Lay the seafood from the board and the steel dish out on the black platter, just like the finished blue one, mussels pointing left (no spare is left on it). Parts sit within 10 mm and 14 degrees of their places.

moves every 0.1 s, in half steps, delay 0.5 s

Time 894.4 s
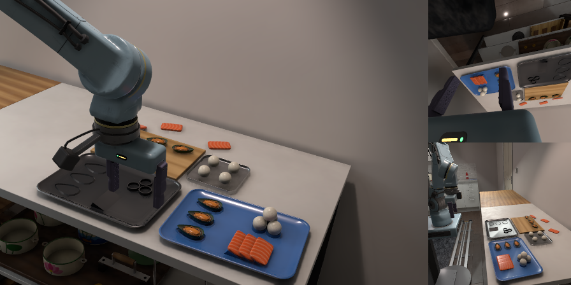C528 R469611406499600500410499543072e397523413

hold
R499504517500512500500
R498512543503530499500
R496522575504546500500
R495530601505560498500
R494534616505568498500
R491536622506570501500
R492536625506570501500
R493534623506568501500
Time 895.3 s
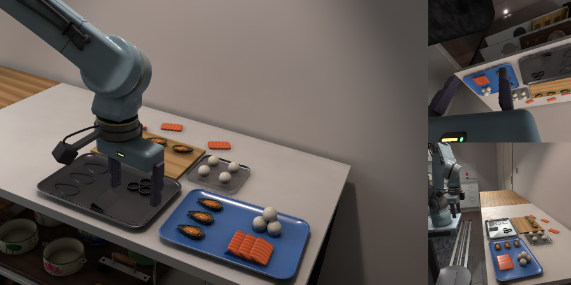C528 R468614415499600502420498561072e397523416

R493534623508566502500
R493536623508566502500e495536586
R492538626508568502500
R492536626507566503500
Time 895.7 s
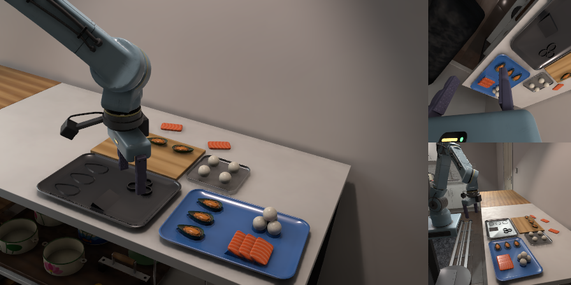C528 R466621441502600505461496592072e397527429

R492534625509566504500
R492536625509566504500
R492536625511566505500
R493536623511564505500
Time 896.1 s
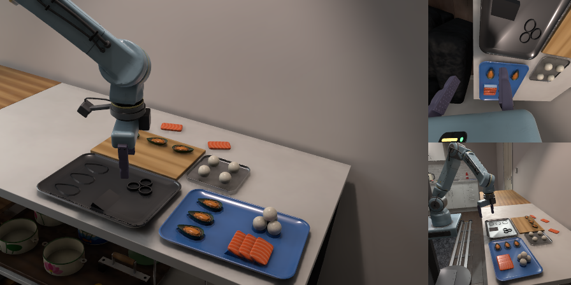C528 R464629469504600508511492599072e396534447

R493536623510564507500
R492536625510566507500
R493536623510566507500
R493536623512566508500
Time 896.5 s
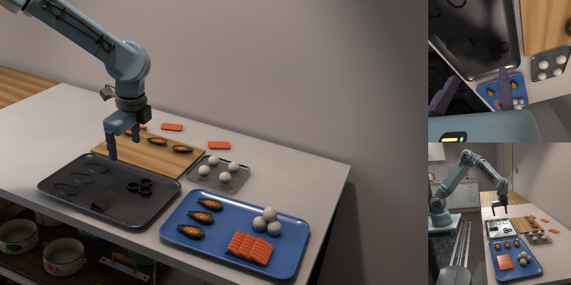C528 R463637496506599512558487581072e393547467

R494536621512566508500
R494536621512566508500
R496534617514566509500
R496532607513562510500
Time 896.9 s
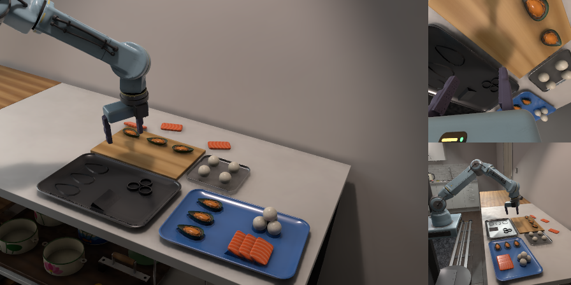C528 R461645523507599515590487541072e389565483

R497526587511554510500
R499520568510544507500
R503514546507530503500
R505504518504514502500
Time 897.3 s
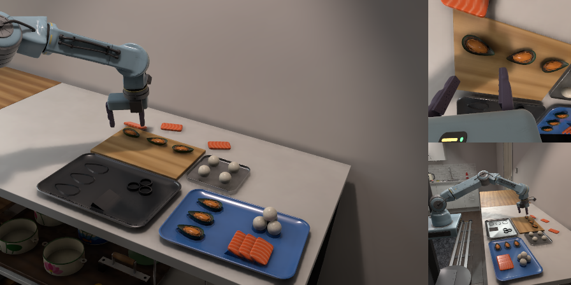C528 R459653550510598518599492491072e390586494

hold
hold
hold
hold
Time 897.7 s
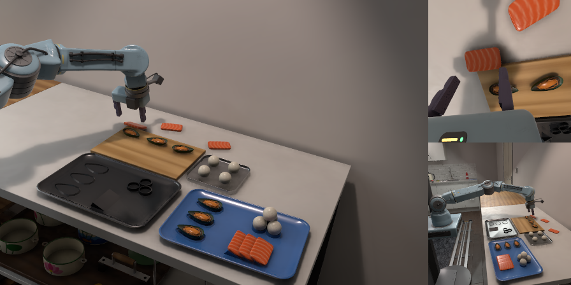C528 R458658566511597521591499459072e397602496

hold
hold
R503498499
hold
hold
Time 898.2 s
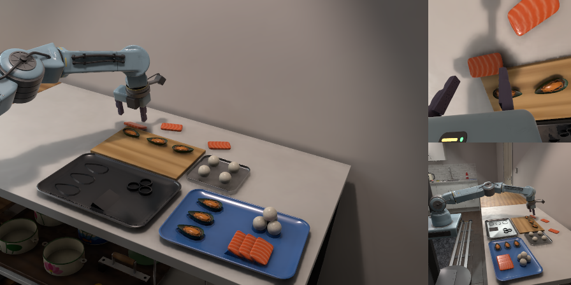C528 R458658566511597521590499457072e398602496

hold
R506506501497500496500
R511512501495498496500
R510518502495498496500
R507520503
R505520504
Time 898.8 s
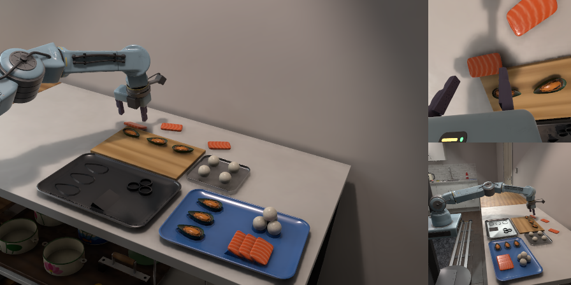C528 R458658566511597521590499457072e398602496

R504516502
R501512503
hold
R500504500
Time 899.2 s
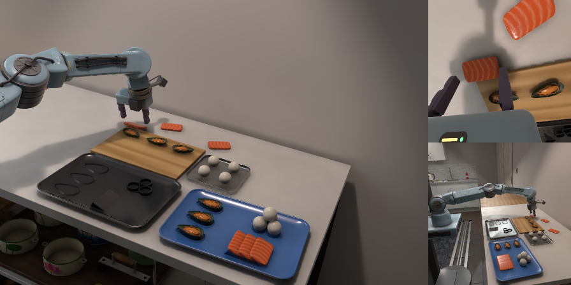C528 R460661567514597518591495458072e401606495

R500500500500500500495
hold
hold
hold
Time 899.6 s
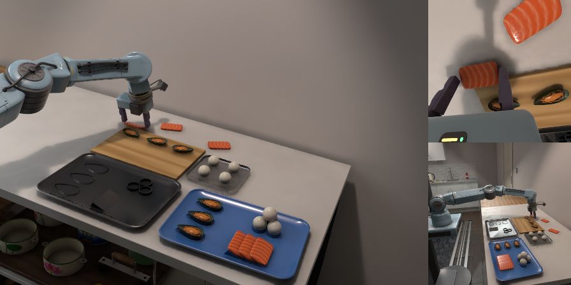C528 R461664567514597518591495458072e402608495

hold
hold
hold
hold
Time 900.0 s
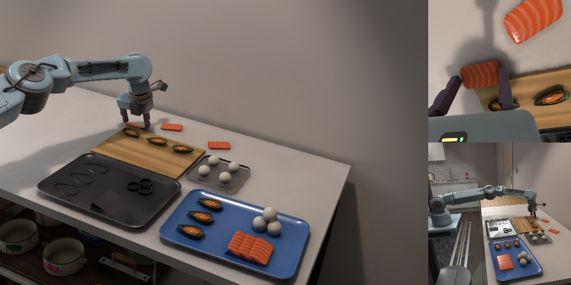C528 R461664567514597518591495458067e402608495

R499502502
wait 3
R499486497
R497470492500498500500
R497456470499482506500
R497454446499466513500e476434495
R499456422500456513500e481416489
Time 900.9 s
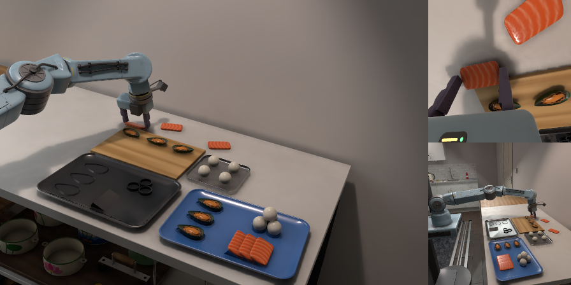C528 R461664567514597518591495458067e403608495

R499466409502452514500e490412478
R499472394505446518500
R501476381509444519500
R502482377511444519500
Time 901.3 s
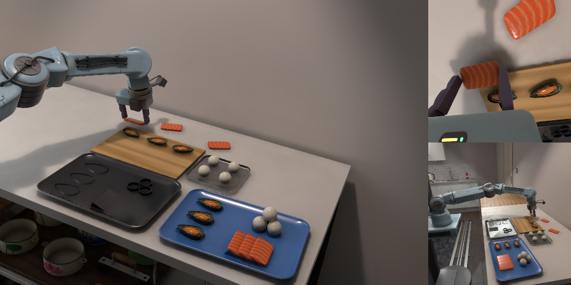C528 R460657563509598519594498467067e398598495

R501488375514442518500
R500494372518442517500
R500498372521446516500
R500504372523446517500
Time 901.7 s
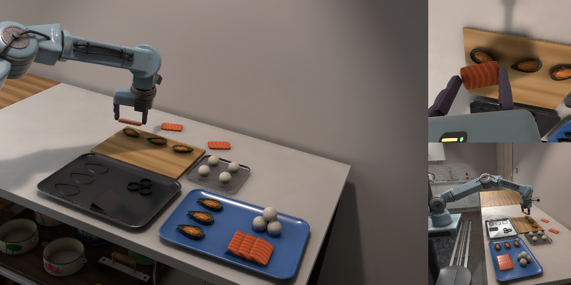C528 R460650542489597523599510504067e399578487

R499510374527446517500
R497520379530448516500e572486430
R492528386533452515500e571500434
R488532413529460514500
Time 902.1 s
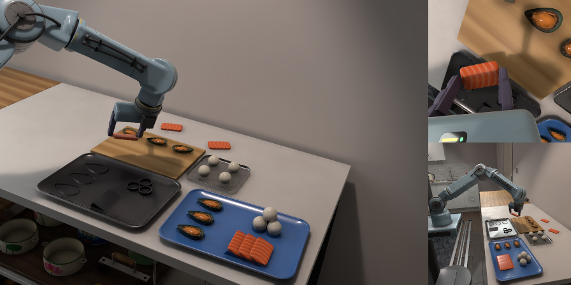C528 R460648515467591526587518547067e411563473

R489532439524470511500
R491522467514482507500
R495510487505492503500
hold
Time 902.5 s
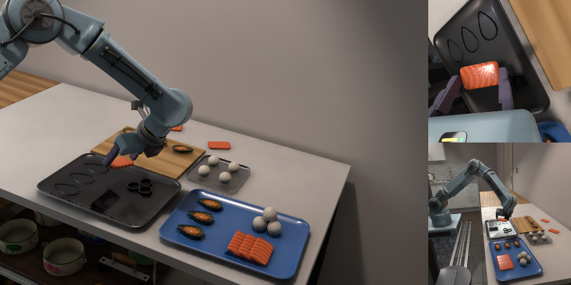C528 R459651488446580527560513579067e426560457

R500500500500500500500
hold
hold
R499502502
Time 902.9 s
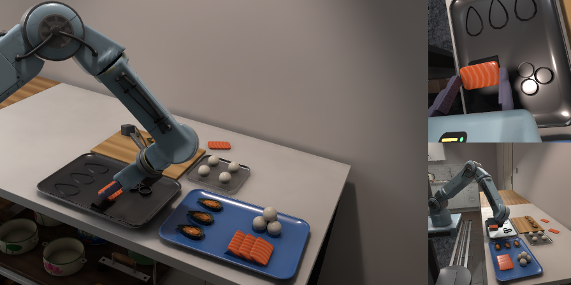C528 R457656477436571528543503590067e433562451

R496512505
R492520507500502500500
R490518507
R489514504
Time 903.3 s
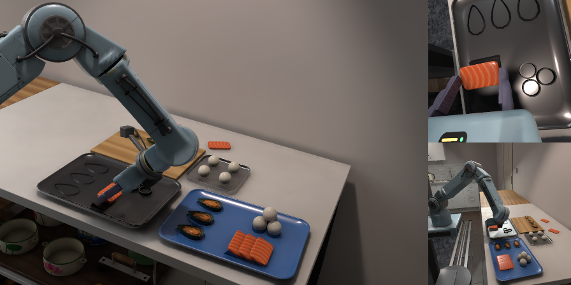C528 R457656477436571528542503591067e433562451

R492510503
R496506503500500500505
hold
hold
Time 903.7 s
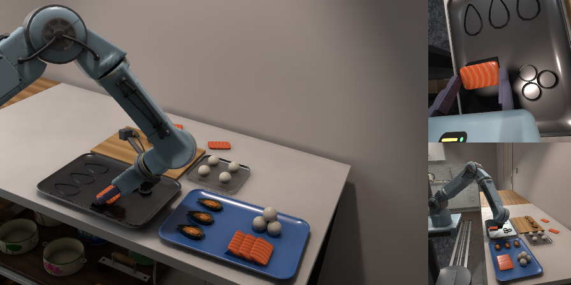C528 R455659478436571528543503590067e434563453

hold
hold
hold
R512486497
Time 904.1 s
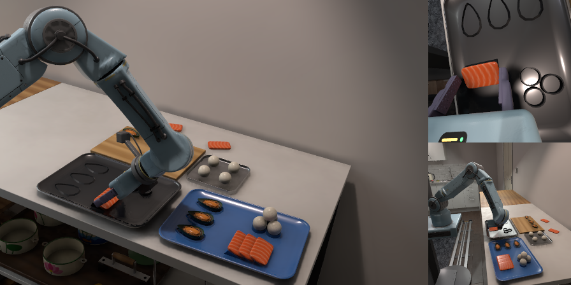C528 R454661479436571529543503590072e433564453

R525474498500502500500
R536462517499512497500
R543456545496524494500
R545460578495534491500
R547470606496542489500
R544484622497544492500
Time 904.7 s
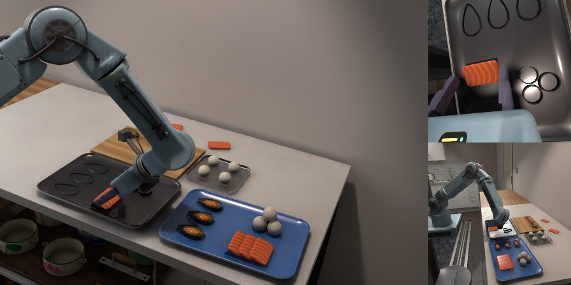C528 R457658478436571529544503590072e434563452

R542492628501546494500
R540500627504546495500e477542558
R541506630506546496500
R537512632508544497500
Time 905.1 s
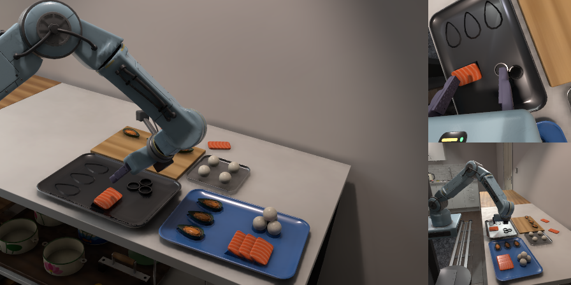C528 R467650494449576540564502577072e430563457

R538516631510546498500
R535520627513544501500
R535528629516544503500
R532534616516542503500
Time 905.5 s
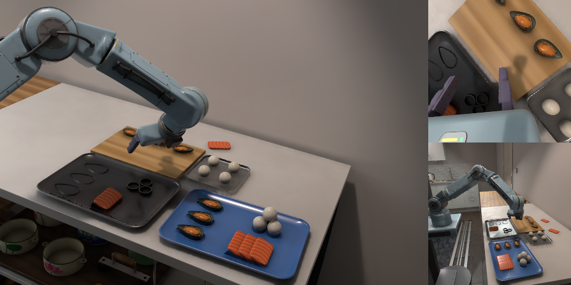C528 R476649522468577555586499552072e425572469

R527536608518538504500
R520534580515530505500
R515530553514522504500
R510516527508512502500
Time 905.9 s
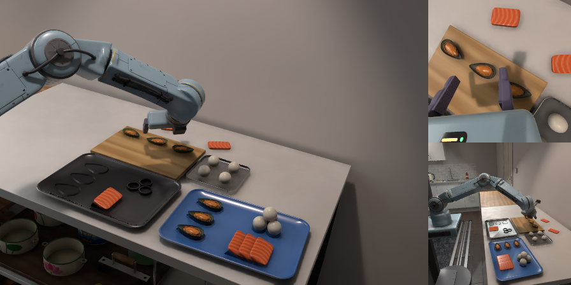C528 R484653550487572568598498521072e424587478

R505508509
hold
hold
hold
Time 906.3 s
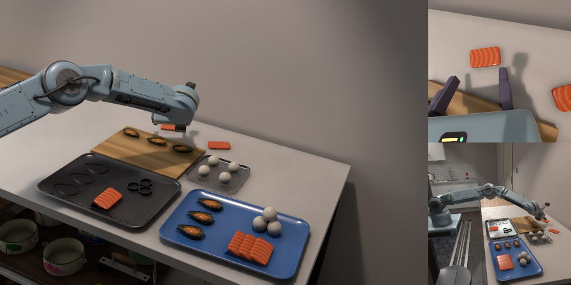C528 R488660568501564577600500498072e425603482

R499510513501502498500
R499520526
R501524527500502500500
R502518519
R499510513
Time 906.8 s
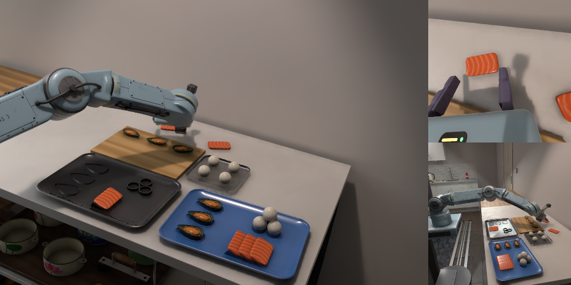C528 R488661569503563578600501496072e426605482

R498508508
hold
hold
R500500500500500500495
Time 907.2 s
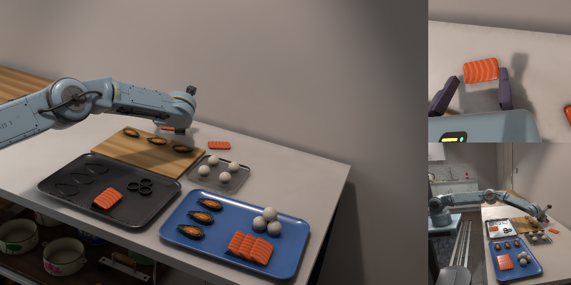C528 R489665574504563578600500495072e427614482

hold
hold
hold
hold
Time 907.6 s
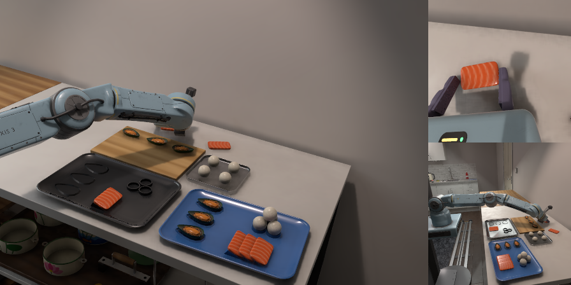C528 R488666575504563578600500495072e428616482

hold
R501486494
R500472487499498497500
R496458471492486479500
R491454458485470457500e457412515
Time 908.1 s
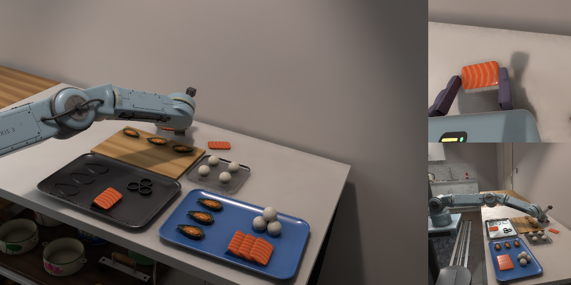C528 R488666575504563578600500495067e428616482

R485446447478458443500
R481442436471450435500
R478442428467444434500
R474444424467440434500
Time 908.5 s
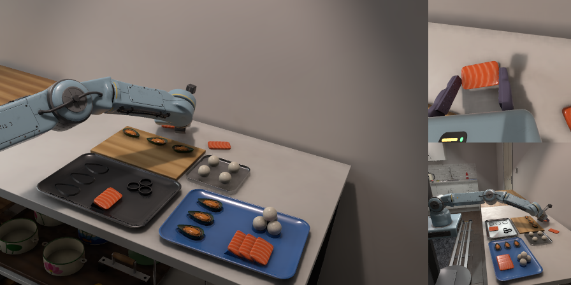C528 R488661572505564576600493499067e425606483

R471450420465436437500
R469454419462436440500
R466458418461434442500
R464462417459432446500
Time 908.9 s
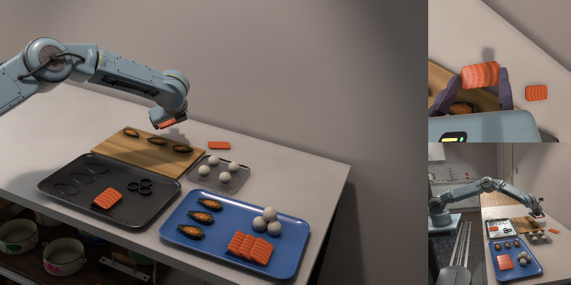C528 R484649559511574566580454539067e414584484

R462468416458432449500
R460474415456430453500
R459478412454426456500e452440460
R460482411452426460500
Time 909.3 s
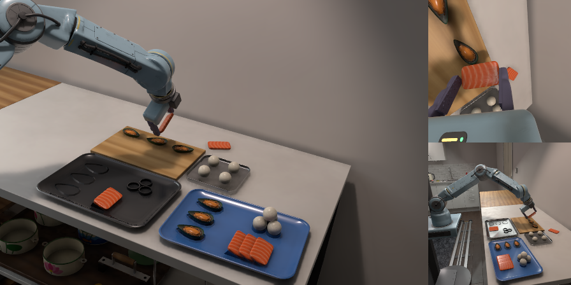C528 R477639541518583552524444580067e402564478

R458488410452426462500
R460492411450424465500
R462500411448424469500
R462508411447424473500
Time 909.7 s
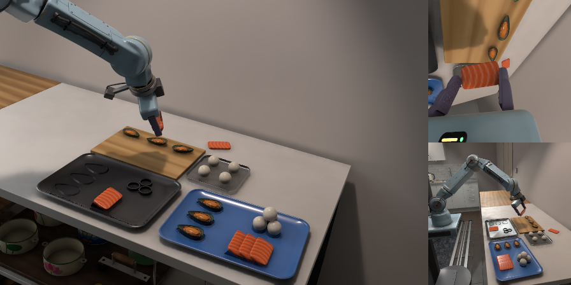C528 R469632522526589537461474589067e393549469

R464514412445426476500
R466522413443424480500
R468530417443424484500
R474540419442424488500
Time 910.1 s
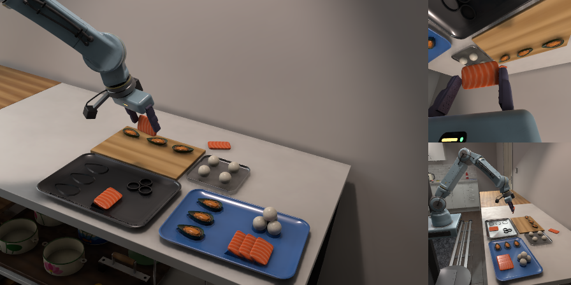C528 R460631502533592520417518553067e384538459

R479548426441428490500
R486556431441430494500
R493562439441432499500
R500564449445438501500
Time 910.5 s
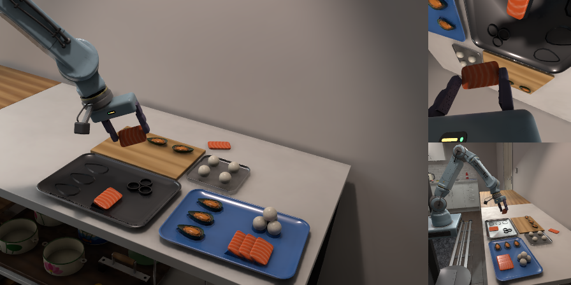C528 R452635483540591504410541487067e378534454

R501552465457452502500
R501536478471468502500
R503518488484484501500
R501506498
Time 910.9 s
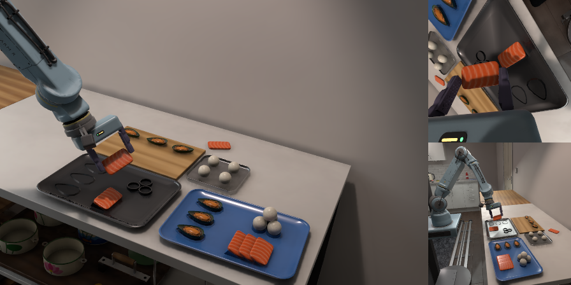C528 R449647468547587487436524427067e376539462

hold
hold
R505514494
R510526487
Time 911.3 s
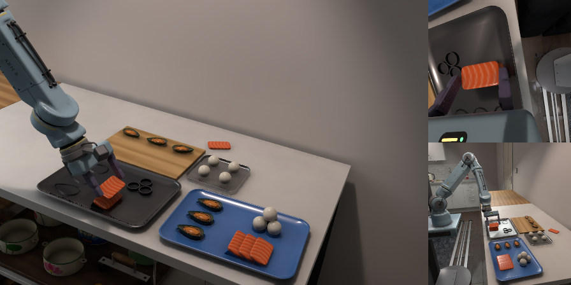C528 R449656462550584479458503409067e376547472

R511526490
R510520493
R508512497
R505508498500500500505
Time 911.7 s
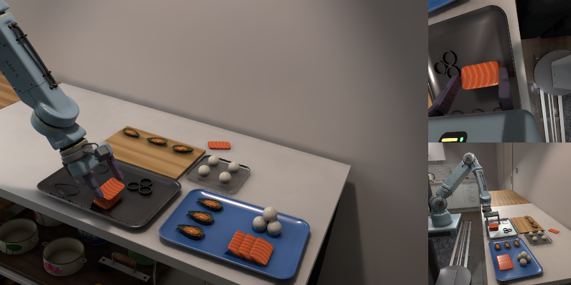C528 R450657462550584480458503409067e376548473

hold
hold
hold
hold
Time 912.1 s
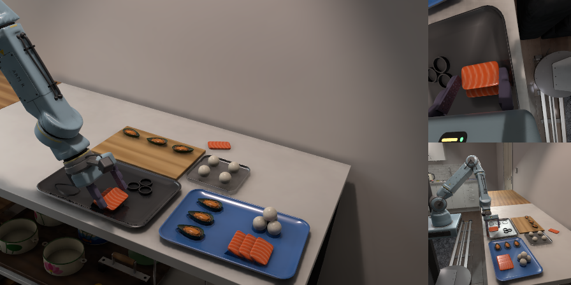C528 R452662460550584479458503409067e380552476

hold
R490486502
R481470507
R488464530501498507500
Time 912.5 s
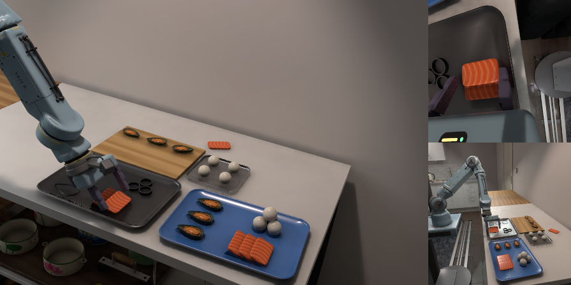C528 R452662460550584479458503409072e380553476

R505468560501494516473e530456450
R523476588501490521500e556470456
R531482609504488524500e576488465
R539488615504488524500e582506481
R541492619506488525500e581526496
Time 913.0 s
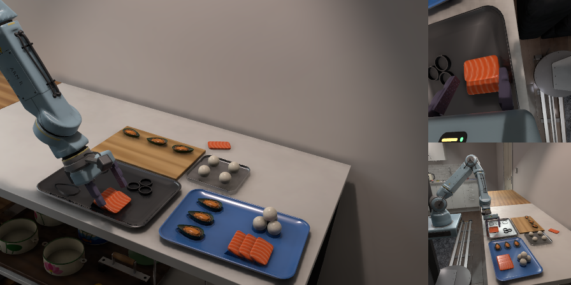C528 R450658461550584480458503409072e378547471

R542498623506488525500e580542509
R542500621507488523500
R540504614508488521500
R538508606508488521500
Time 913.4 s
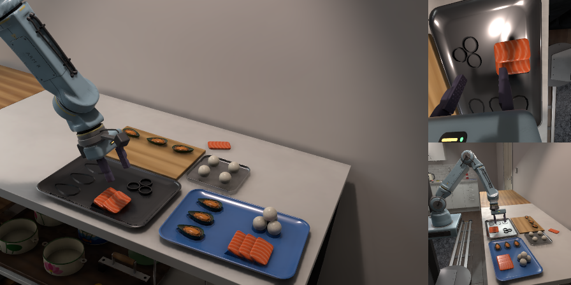C528 R455653482537592485465498406046e393544464

R535510596507490519500
R531512585507490519500
R526514576506490516500
R524520566505492513500
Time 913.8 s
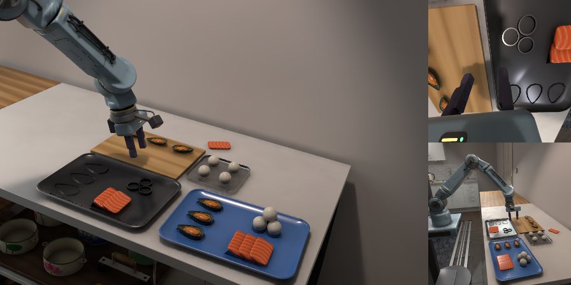C528 R464652508521597491474497403045e409555467

R517522552506494511500
R510512527504496506500
hold
hold
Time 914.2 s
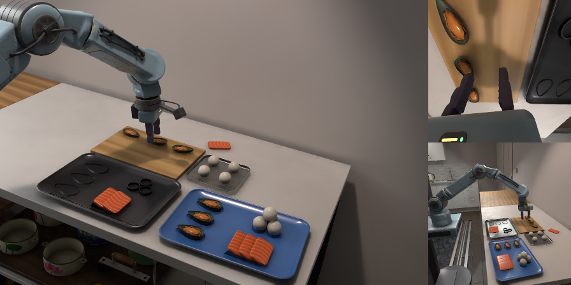C528 R470654529507600497482498402045e421573473

hold
R498514499500504500500
R496528498500506500500
R497530496500504500500
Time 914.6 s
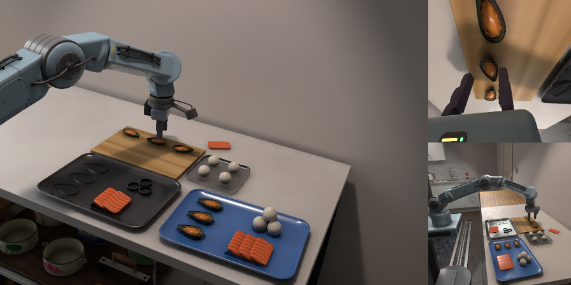C528 R474657538500600500487500401045e425584476

R498522499
R501514503
R501508507
hold
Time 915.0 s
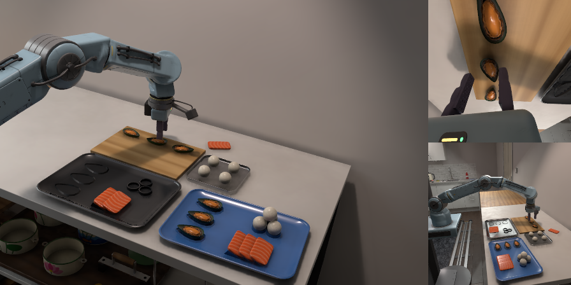C528 R473659538500600500485500401045e425585476

R501500503
R502500501500500500485
hold
hold
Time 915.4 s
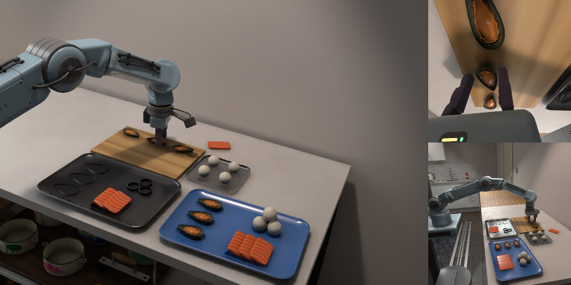C528 R473663538500600500484500401045e426587477

hold
hold
hold
R500484500
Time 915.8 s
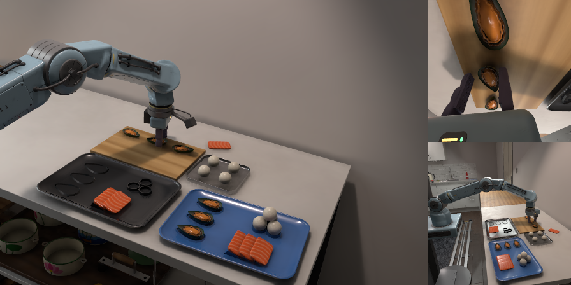C528 R473663538500600500484500401037e426588477

R497470496
R482468478500504500500
R466474455500506500500
R453476440503508499500e464400468
R450484432503508499500
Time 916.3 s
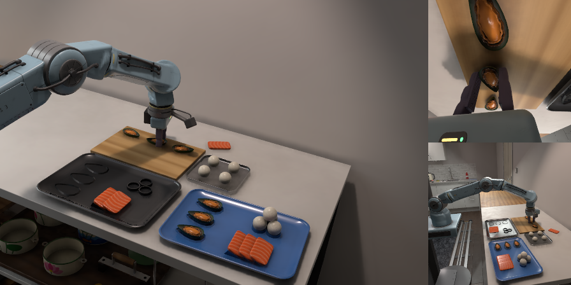C528 R473662538500600500484500401031e426587477

R445488430500508500500
R436490419500510500500
R430492410500510500500
R427496406499510502500
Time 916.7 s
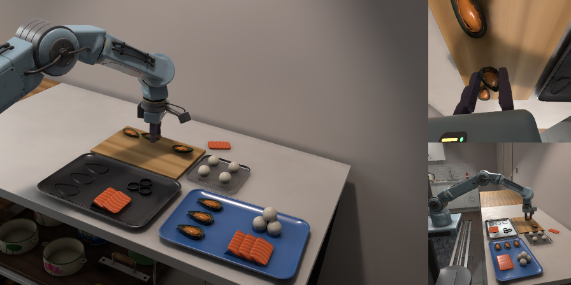C528 R467656530500600501480501402031e420570472

R424500403499512502500
R426502403500512500500
R426506403500510500500e459450456
R429510407502510501500e463458461
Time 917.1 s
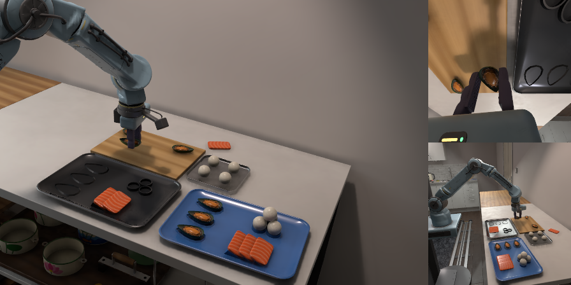C528 R454654512501600501473502404031e412552462

R434516414500510500500
R449518434500508500500
R465516457499506502500
R484510477499504502500
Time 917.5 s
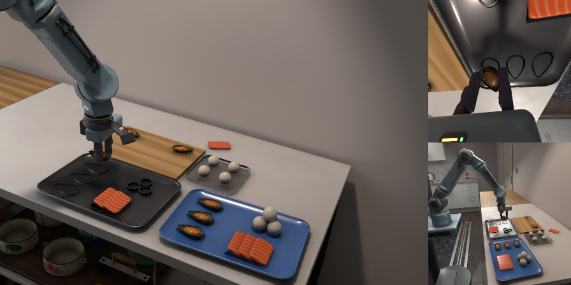C528 R437654491501600502465502406031e403539451

hold
R500500500
hold
R500502500
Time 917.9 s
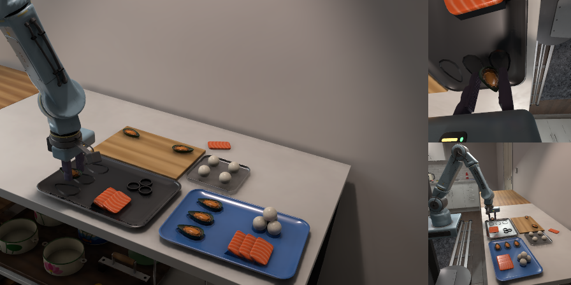C528 R426657476501600503459503409031e399534446

R501516503
R500528504497498501500
R501528503
R500522500
R500514500
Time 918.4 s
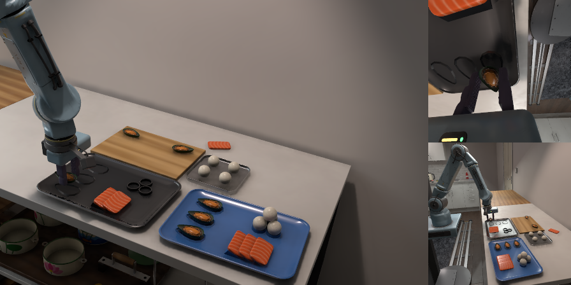C528 R425658475501600503458503409031e400534446

R500510500501500498507
hold
R500502500500500500500
hold
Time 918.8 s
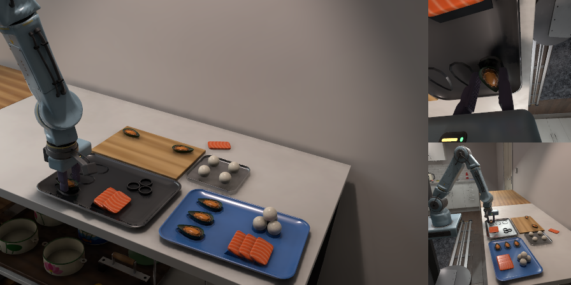C528 R425663475501600501459502409031e403538450

hold
hold
R499482497
R498464499
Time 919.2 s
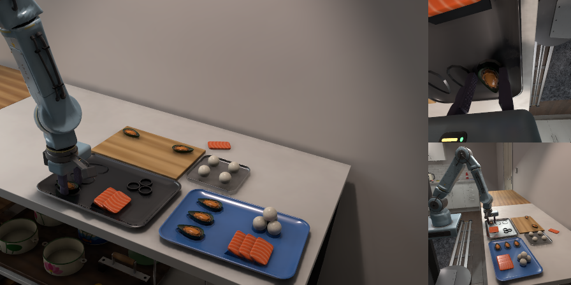C528 R425665476501600502459502409038e403539451

R505458522500502500500
R516462551500504500507
R524472582499506502500
R529478602499508502500
R532486615499508502500e499538559
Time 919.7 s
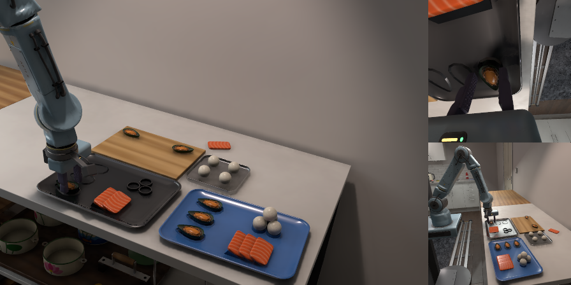C528 R425661475501600502459502409038e401536448

R534490615500508500500
R534494615500508500500
R536498616500508500500
R534500615500508500500
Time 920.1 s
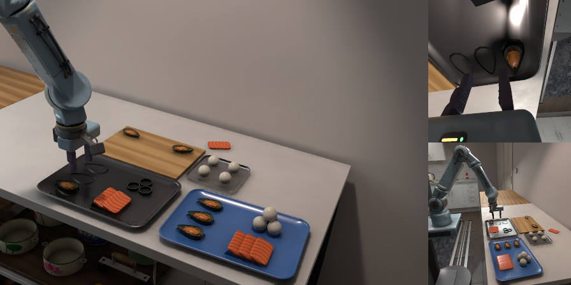C528 R430654492501600501455501411045e399538452

R533504617500508500500
R531510607500506500500
R529512598500506500500
R525516578500506500500
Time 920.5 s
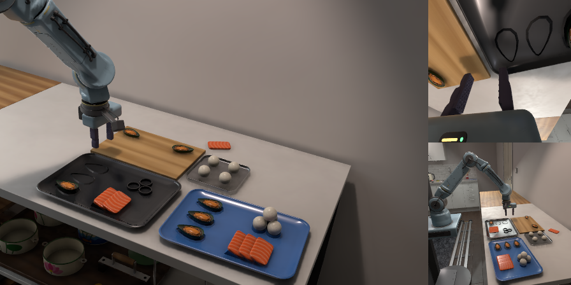C528 R437652517500600500449500414045e400549466

R517518554503504499500
R511510529503502499500
hold
hold
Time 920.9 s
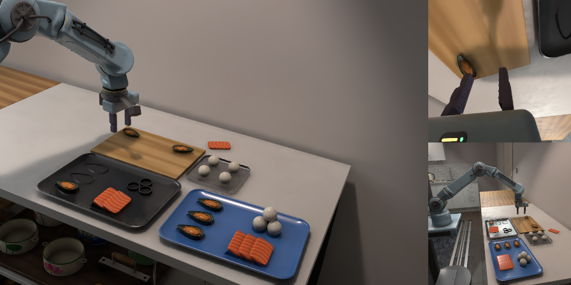C528 R444654541500600499445499417045e405568480

R500500500
R500502500
R500514500
R500526500500498500500
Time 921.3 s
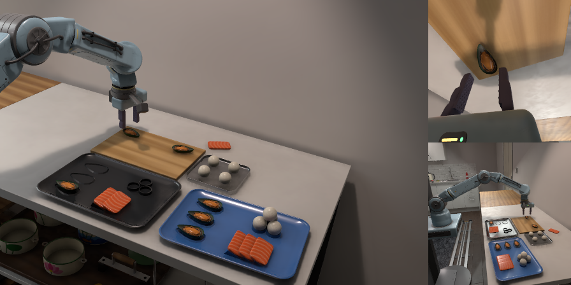C528 R447657549500600500443500418045e407577484

R500530500
R500524500500498500500
R501516503
R504510506
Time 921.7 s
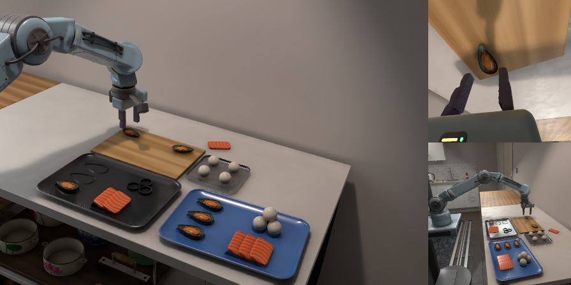C528 R447658549500600500443500418045e407577484

hold
R501502503
R500500500500500500485
R500500500
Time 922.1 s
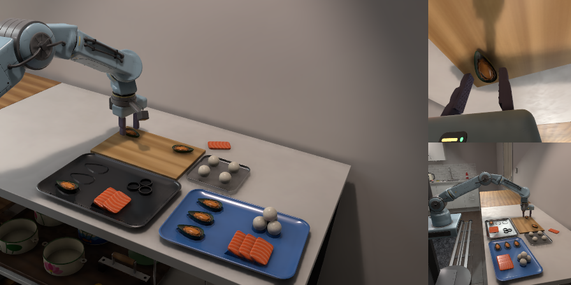C528 R447663549500600500444500417045e408580485

hold
hold
R500500500500500500497
hold
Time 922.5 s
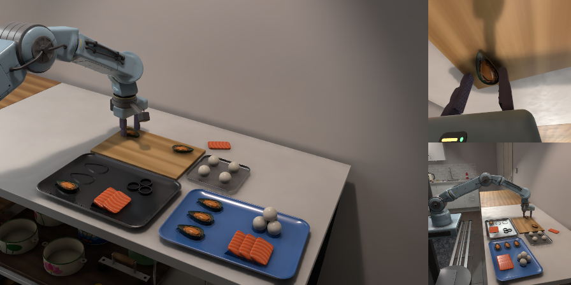C528 R447664550500600500444500417045e408581485

hold
R500486500
R499472497500504500500
R498468486500528500500e482472496
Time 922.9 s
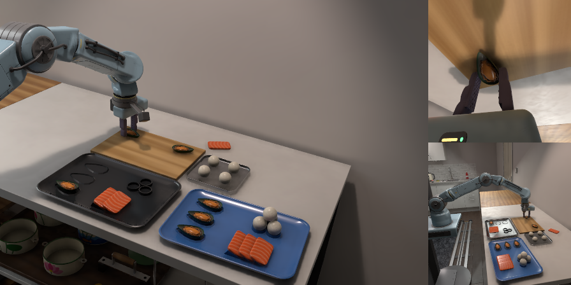C528 R447664550500600500444500417031e408581485

R493476472499556502500
R488480459499576502500
R487484448497588501500
R486486440497592501500
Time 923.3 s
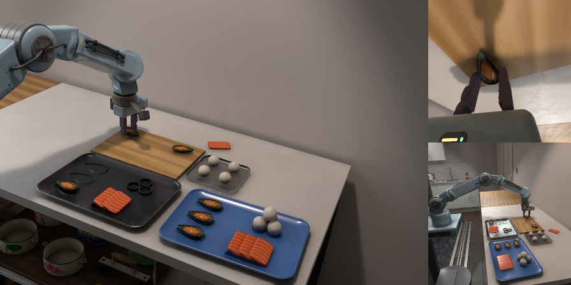C528 R447660550500600500443500418031e408579484

R484490435498596499500
R483492432498598499500e451460490
R482494434497598501500e451468492
R484496435497596501500
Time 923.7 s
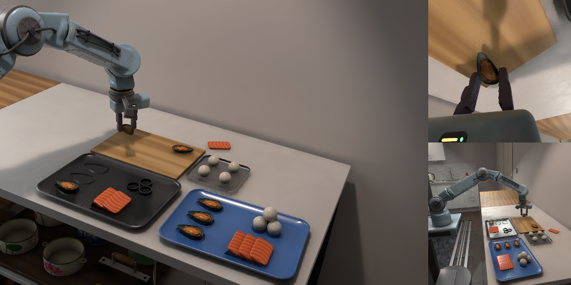C528 R445656541499600499409499458031e401570482

R486498431496598500500
R485502433496596500500
R483504437496596498500
R483506437496596498500e455496506
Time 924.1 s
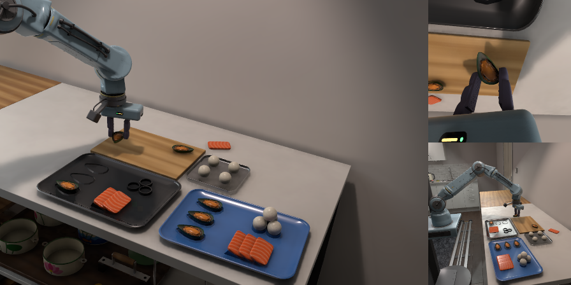C528 R441654527499600499405499530031e392561480

R483508437496596498500e456502510
R486512440496592500500e463508513
R487514448496584500500
R492516465496564498500
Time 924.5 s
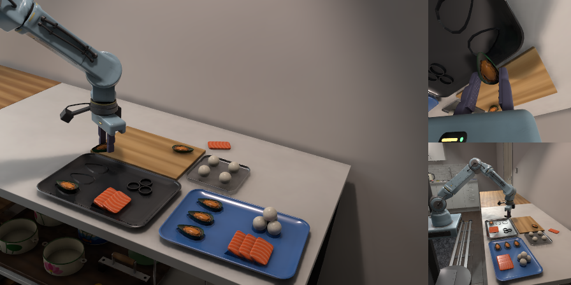C528 R438654512498600497451501587031e383556478

R495512478498544499500
R497506488498522499500
R499502497
R499500502500500500500
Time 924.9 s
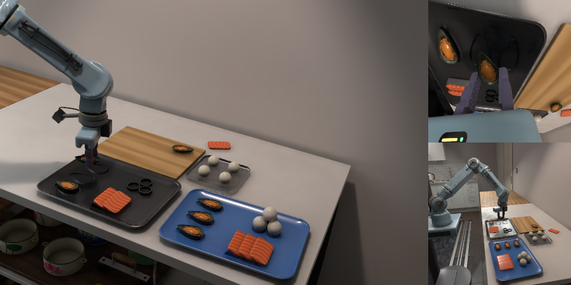C528 R435656499497600496519504598031e374557481

hold
R500502500
R500514500499500502500
R499524502499502502500
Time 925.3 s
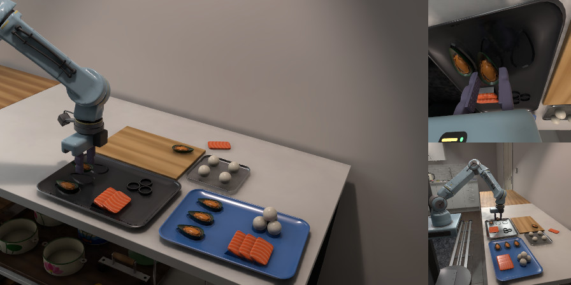C528 R434658495497600496539505592031e372559482

R500526500
R500522500
R500514500
R500506500502500501507
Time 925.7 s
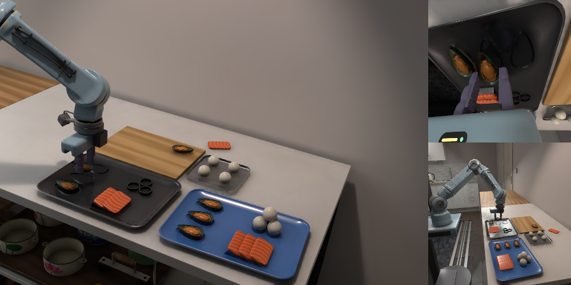C528 R434659496496600496540505592031e373560483

R500502500
R500500500500500500500
hold
R500500500
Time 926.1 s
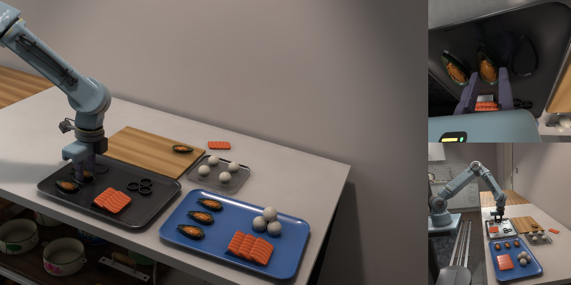C528 R434664496496600496540506591031e374562484

hold
hold
R501484503
R507466508
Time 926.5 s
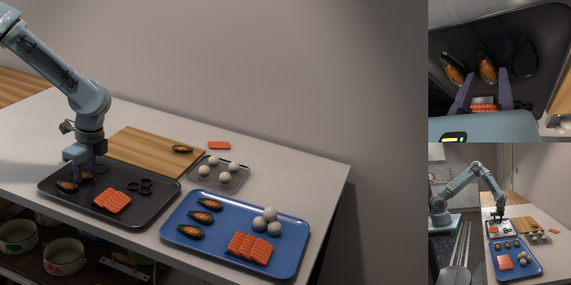C528 R434664496496600496540505591038e374562484

R527456523500494496500
R548460540501490494507
R570470559500486491500e529526514
R590478573501484487500e544544523
R599486582501482487500
R600492580501482487500
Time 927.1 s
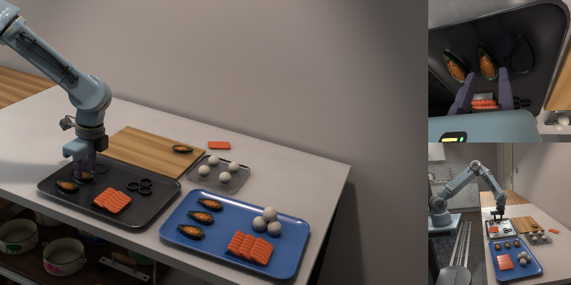C528 R435659497496600496540505592038e374560483

R596498578501484487500
R591502576501484489500
R580506566501486489500
R574510559501486489500
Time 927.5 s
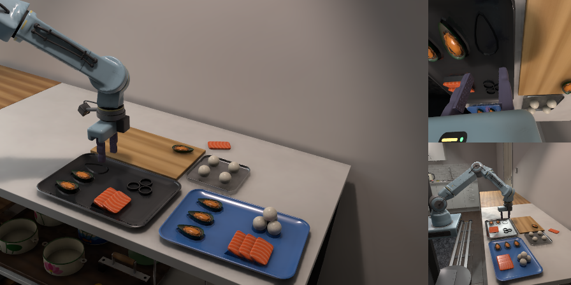C528 R452653511504600497530502595045e384568487

R566512553500488491500
R557516544500490491500
R542520533501490494500
R522514519
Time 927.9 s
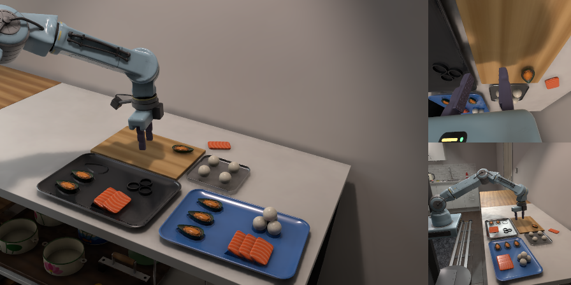C528 R472652528513599497517500598045e400583489

R508506506501498498500
R499500502
hold
R500502500
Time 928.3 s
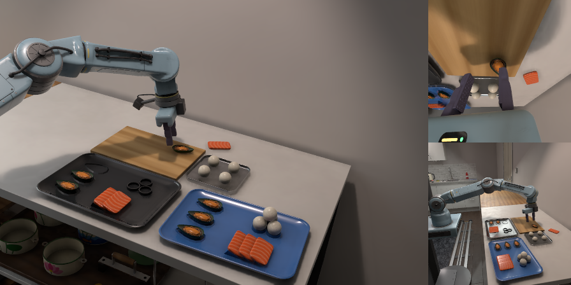C528 R486655538520598498509501600045e415598487

R502514501500502500500
R504526500
R506526501
R504520500
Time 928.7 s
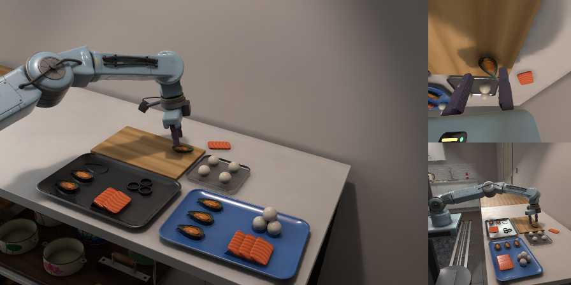C528 R487656540521598498507500600045e416599487

R504516497
R502508492
R501502494
hold
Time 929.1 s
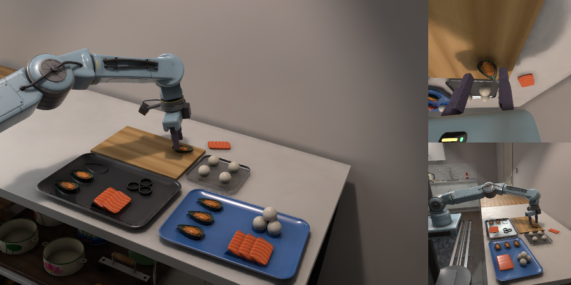C528 R488660540521598498508500600045e417602487

R500502500500500500485
hold
hold
hold
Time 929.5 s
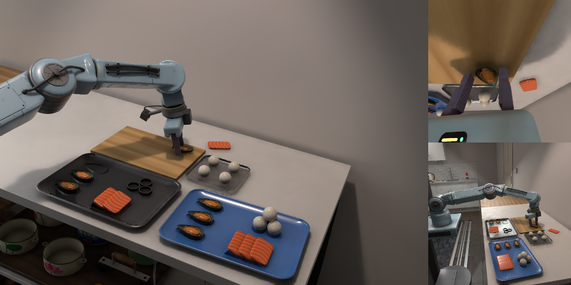C528 R489663539521598498508500600045e417602487

R500500500500500500497
hold
hold
R498486499
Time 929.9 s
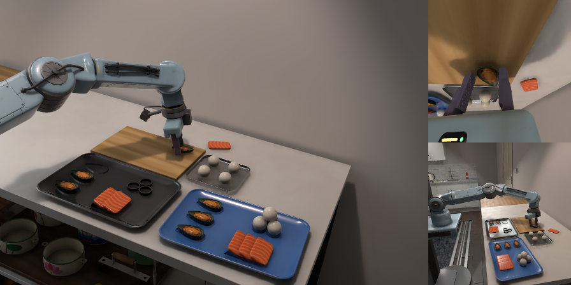C528 R489663539521598498508500600032e417602487

R496472498499496502500
R485468491496474505500
R472476480492448507500e467444504
R458480472493428510500e461426499
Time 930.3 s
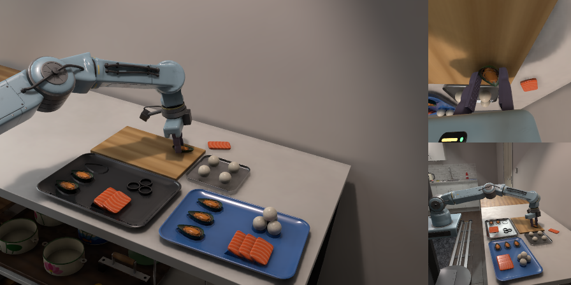C528 R489663539521598498508500600031e417602487

R452484462492418512500e464416487
R444486454492410512500
R440490454495408511500
R440492454498408508500
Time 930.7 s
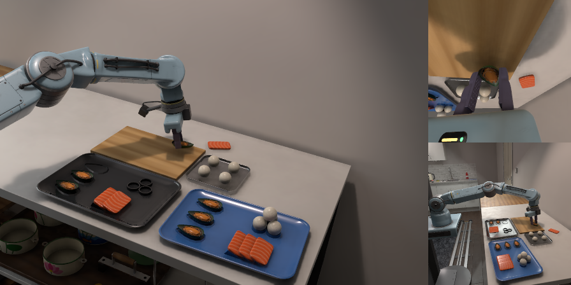C528 R486658537519598499494502600031e413594487

R439494451498404508500
R439496451501406507500
R440500454504408506500
R441500452506406505500e510442445
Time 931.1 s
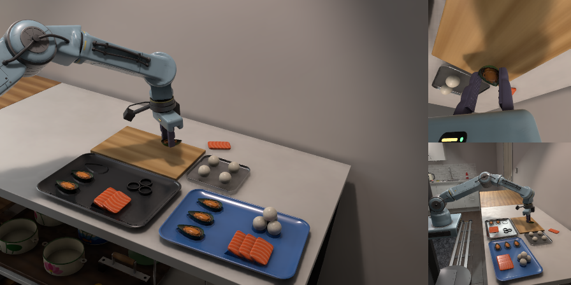C528 R475655529509600503436503577031e407575483

R439502451509406504500e513450444
R440506454514408504500e519456440
R443508456514410502500
R446510459517412501500
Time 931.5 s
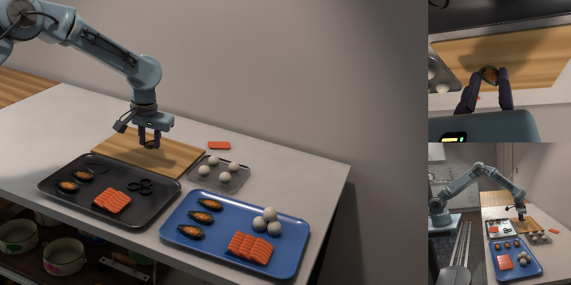C528 R461654518499600507401498515031e407558471

R453512465517420501500
R464514474513436501500
R476512484509456500500
R490508493506478501500
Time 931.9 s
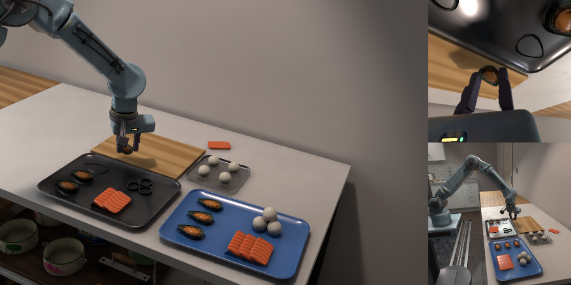C528 R448655508489599512415497447031e411548459

R499502497
hold
hold
R497512501493500501500
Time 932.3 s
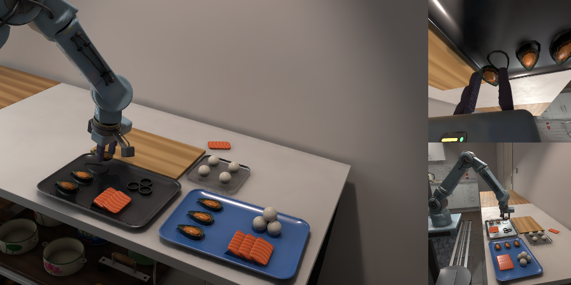C528 R439657501481597515455505411031e416546450

R492524503486502502500
R493526506
R495518502
R498512499
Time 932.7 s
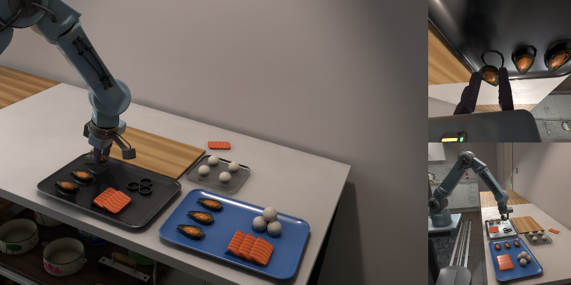C528 R438658501480597516461506408031e417546450

R497508501498500499507
hold
hold
hold
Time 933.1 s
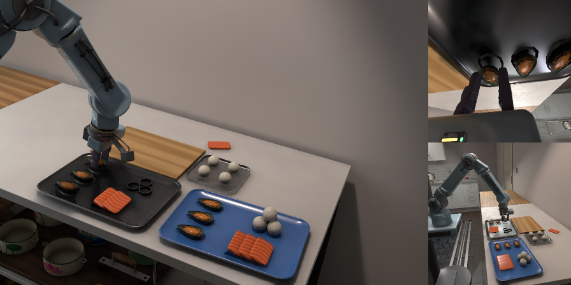C528 R437662501479597509460500408031e417549454

hold
hold
R502484496
R509466495501498498500
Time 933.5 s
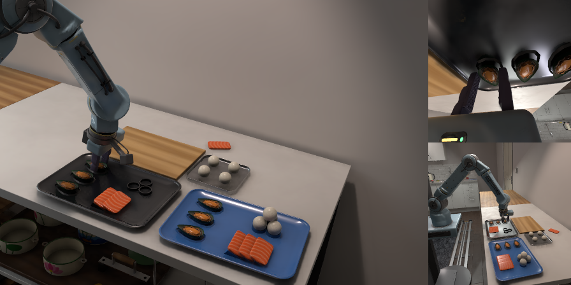C528 R436664501479597509460500408038e417550455

R533458509502492486500
R562462529502486472515
R587472550502482463500e478510532
R605484563502480457500
R616496572500480453500
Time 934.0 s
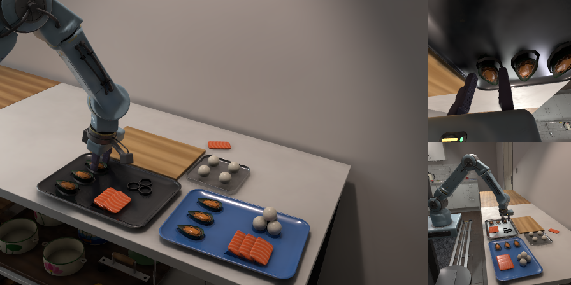C528 R437661501479597509460500408038e416548453

R618500573498480453500
R619504576496478452500
R616510574494478451500
R616514572492480450500
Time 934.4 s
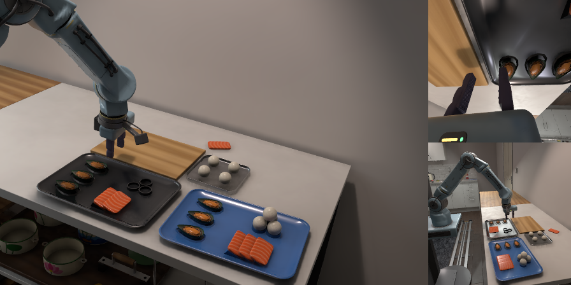C528 R452654508500600510471509405052e412549459

R615516571492480452500
R610520567491482454500
R602524561490484456500
R577524547489488462500
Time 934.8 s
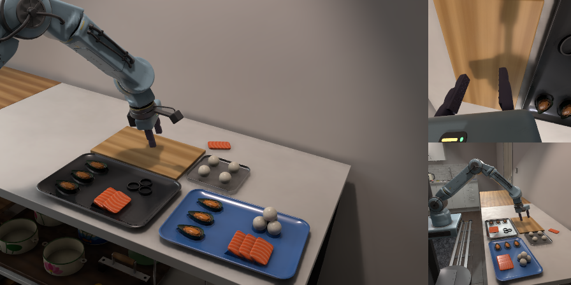C528 R478654525533594510491514401053e413564472

R555522533491490472500
R529514518496494485500
hold
hold
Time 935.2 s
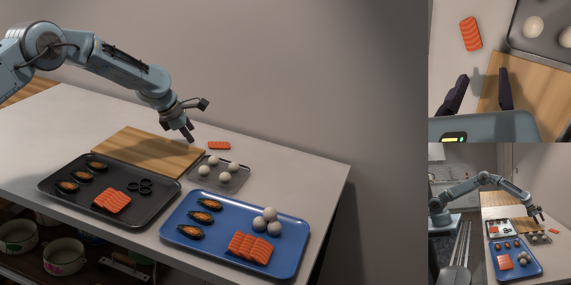C528 R502658539561578511508507401053e417589483

hold
hold
hold
R510512498500502500500
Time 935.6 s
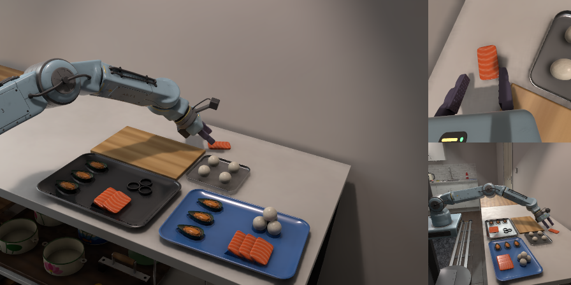C528 R512661546573568511515500401053e420602485

R521522499500504500500
R522524499500504500500
R517516501
R511510505
R506506507
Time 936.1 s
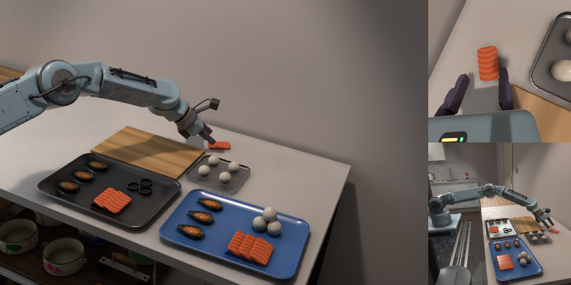C528 R512661546573567511515500401053e420603485

R502504505
hold
hold
R498500499500500500486
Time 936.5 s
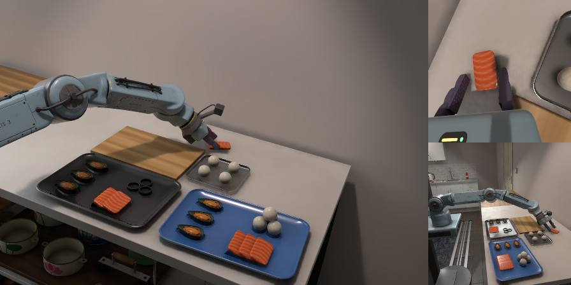C528 R516666546573567509513500401053e425612484

hold
hold
hold
hold
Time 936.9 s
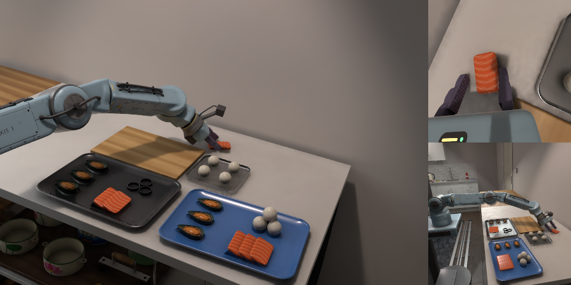C528 R517666547573567509513500401053e426614483

hold
R496486500
R486472496501504503500
R470462479508520515500
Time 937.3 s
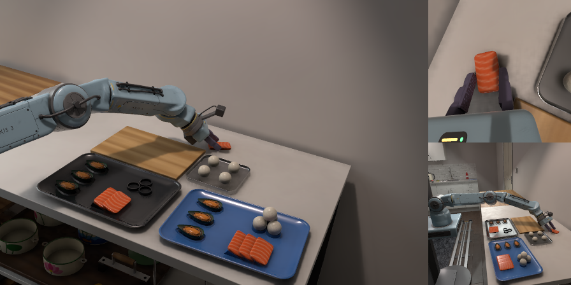C528 R517666546573567509513500401040e425613483

R456460457514538531500
R444460436517554539500e479412492
R433462418517566543500e478410490
R425468405512574545500
R424474398505578542500
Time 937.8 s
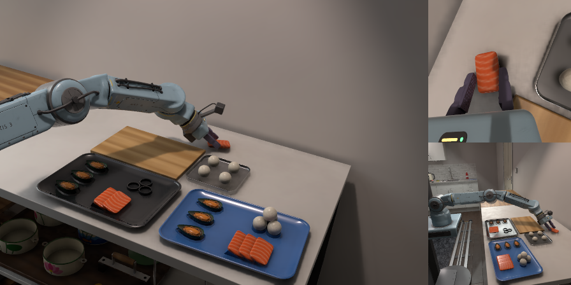C528 R514663546572569508509502400039e423605484

R424480394496582536500
R424484394490582531500
R425490392483584527500
R425496392476584524500
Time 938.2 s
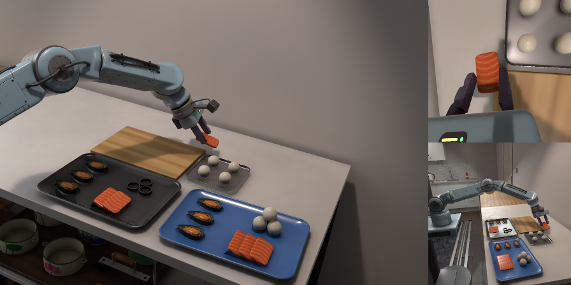C528 R501654531549587492466510407039e418586481

R427502393467580518500
R427508393460578514500e494506508
R432516400455574512500e498522514
R440524412452566508500
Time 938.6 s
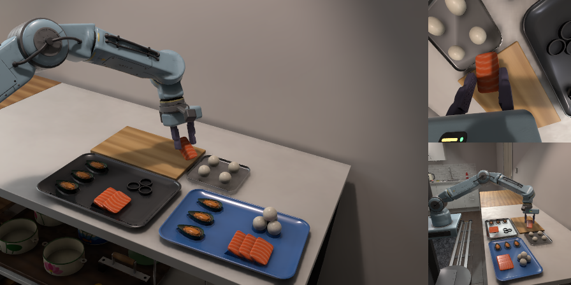C528 R485650508513594469418493444040e416575478

R454526434458550505500
R469522457470532503500
R486514478482516500500
R497504492494506499500
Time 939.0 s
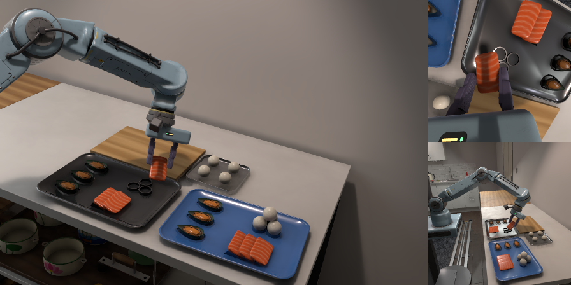C528 R469651485478583449403476503040e414575479

hold
hold
R494510495497498501500
R486520487497496501500
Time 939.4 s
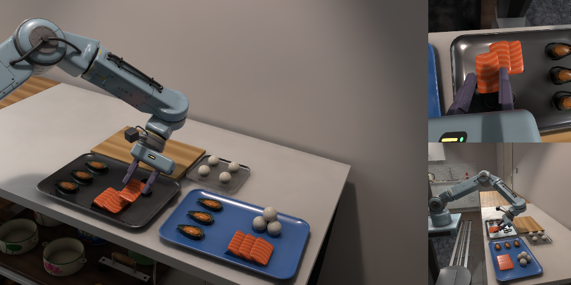C528 R460655472457567440411479540039e416581481

R486520487
R491514487
R495508491
R497504496500500500506
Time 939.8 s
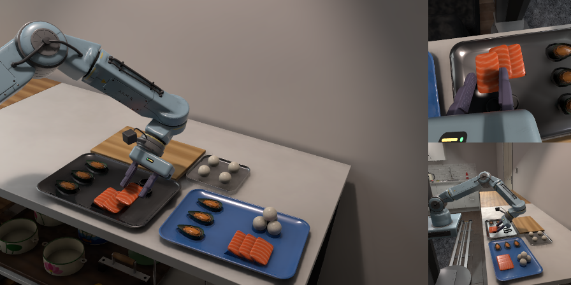C528 R460656472456566439411480542039e415581481

hold
hold
hold
hold
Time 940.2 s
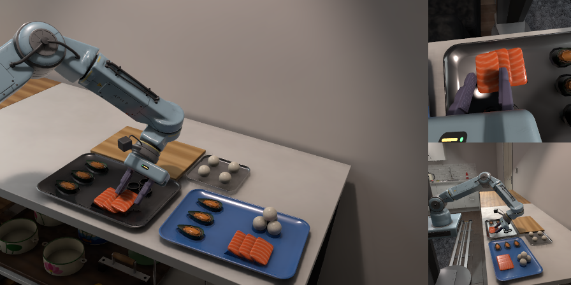C528 R457660469457565438411480541039e414581482

hold
R504488511
R512476526503500499500
R531466539513496495500
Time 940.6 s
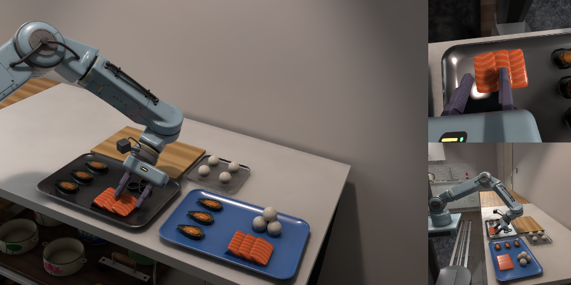C528 R457660469457566438411480541045e414581482

R550464550528490491500e512480484
R570470562542484486500e522482477
R589478575550480484500e533490471
R600488580551478480500e542502471
R601498581552476478500e545512475
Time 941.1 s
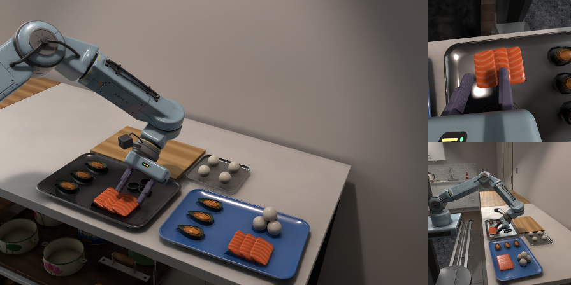C528 R459657473458567439410480540045e415580481

R603510581551474475500
R599522577550474473500
R575528562540480477500
R547528537528486482500
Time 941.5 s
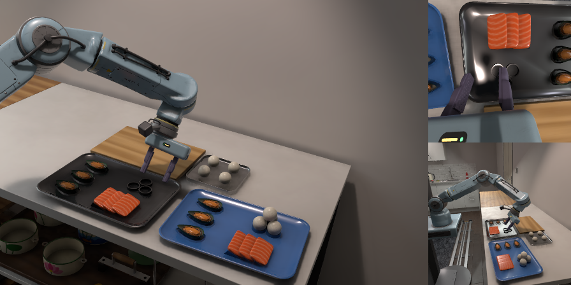C528 R476650487472587459404479521045e422578475

R522518519516492490500
hold
hold
hold
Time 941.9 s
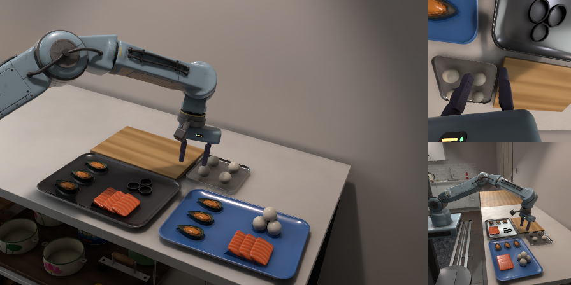C528 R497653504494599491400494497046e431583471

R499520502
R498536504
R498538504
R499528502
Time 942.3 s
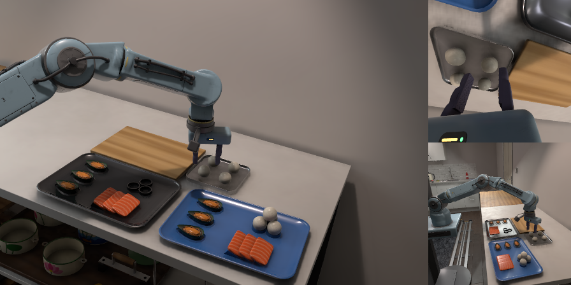C528 R501656507500600500400500492045e432584470

R504518500
R507510499
R504504500
R502502501
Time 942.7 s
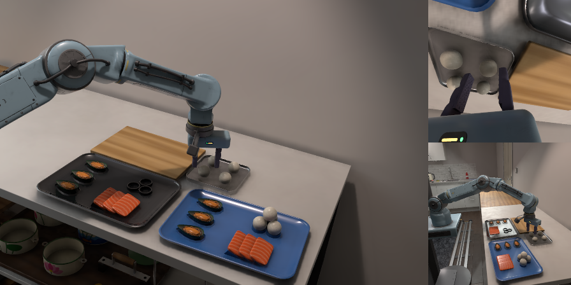C528 R501661508500600500400500492045e432586471

hold
R500500500500500500485
hold
hold
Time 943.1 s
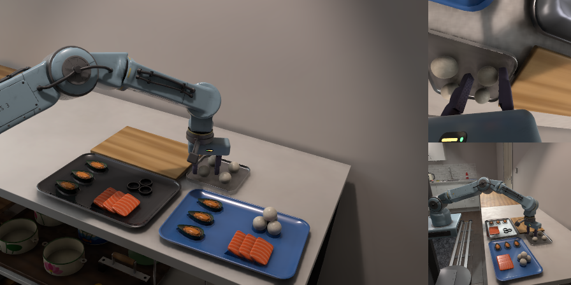C528 R502665508500600500400500492045e434589471

hold
hold
hold
R501484498
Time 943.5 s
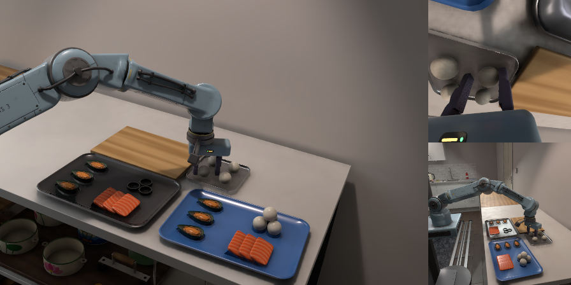C528 R502665508500600500400500492039e434589471

R497470496
R474462481e463450507
R446462464
R428464451
R423476444
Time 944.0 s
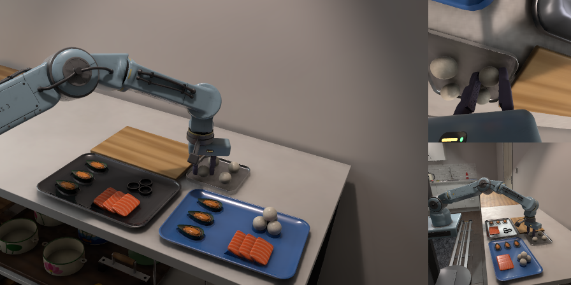C528 R502665508500600500400500492031e433588471

R416486443
R406494436
R411504436e442436482
R432514453
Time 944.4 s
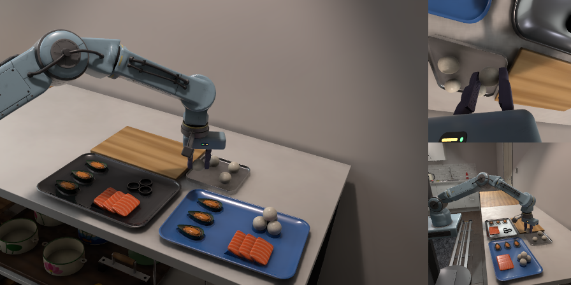C528 R494656502500600500400500492031e423572471

R458516472
R482510487
hold
hold
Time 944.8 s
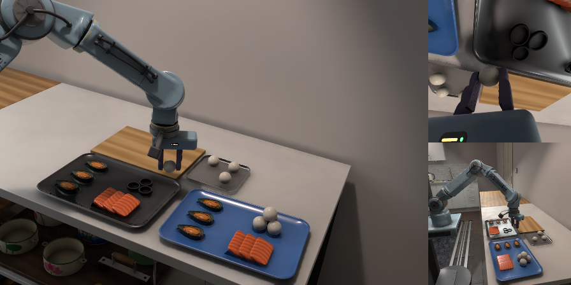C528 R475654489500600500400500492031e410555466

hold
hold
R499514497
R498526495
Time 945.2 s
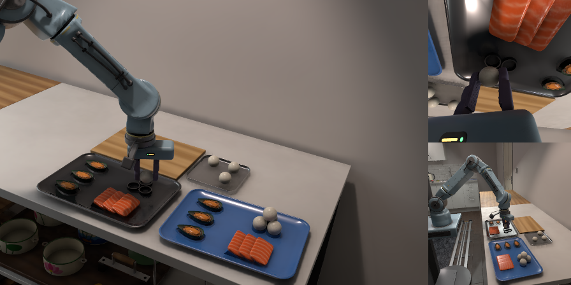C528 R467656483500600500400500492031e408552465

R500528496
R501520498
R500514500
R500508500500500500507
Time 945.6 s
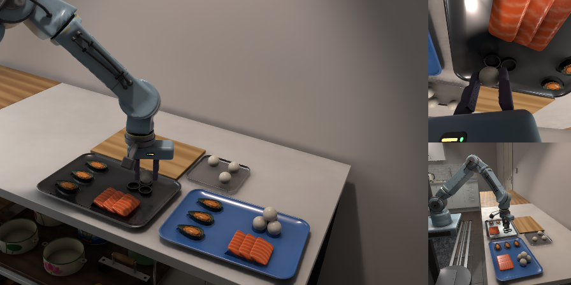C528 R467657483500600500400500492031e408553466

hold
hold
hold
hold
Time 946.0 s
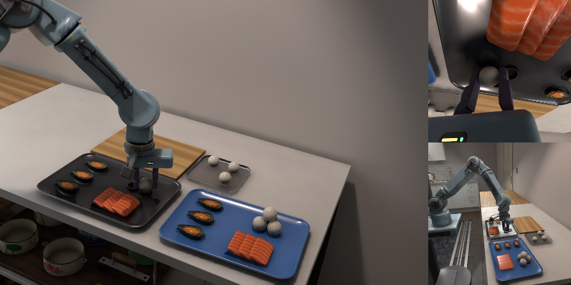C528 R467662483500600500400500492031e410555467

hold
R497478501
R499458502500498500500
R521452508500490500500
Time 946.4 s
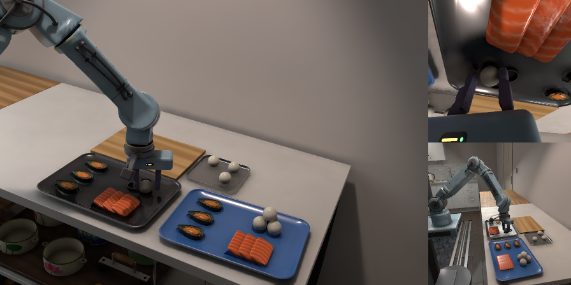C528 R467663483500600500400500492038e410555467

R551458517500482500507
R583470526500474500500
R604482533500470500500e565552504
R607496535500470500500
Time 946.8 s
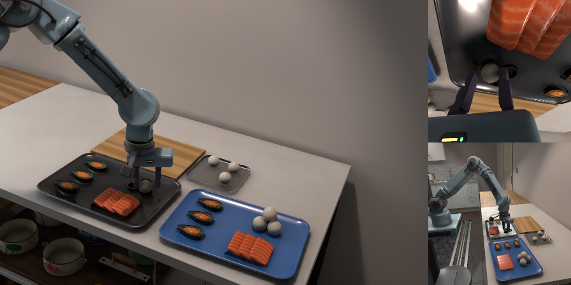C528 R467658483500600500400500491038e408553465

R601502534500470500500
R594506531501474498500
R578512526501478498500
R570514524500478500500
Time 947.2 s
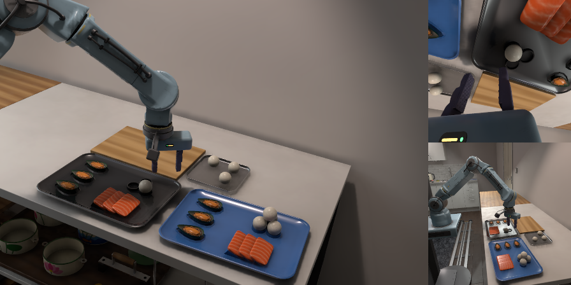C528 R483651488500600500404500473045e418558464

R565516522500480500500
R553522518500484500500
R534518512501488498500
R515510505
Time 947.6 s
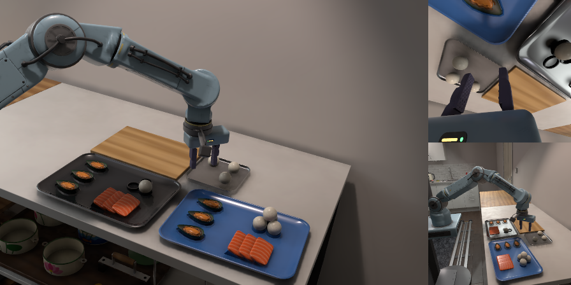C528 R503652495500600500411500454045e433574463

hold
hold
hold
R502516501
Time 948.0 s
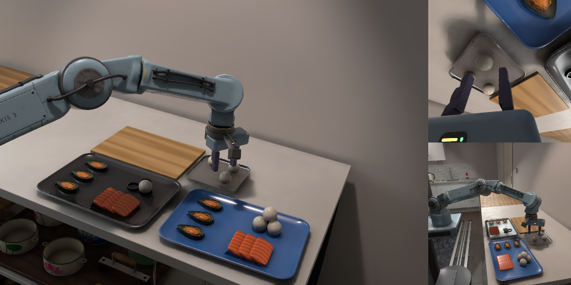C528 R515656499500600499417500444045e444592461

R503534499
R503538499
R500528500
R504518502
R505512504
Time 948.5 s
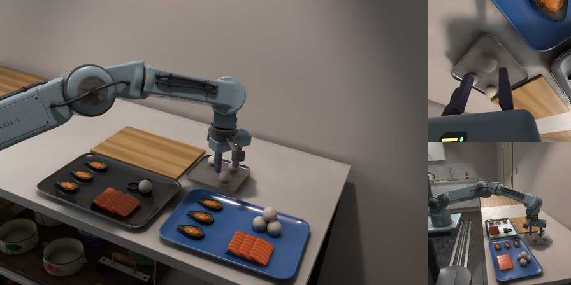C528 R515656499501600500418501443045e444593461

R505504503
hold
hold
R500500500500500500486
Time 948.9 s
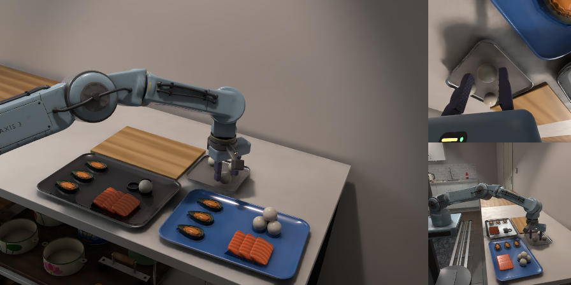C528 R516664499501600500418500443045e445597461

hold
hold
hold
hold
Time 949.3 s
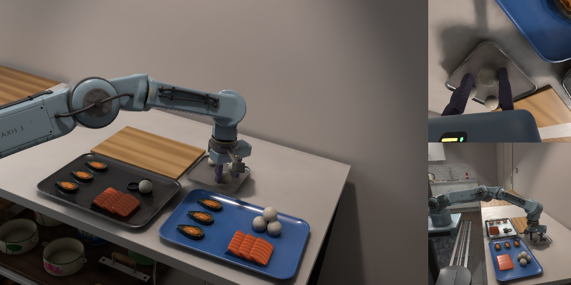C528 R516664500501600500418500443045e446599461

hold
R500484500
R496468500
R478450494500496500500
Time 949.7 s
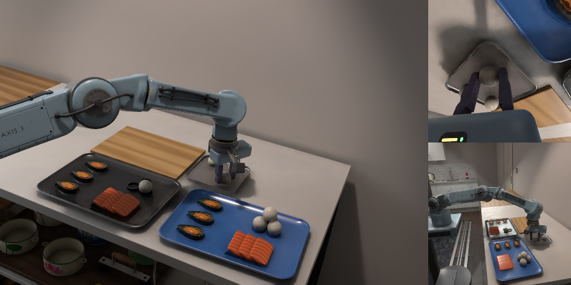C528 R516665500501600500418500443031e446599461

R457446489500494500500
R440448483500494500500e442392510
R430460480499494502500e438402506
R423468480499494502500e436408499
R414474477500492500500e432410495
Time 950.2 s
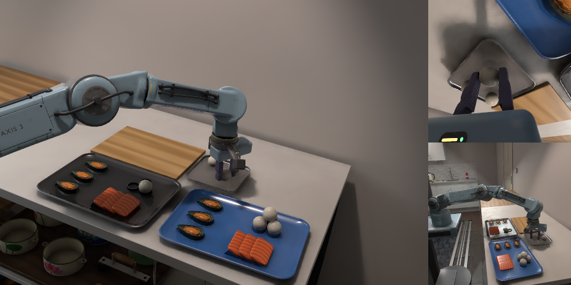C528 R516660499501600500418500443031e444592461

R404482475500492500500e429412491
R395492470500492500500e429418487
R391504469499492502500e431430483
R391520469499490502500e441446485
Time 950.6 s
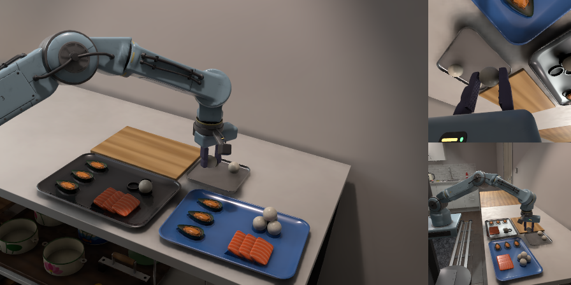C528 R502650496500600500421500439031e431570462

R404534475499492502500
R430540480499494502500
R458538487500494500500
R481524493
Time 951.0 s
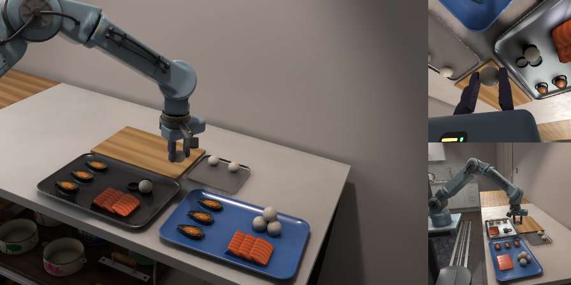C528 R480647489501600501425501434031e415552459

hold
hold
hold
R499514502
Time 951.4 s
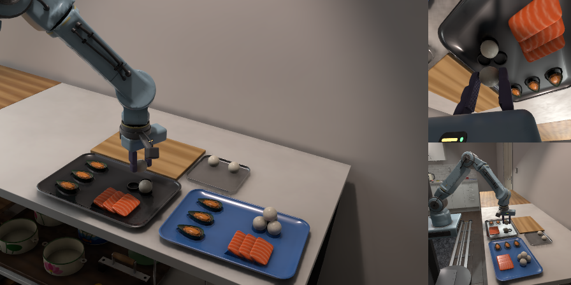C528 R462654484500600500429500430031e409547458

R501528503
R502530501
R500522500
R500514500
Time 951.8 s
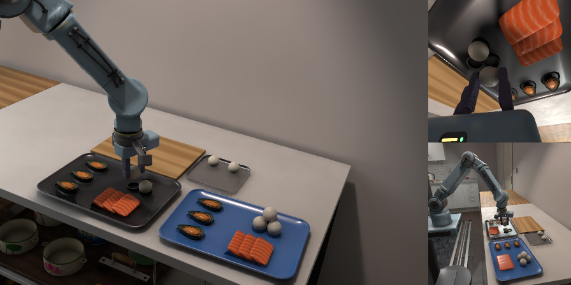C528 R460656484500600501429501429031e409547458

R500510500500500500507
hold
hold
hold
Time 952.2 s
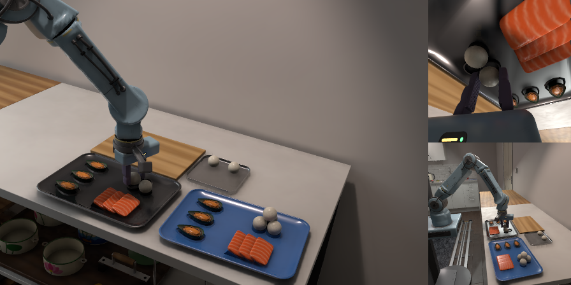C528 R460661484500600501429500429031e411550460

hold
hold
R499478497
R501458498500502500500
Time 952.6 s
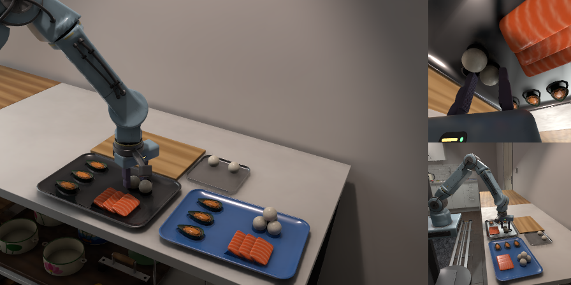C528 R460663484500600501429500429038e412550460

R516452512504514500500
R538460533509526500507
R563472549513538500500e515522516
R579482562515546501500
R590492571516550503500
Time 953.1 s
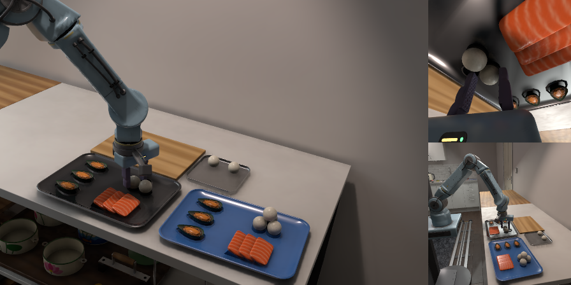C528 R460659484500600500429500429038e410548459

R589498570516548503500
R590502571518548504500
R588508572519548507500
R587514569519548507500
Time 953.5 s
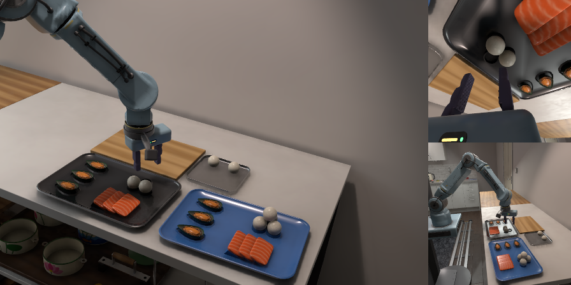C528 R471652492501600508415505448045e413552461

R580518564519546507500
R560520550514538507500
R539520534511526505500
R518512517507514503500
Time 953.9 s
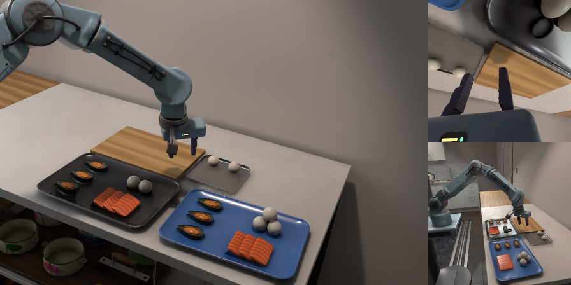C528 R490651508503598519402506482045e424568466

R506504505
hold
hold
R502518505
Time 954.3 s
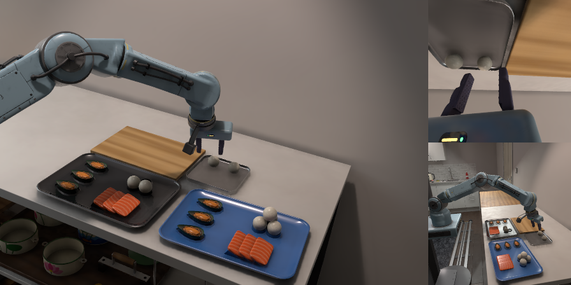C528 R505655520505596528401501514045e434585468

R501534512
R501538512e501530512
R503528508
R504518506
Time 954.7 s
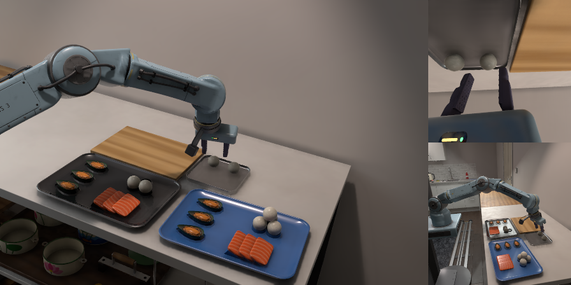C528 R507656522505595530402500518045e435586468

R508512502
hold
hold
hold
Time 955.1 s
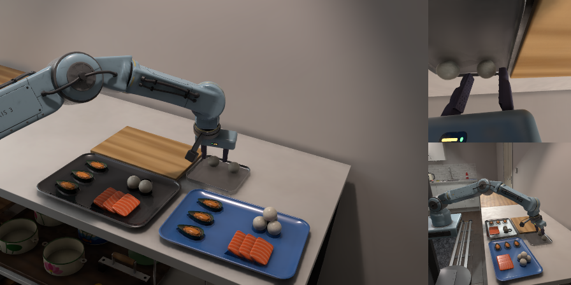C528 R507662524505595530402500518045e436592470

R500500500500500500486
hold
hold
hold
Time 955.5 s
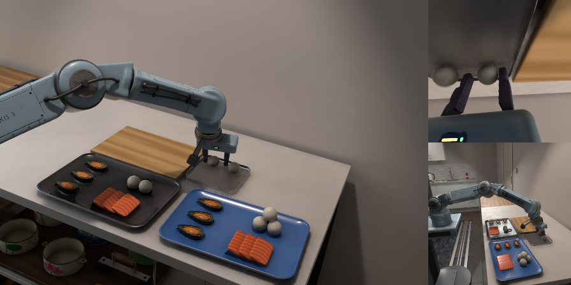C528 R508664524505595530402500518045e437594470

hold
hold
R499486497
R494472493
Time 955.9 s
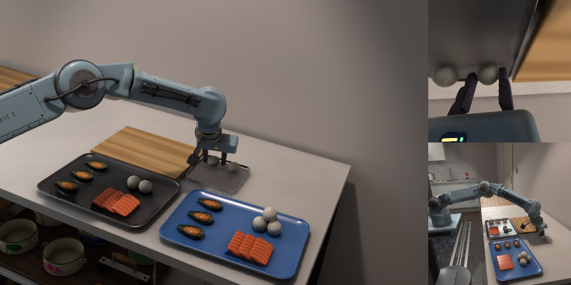C528 R508664524505595530402500518032e437594470

R476464480495506502500
R453464465489510506500
R431466450484512506500
R418472439482514505500
R408480437481514507500e420420511
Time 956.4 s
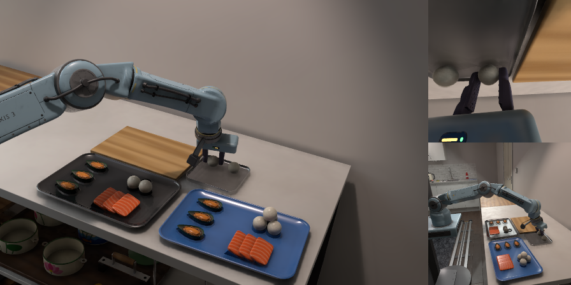C528 R508662524505595530402500517032e436592469

R403488434481516507500e420432511
R404498435480516506500e423444508
R405506434480514506500e429454506
R425514447482512505500
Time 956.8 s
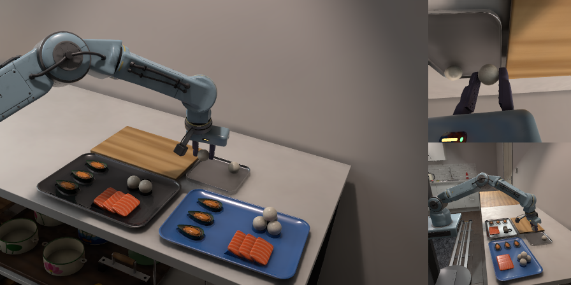C528 R497655515504598522403499525032e424573471

R454518467488510503500
R476514484
hold
hold
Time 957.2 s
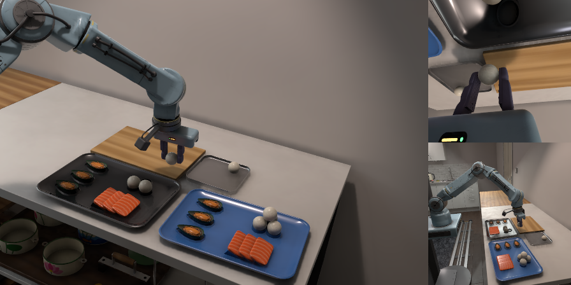C528 R476653500502600508407499537032e407560473

hold
hold
R499516502
R501530503
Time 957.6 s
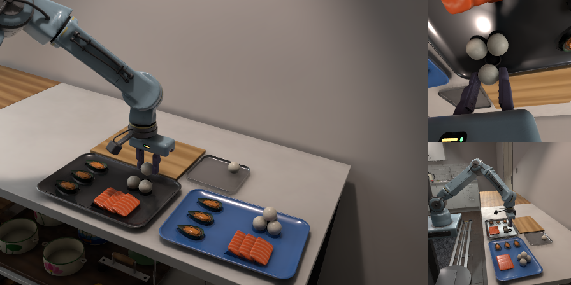C528 R467656494500600501409500542032e403559474

R501532503
R499522502500502500500
R500516500
R500510500500500500506
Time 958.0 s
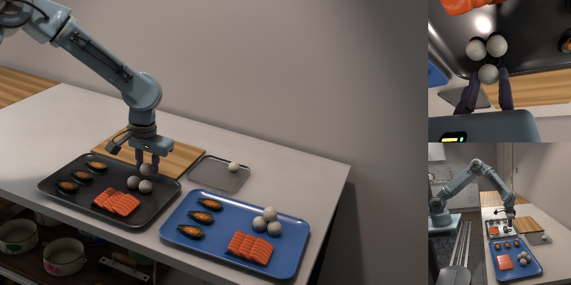C528 R467656494500600500409500542032e403560474

R500504500
hold
hold
hold
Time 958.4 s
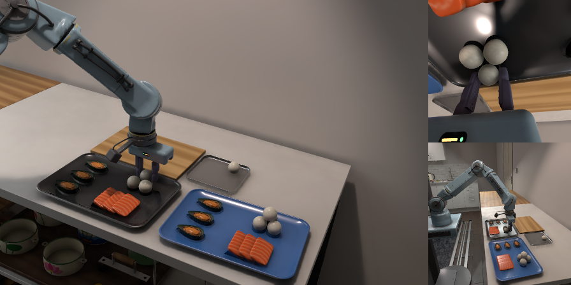C528 R467662495500600500409500542032e405563476

hold
R497478501
R500458504
R525452514504504495500
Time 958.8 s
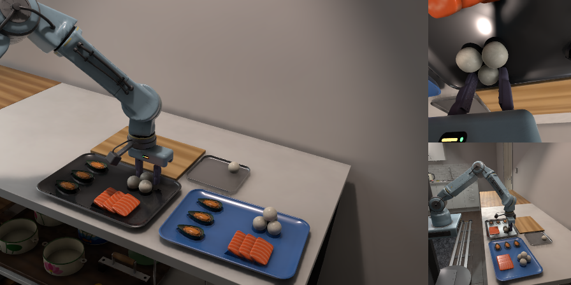C528 R467663495500600500409500542038e405563476

R559458525511510490507e515502496
R594470535517514488500e538524498
R616482545520516485500e561544498
R627496550522516486500e572560498
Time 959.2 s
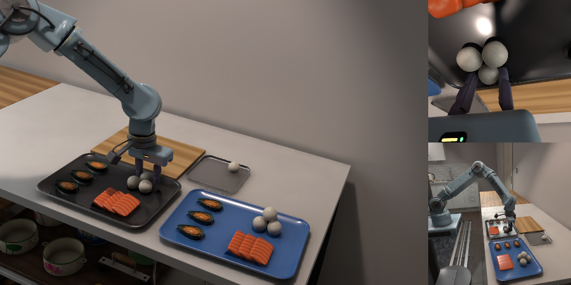C528 R467660495500600500409500542038e403560475

R626502552522516486500
R622512551524516487500
R617518548524516487500
R590522538520514490500
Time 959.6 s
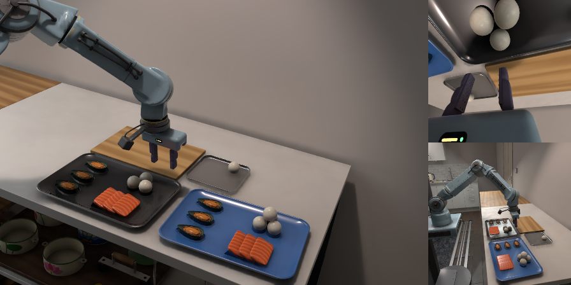C528 R482652501508599509413502549045e411565474

R562522529515510492500
R533514515510504493500
R511506505
hold
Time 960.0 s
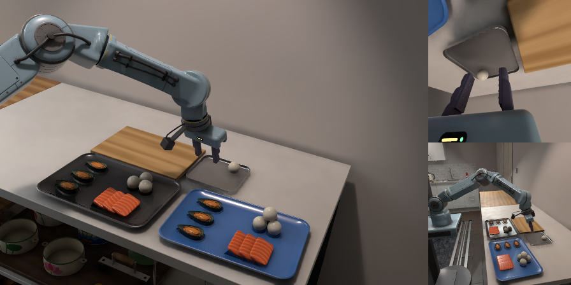C528 R509653513520595524420502560045e429582472

hold
R506518507
R510532511
R510538511
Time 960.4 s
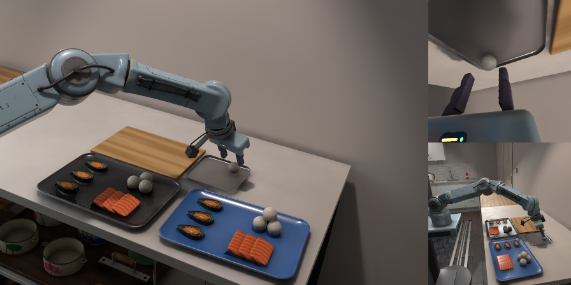C528 R521657518526592531423500564045e435590470

R507528508
R507516503
R509510500
hold
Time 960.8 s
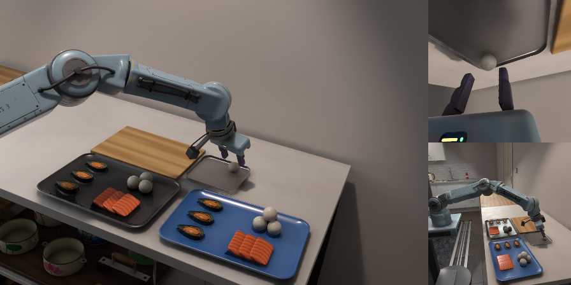C528 R521659519526591531423500564045e436594470

R503502499
hold
R500500500500500500487
hold
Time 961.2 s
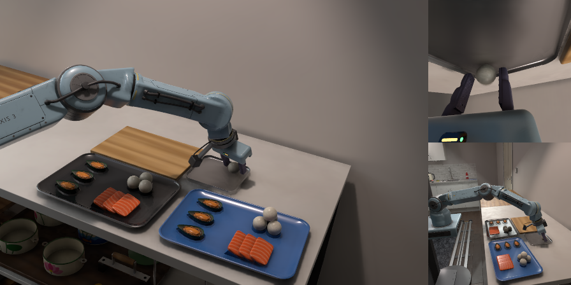C528 R523664520526591531423500564045e439599470

hold
hold
hold
hold
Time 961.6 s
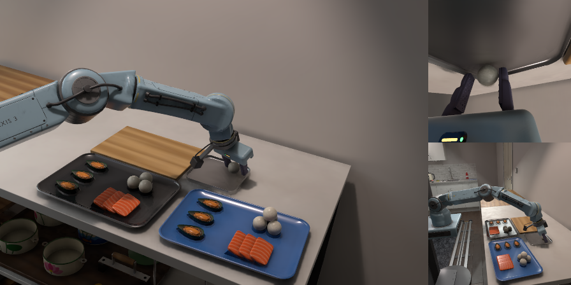C528 R524665520526591531424500564044e439600469

R499486497
R492472494499502502500
R468462483496506505500
R443462471492508512500
R421462461489510515500e437418521
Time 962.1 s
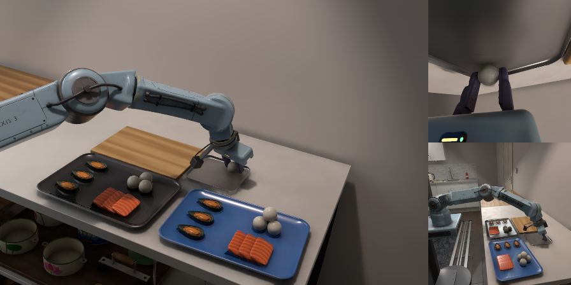C528 R524665520526591531423500564032e439599469

R408466452486512516500e425418522
R397470452485512517500e422420516
R394474448485512517500e424426511
R394480448485512517500e424434506
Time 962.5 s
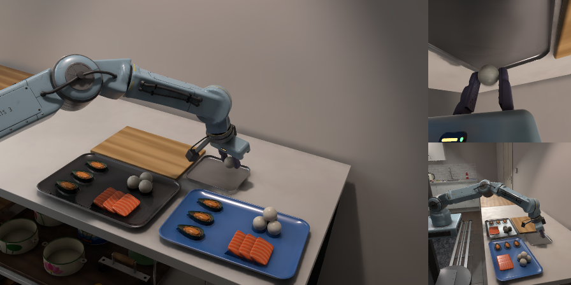C528 R517657516523593528426499567032e433588471

R391486449483512517500
R395492451484512515500
R400500453484512515500
R425508463488510512500
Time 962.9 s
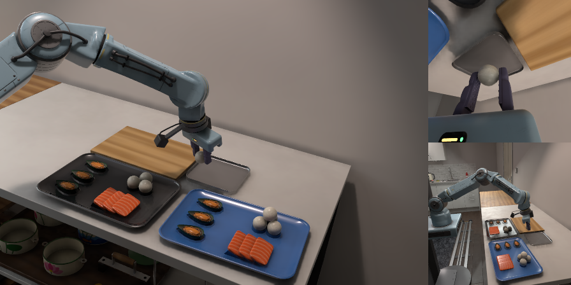C528 R496651506514598516433497574032e416571475

R449514476489508508500
R473510487493504506500
hold
hold
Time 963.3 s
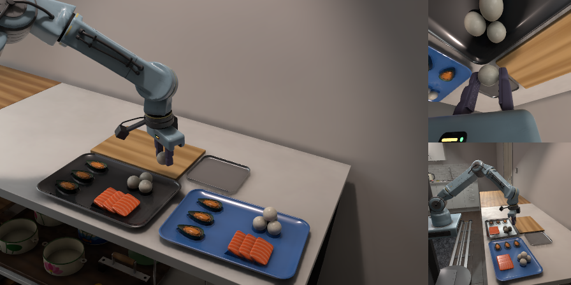C528 R473649495504600505440499580032e401559475

hold
R500512500
R500526500
R499528502500498500500
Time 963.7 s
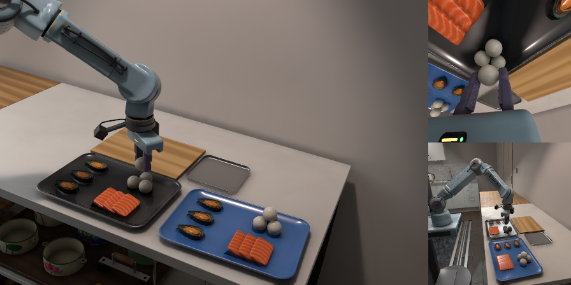C528 R466651491500600500443500582032e398558476

R497520501e502514510
R500512500
R500508500500500500506
hold
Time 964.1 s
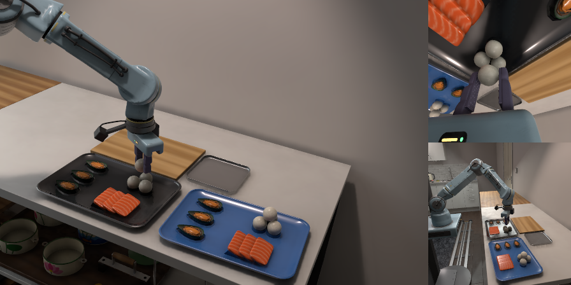C528 R466653491500600500443500582032e398560477

hold
R500500500
hold
hold
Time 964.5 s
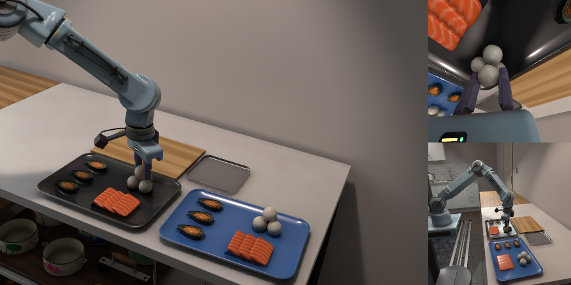C528 R466657492500600500442500582032e399562478

R499478502
R497456501500498500500
R506446483500486500500
R518444462500472500534
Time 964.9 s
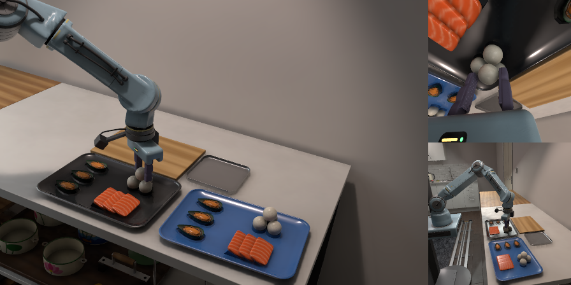C528 R466657492500600500442500582038e399562478

R530444437500458500500
R534446419498450499500
R541450409497448501500e531456435
R543452403499446502500e534462432
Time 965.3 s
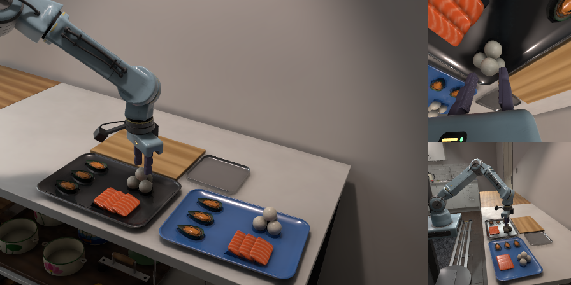C528 R466649490500600500438500579038e398557475

R545456400500446500500
R546460398500446500500
R542472405498448499500
R540482410498452499500
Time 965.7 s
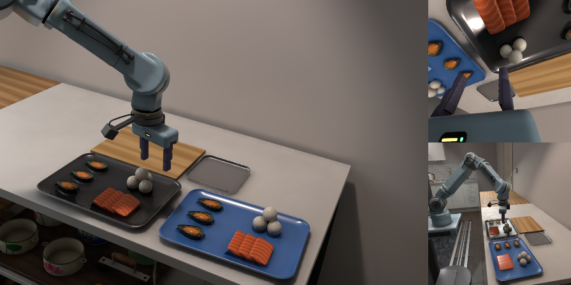C528 R474637474500600500415500553071e404546461

R531496429500460500500
R520506452500470500500
R511508476500482500500
hold
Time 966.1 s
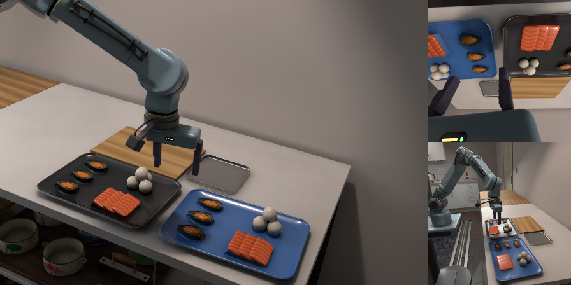C528 R483629453500600500401500515072e412540446

hold
hold
hold
hold
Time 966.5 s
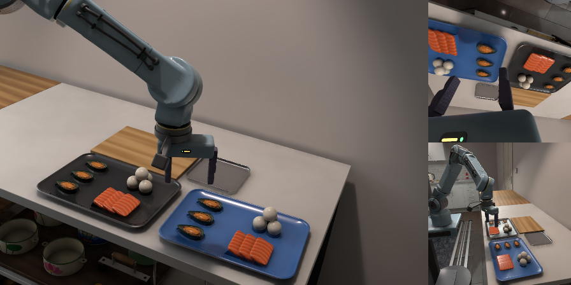C528 R488629441500600500400500491072e417539438

hold
hold
hold
hold
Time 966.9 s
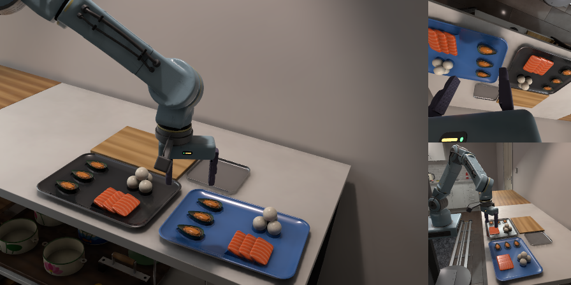C528 R489629441500600500400500491072e417539438

hold
hold
hold
hold
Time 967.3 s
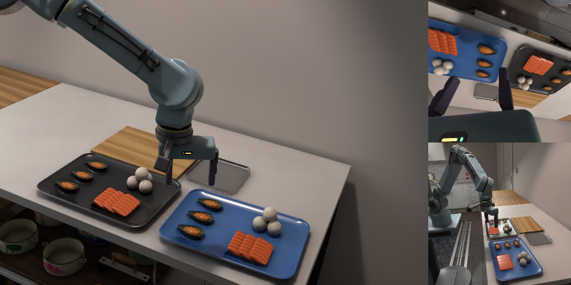C528 R489629441500600500400500491072e417539438

hold
hold
hold
hold
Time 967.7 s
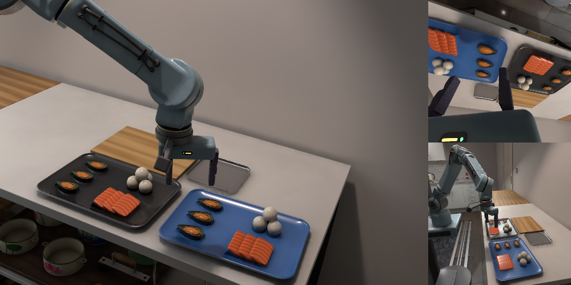C528 R489629441500600500400500491072e417539438

done
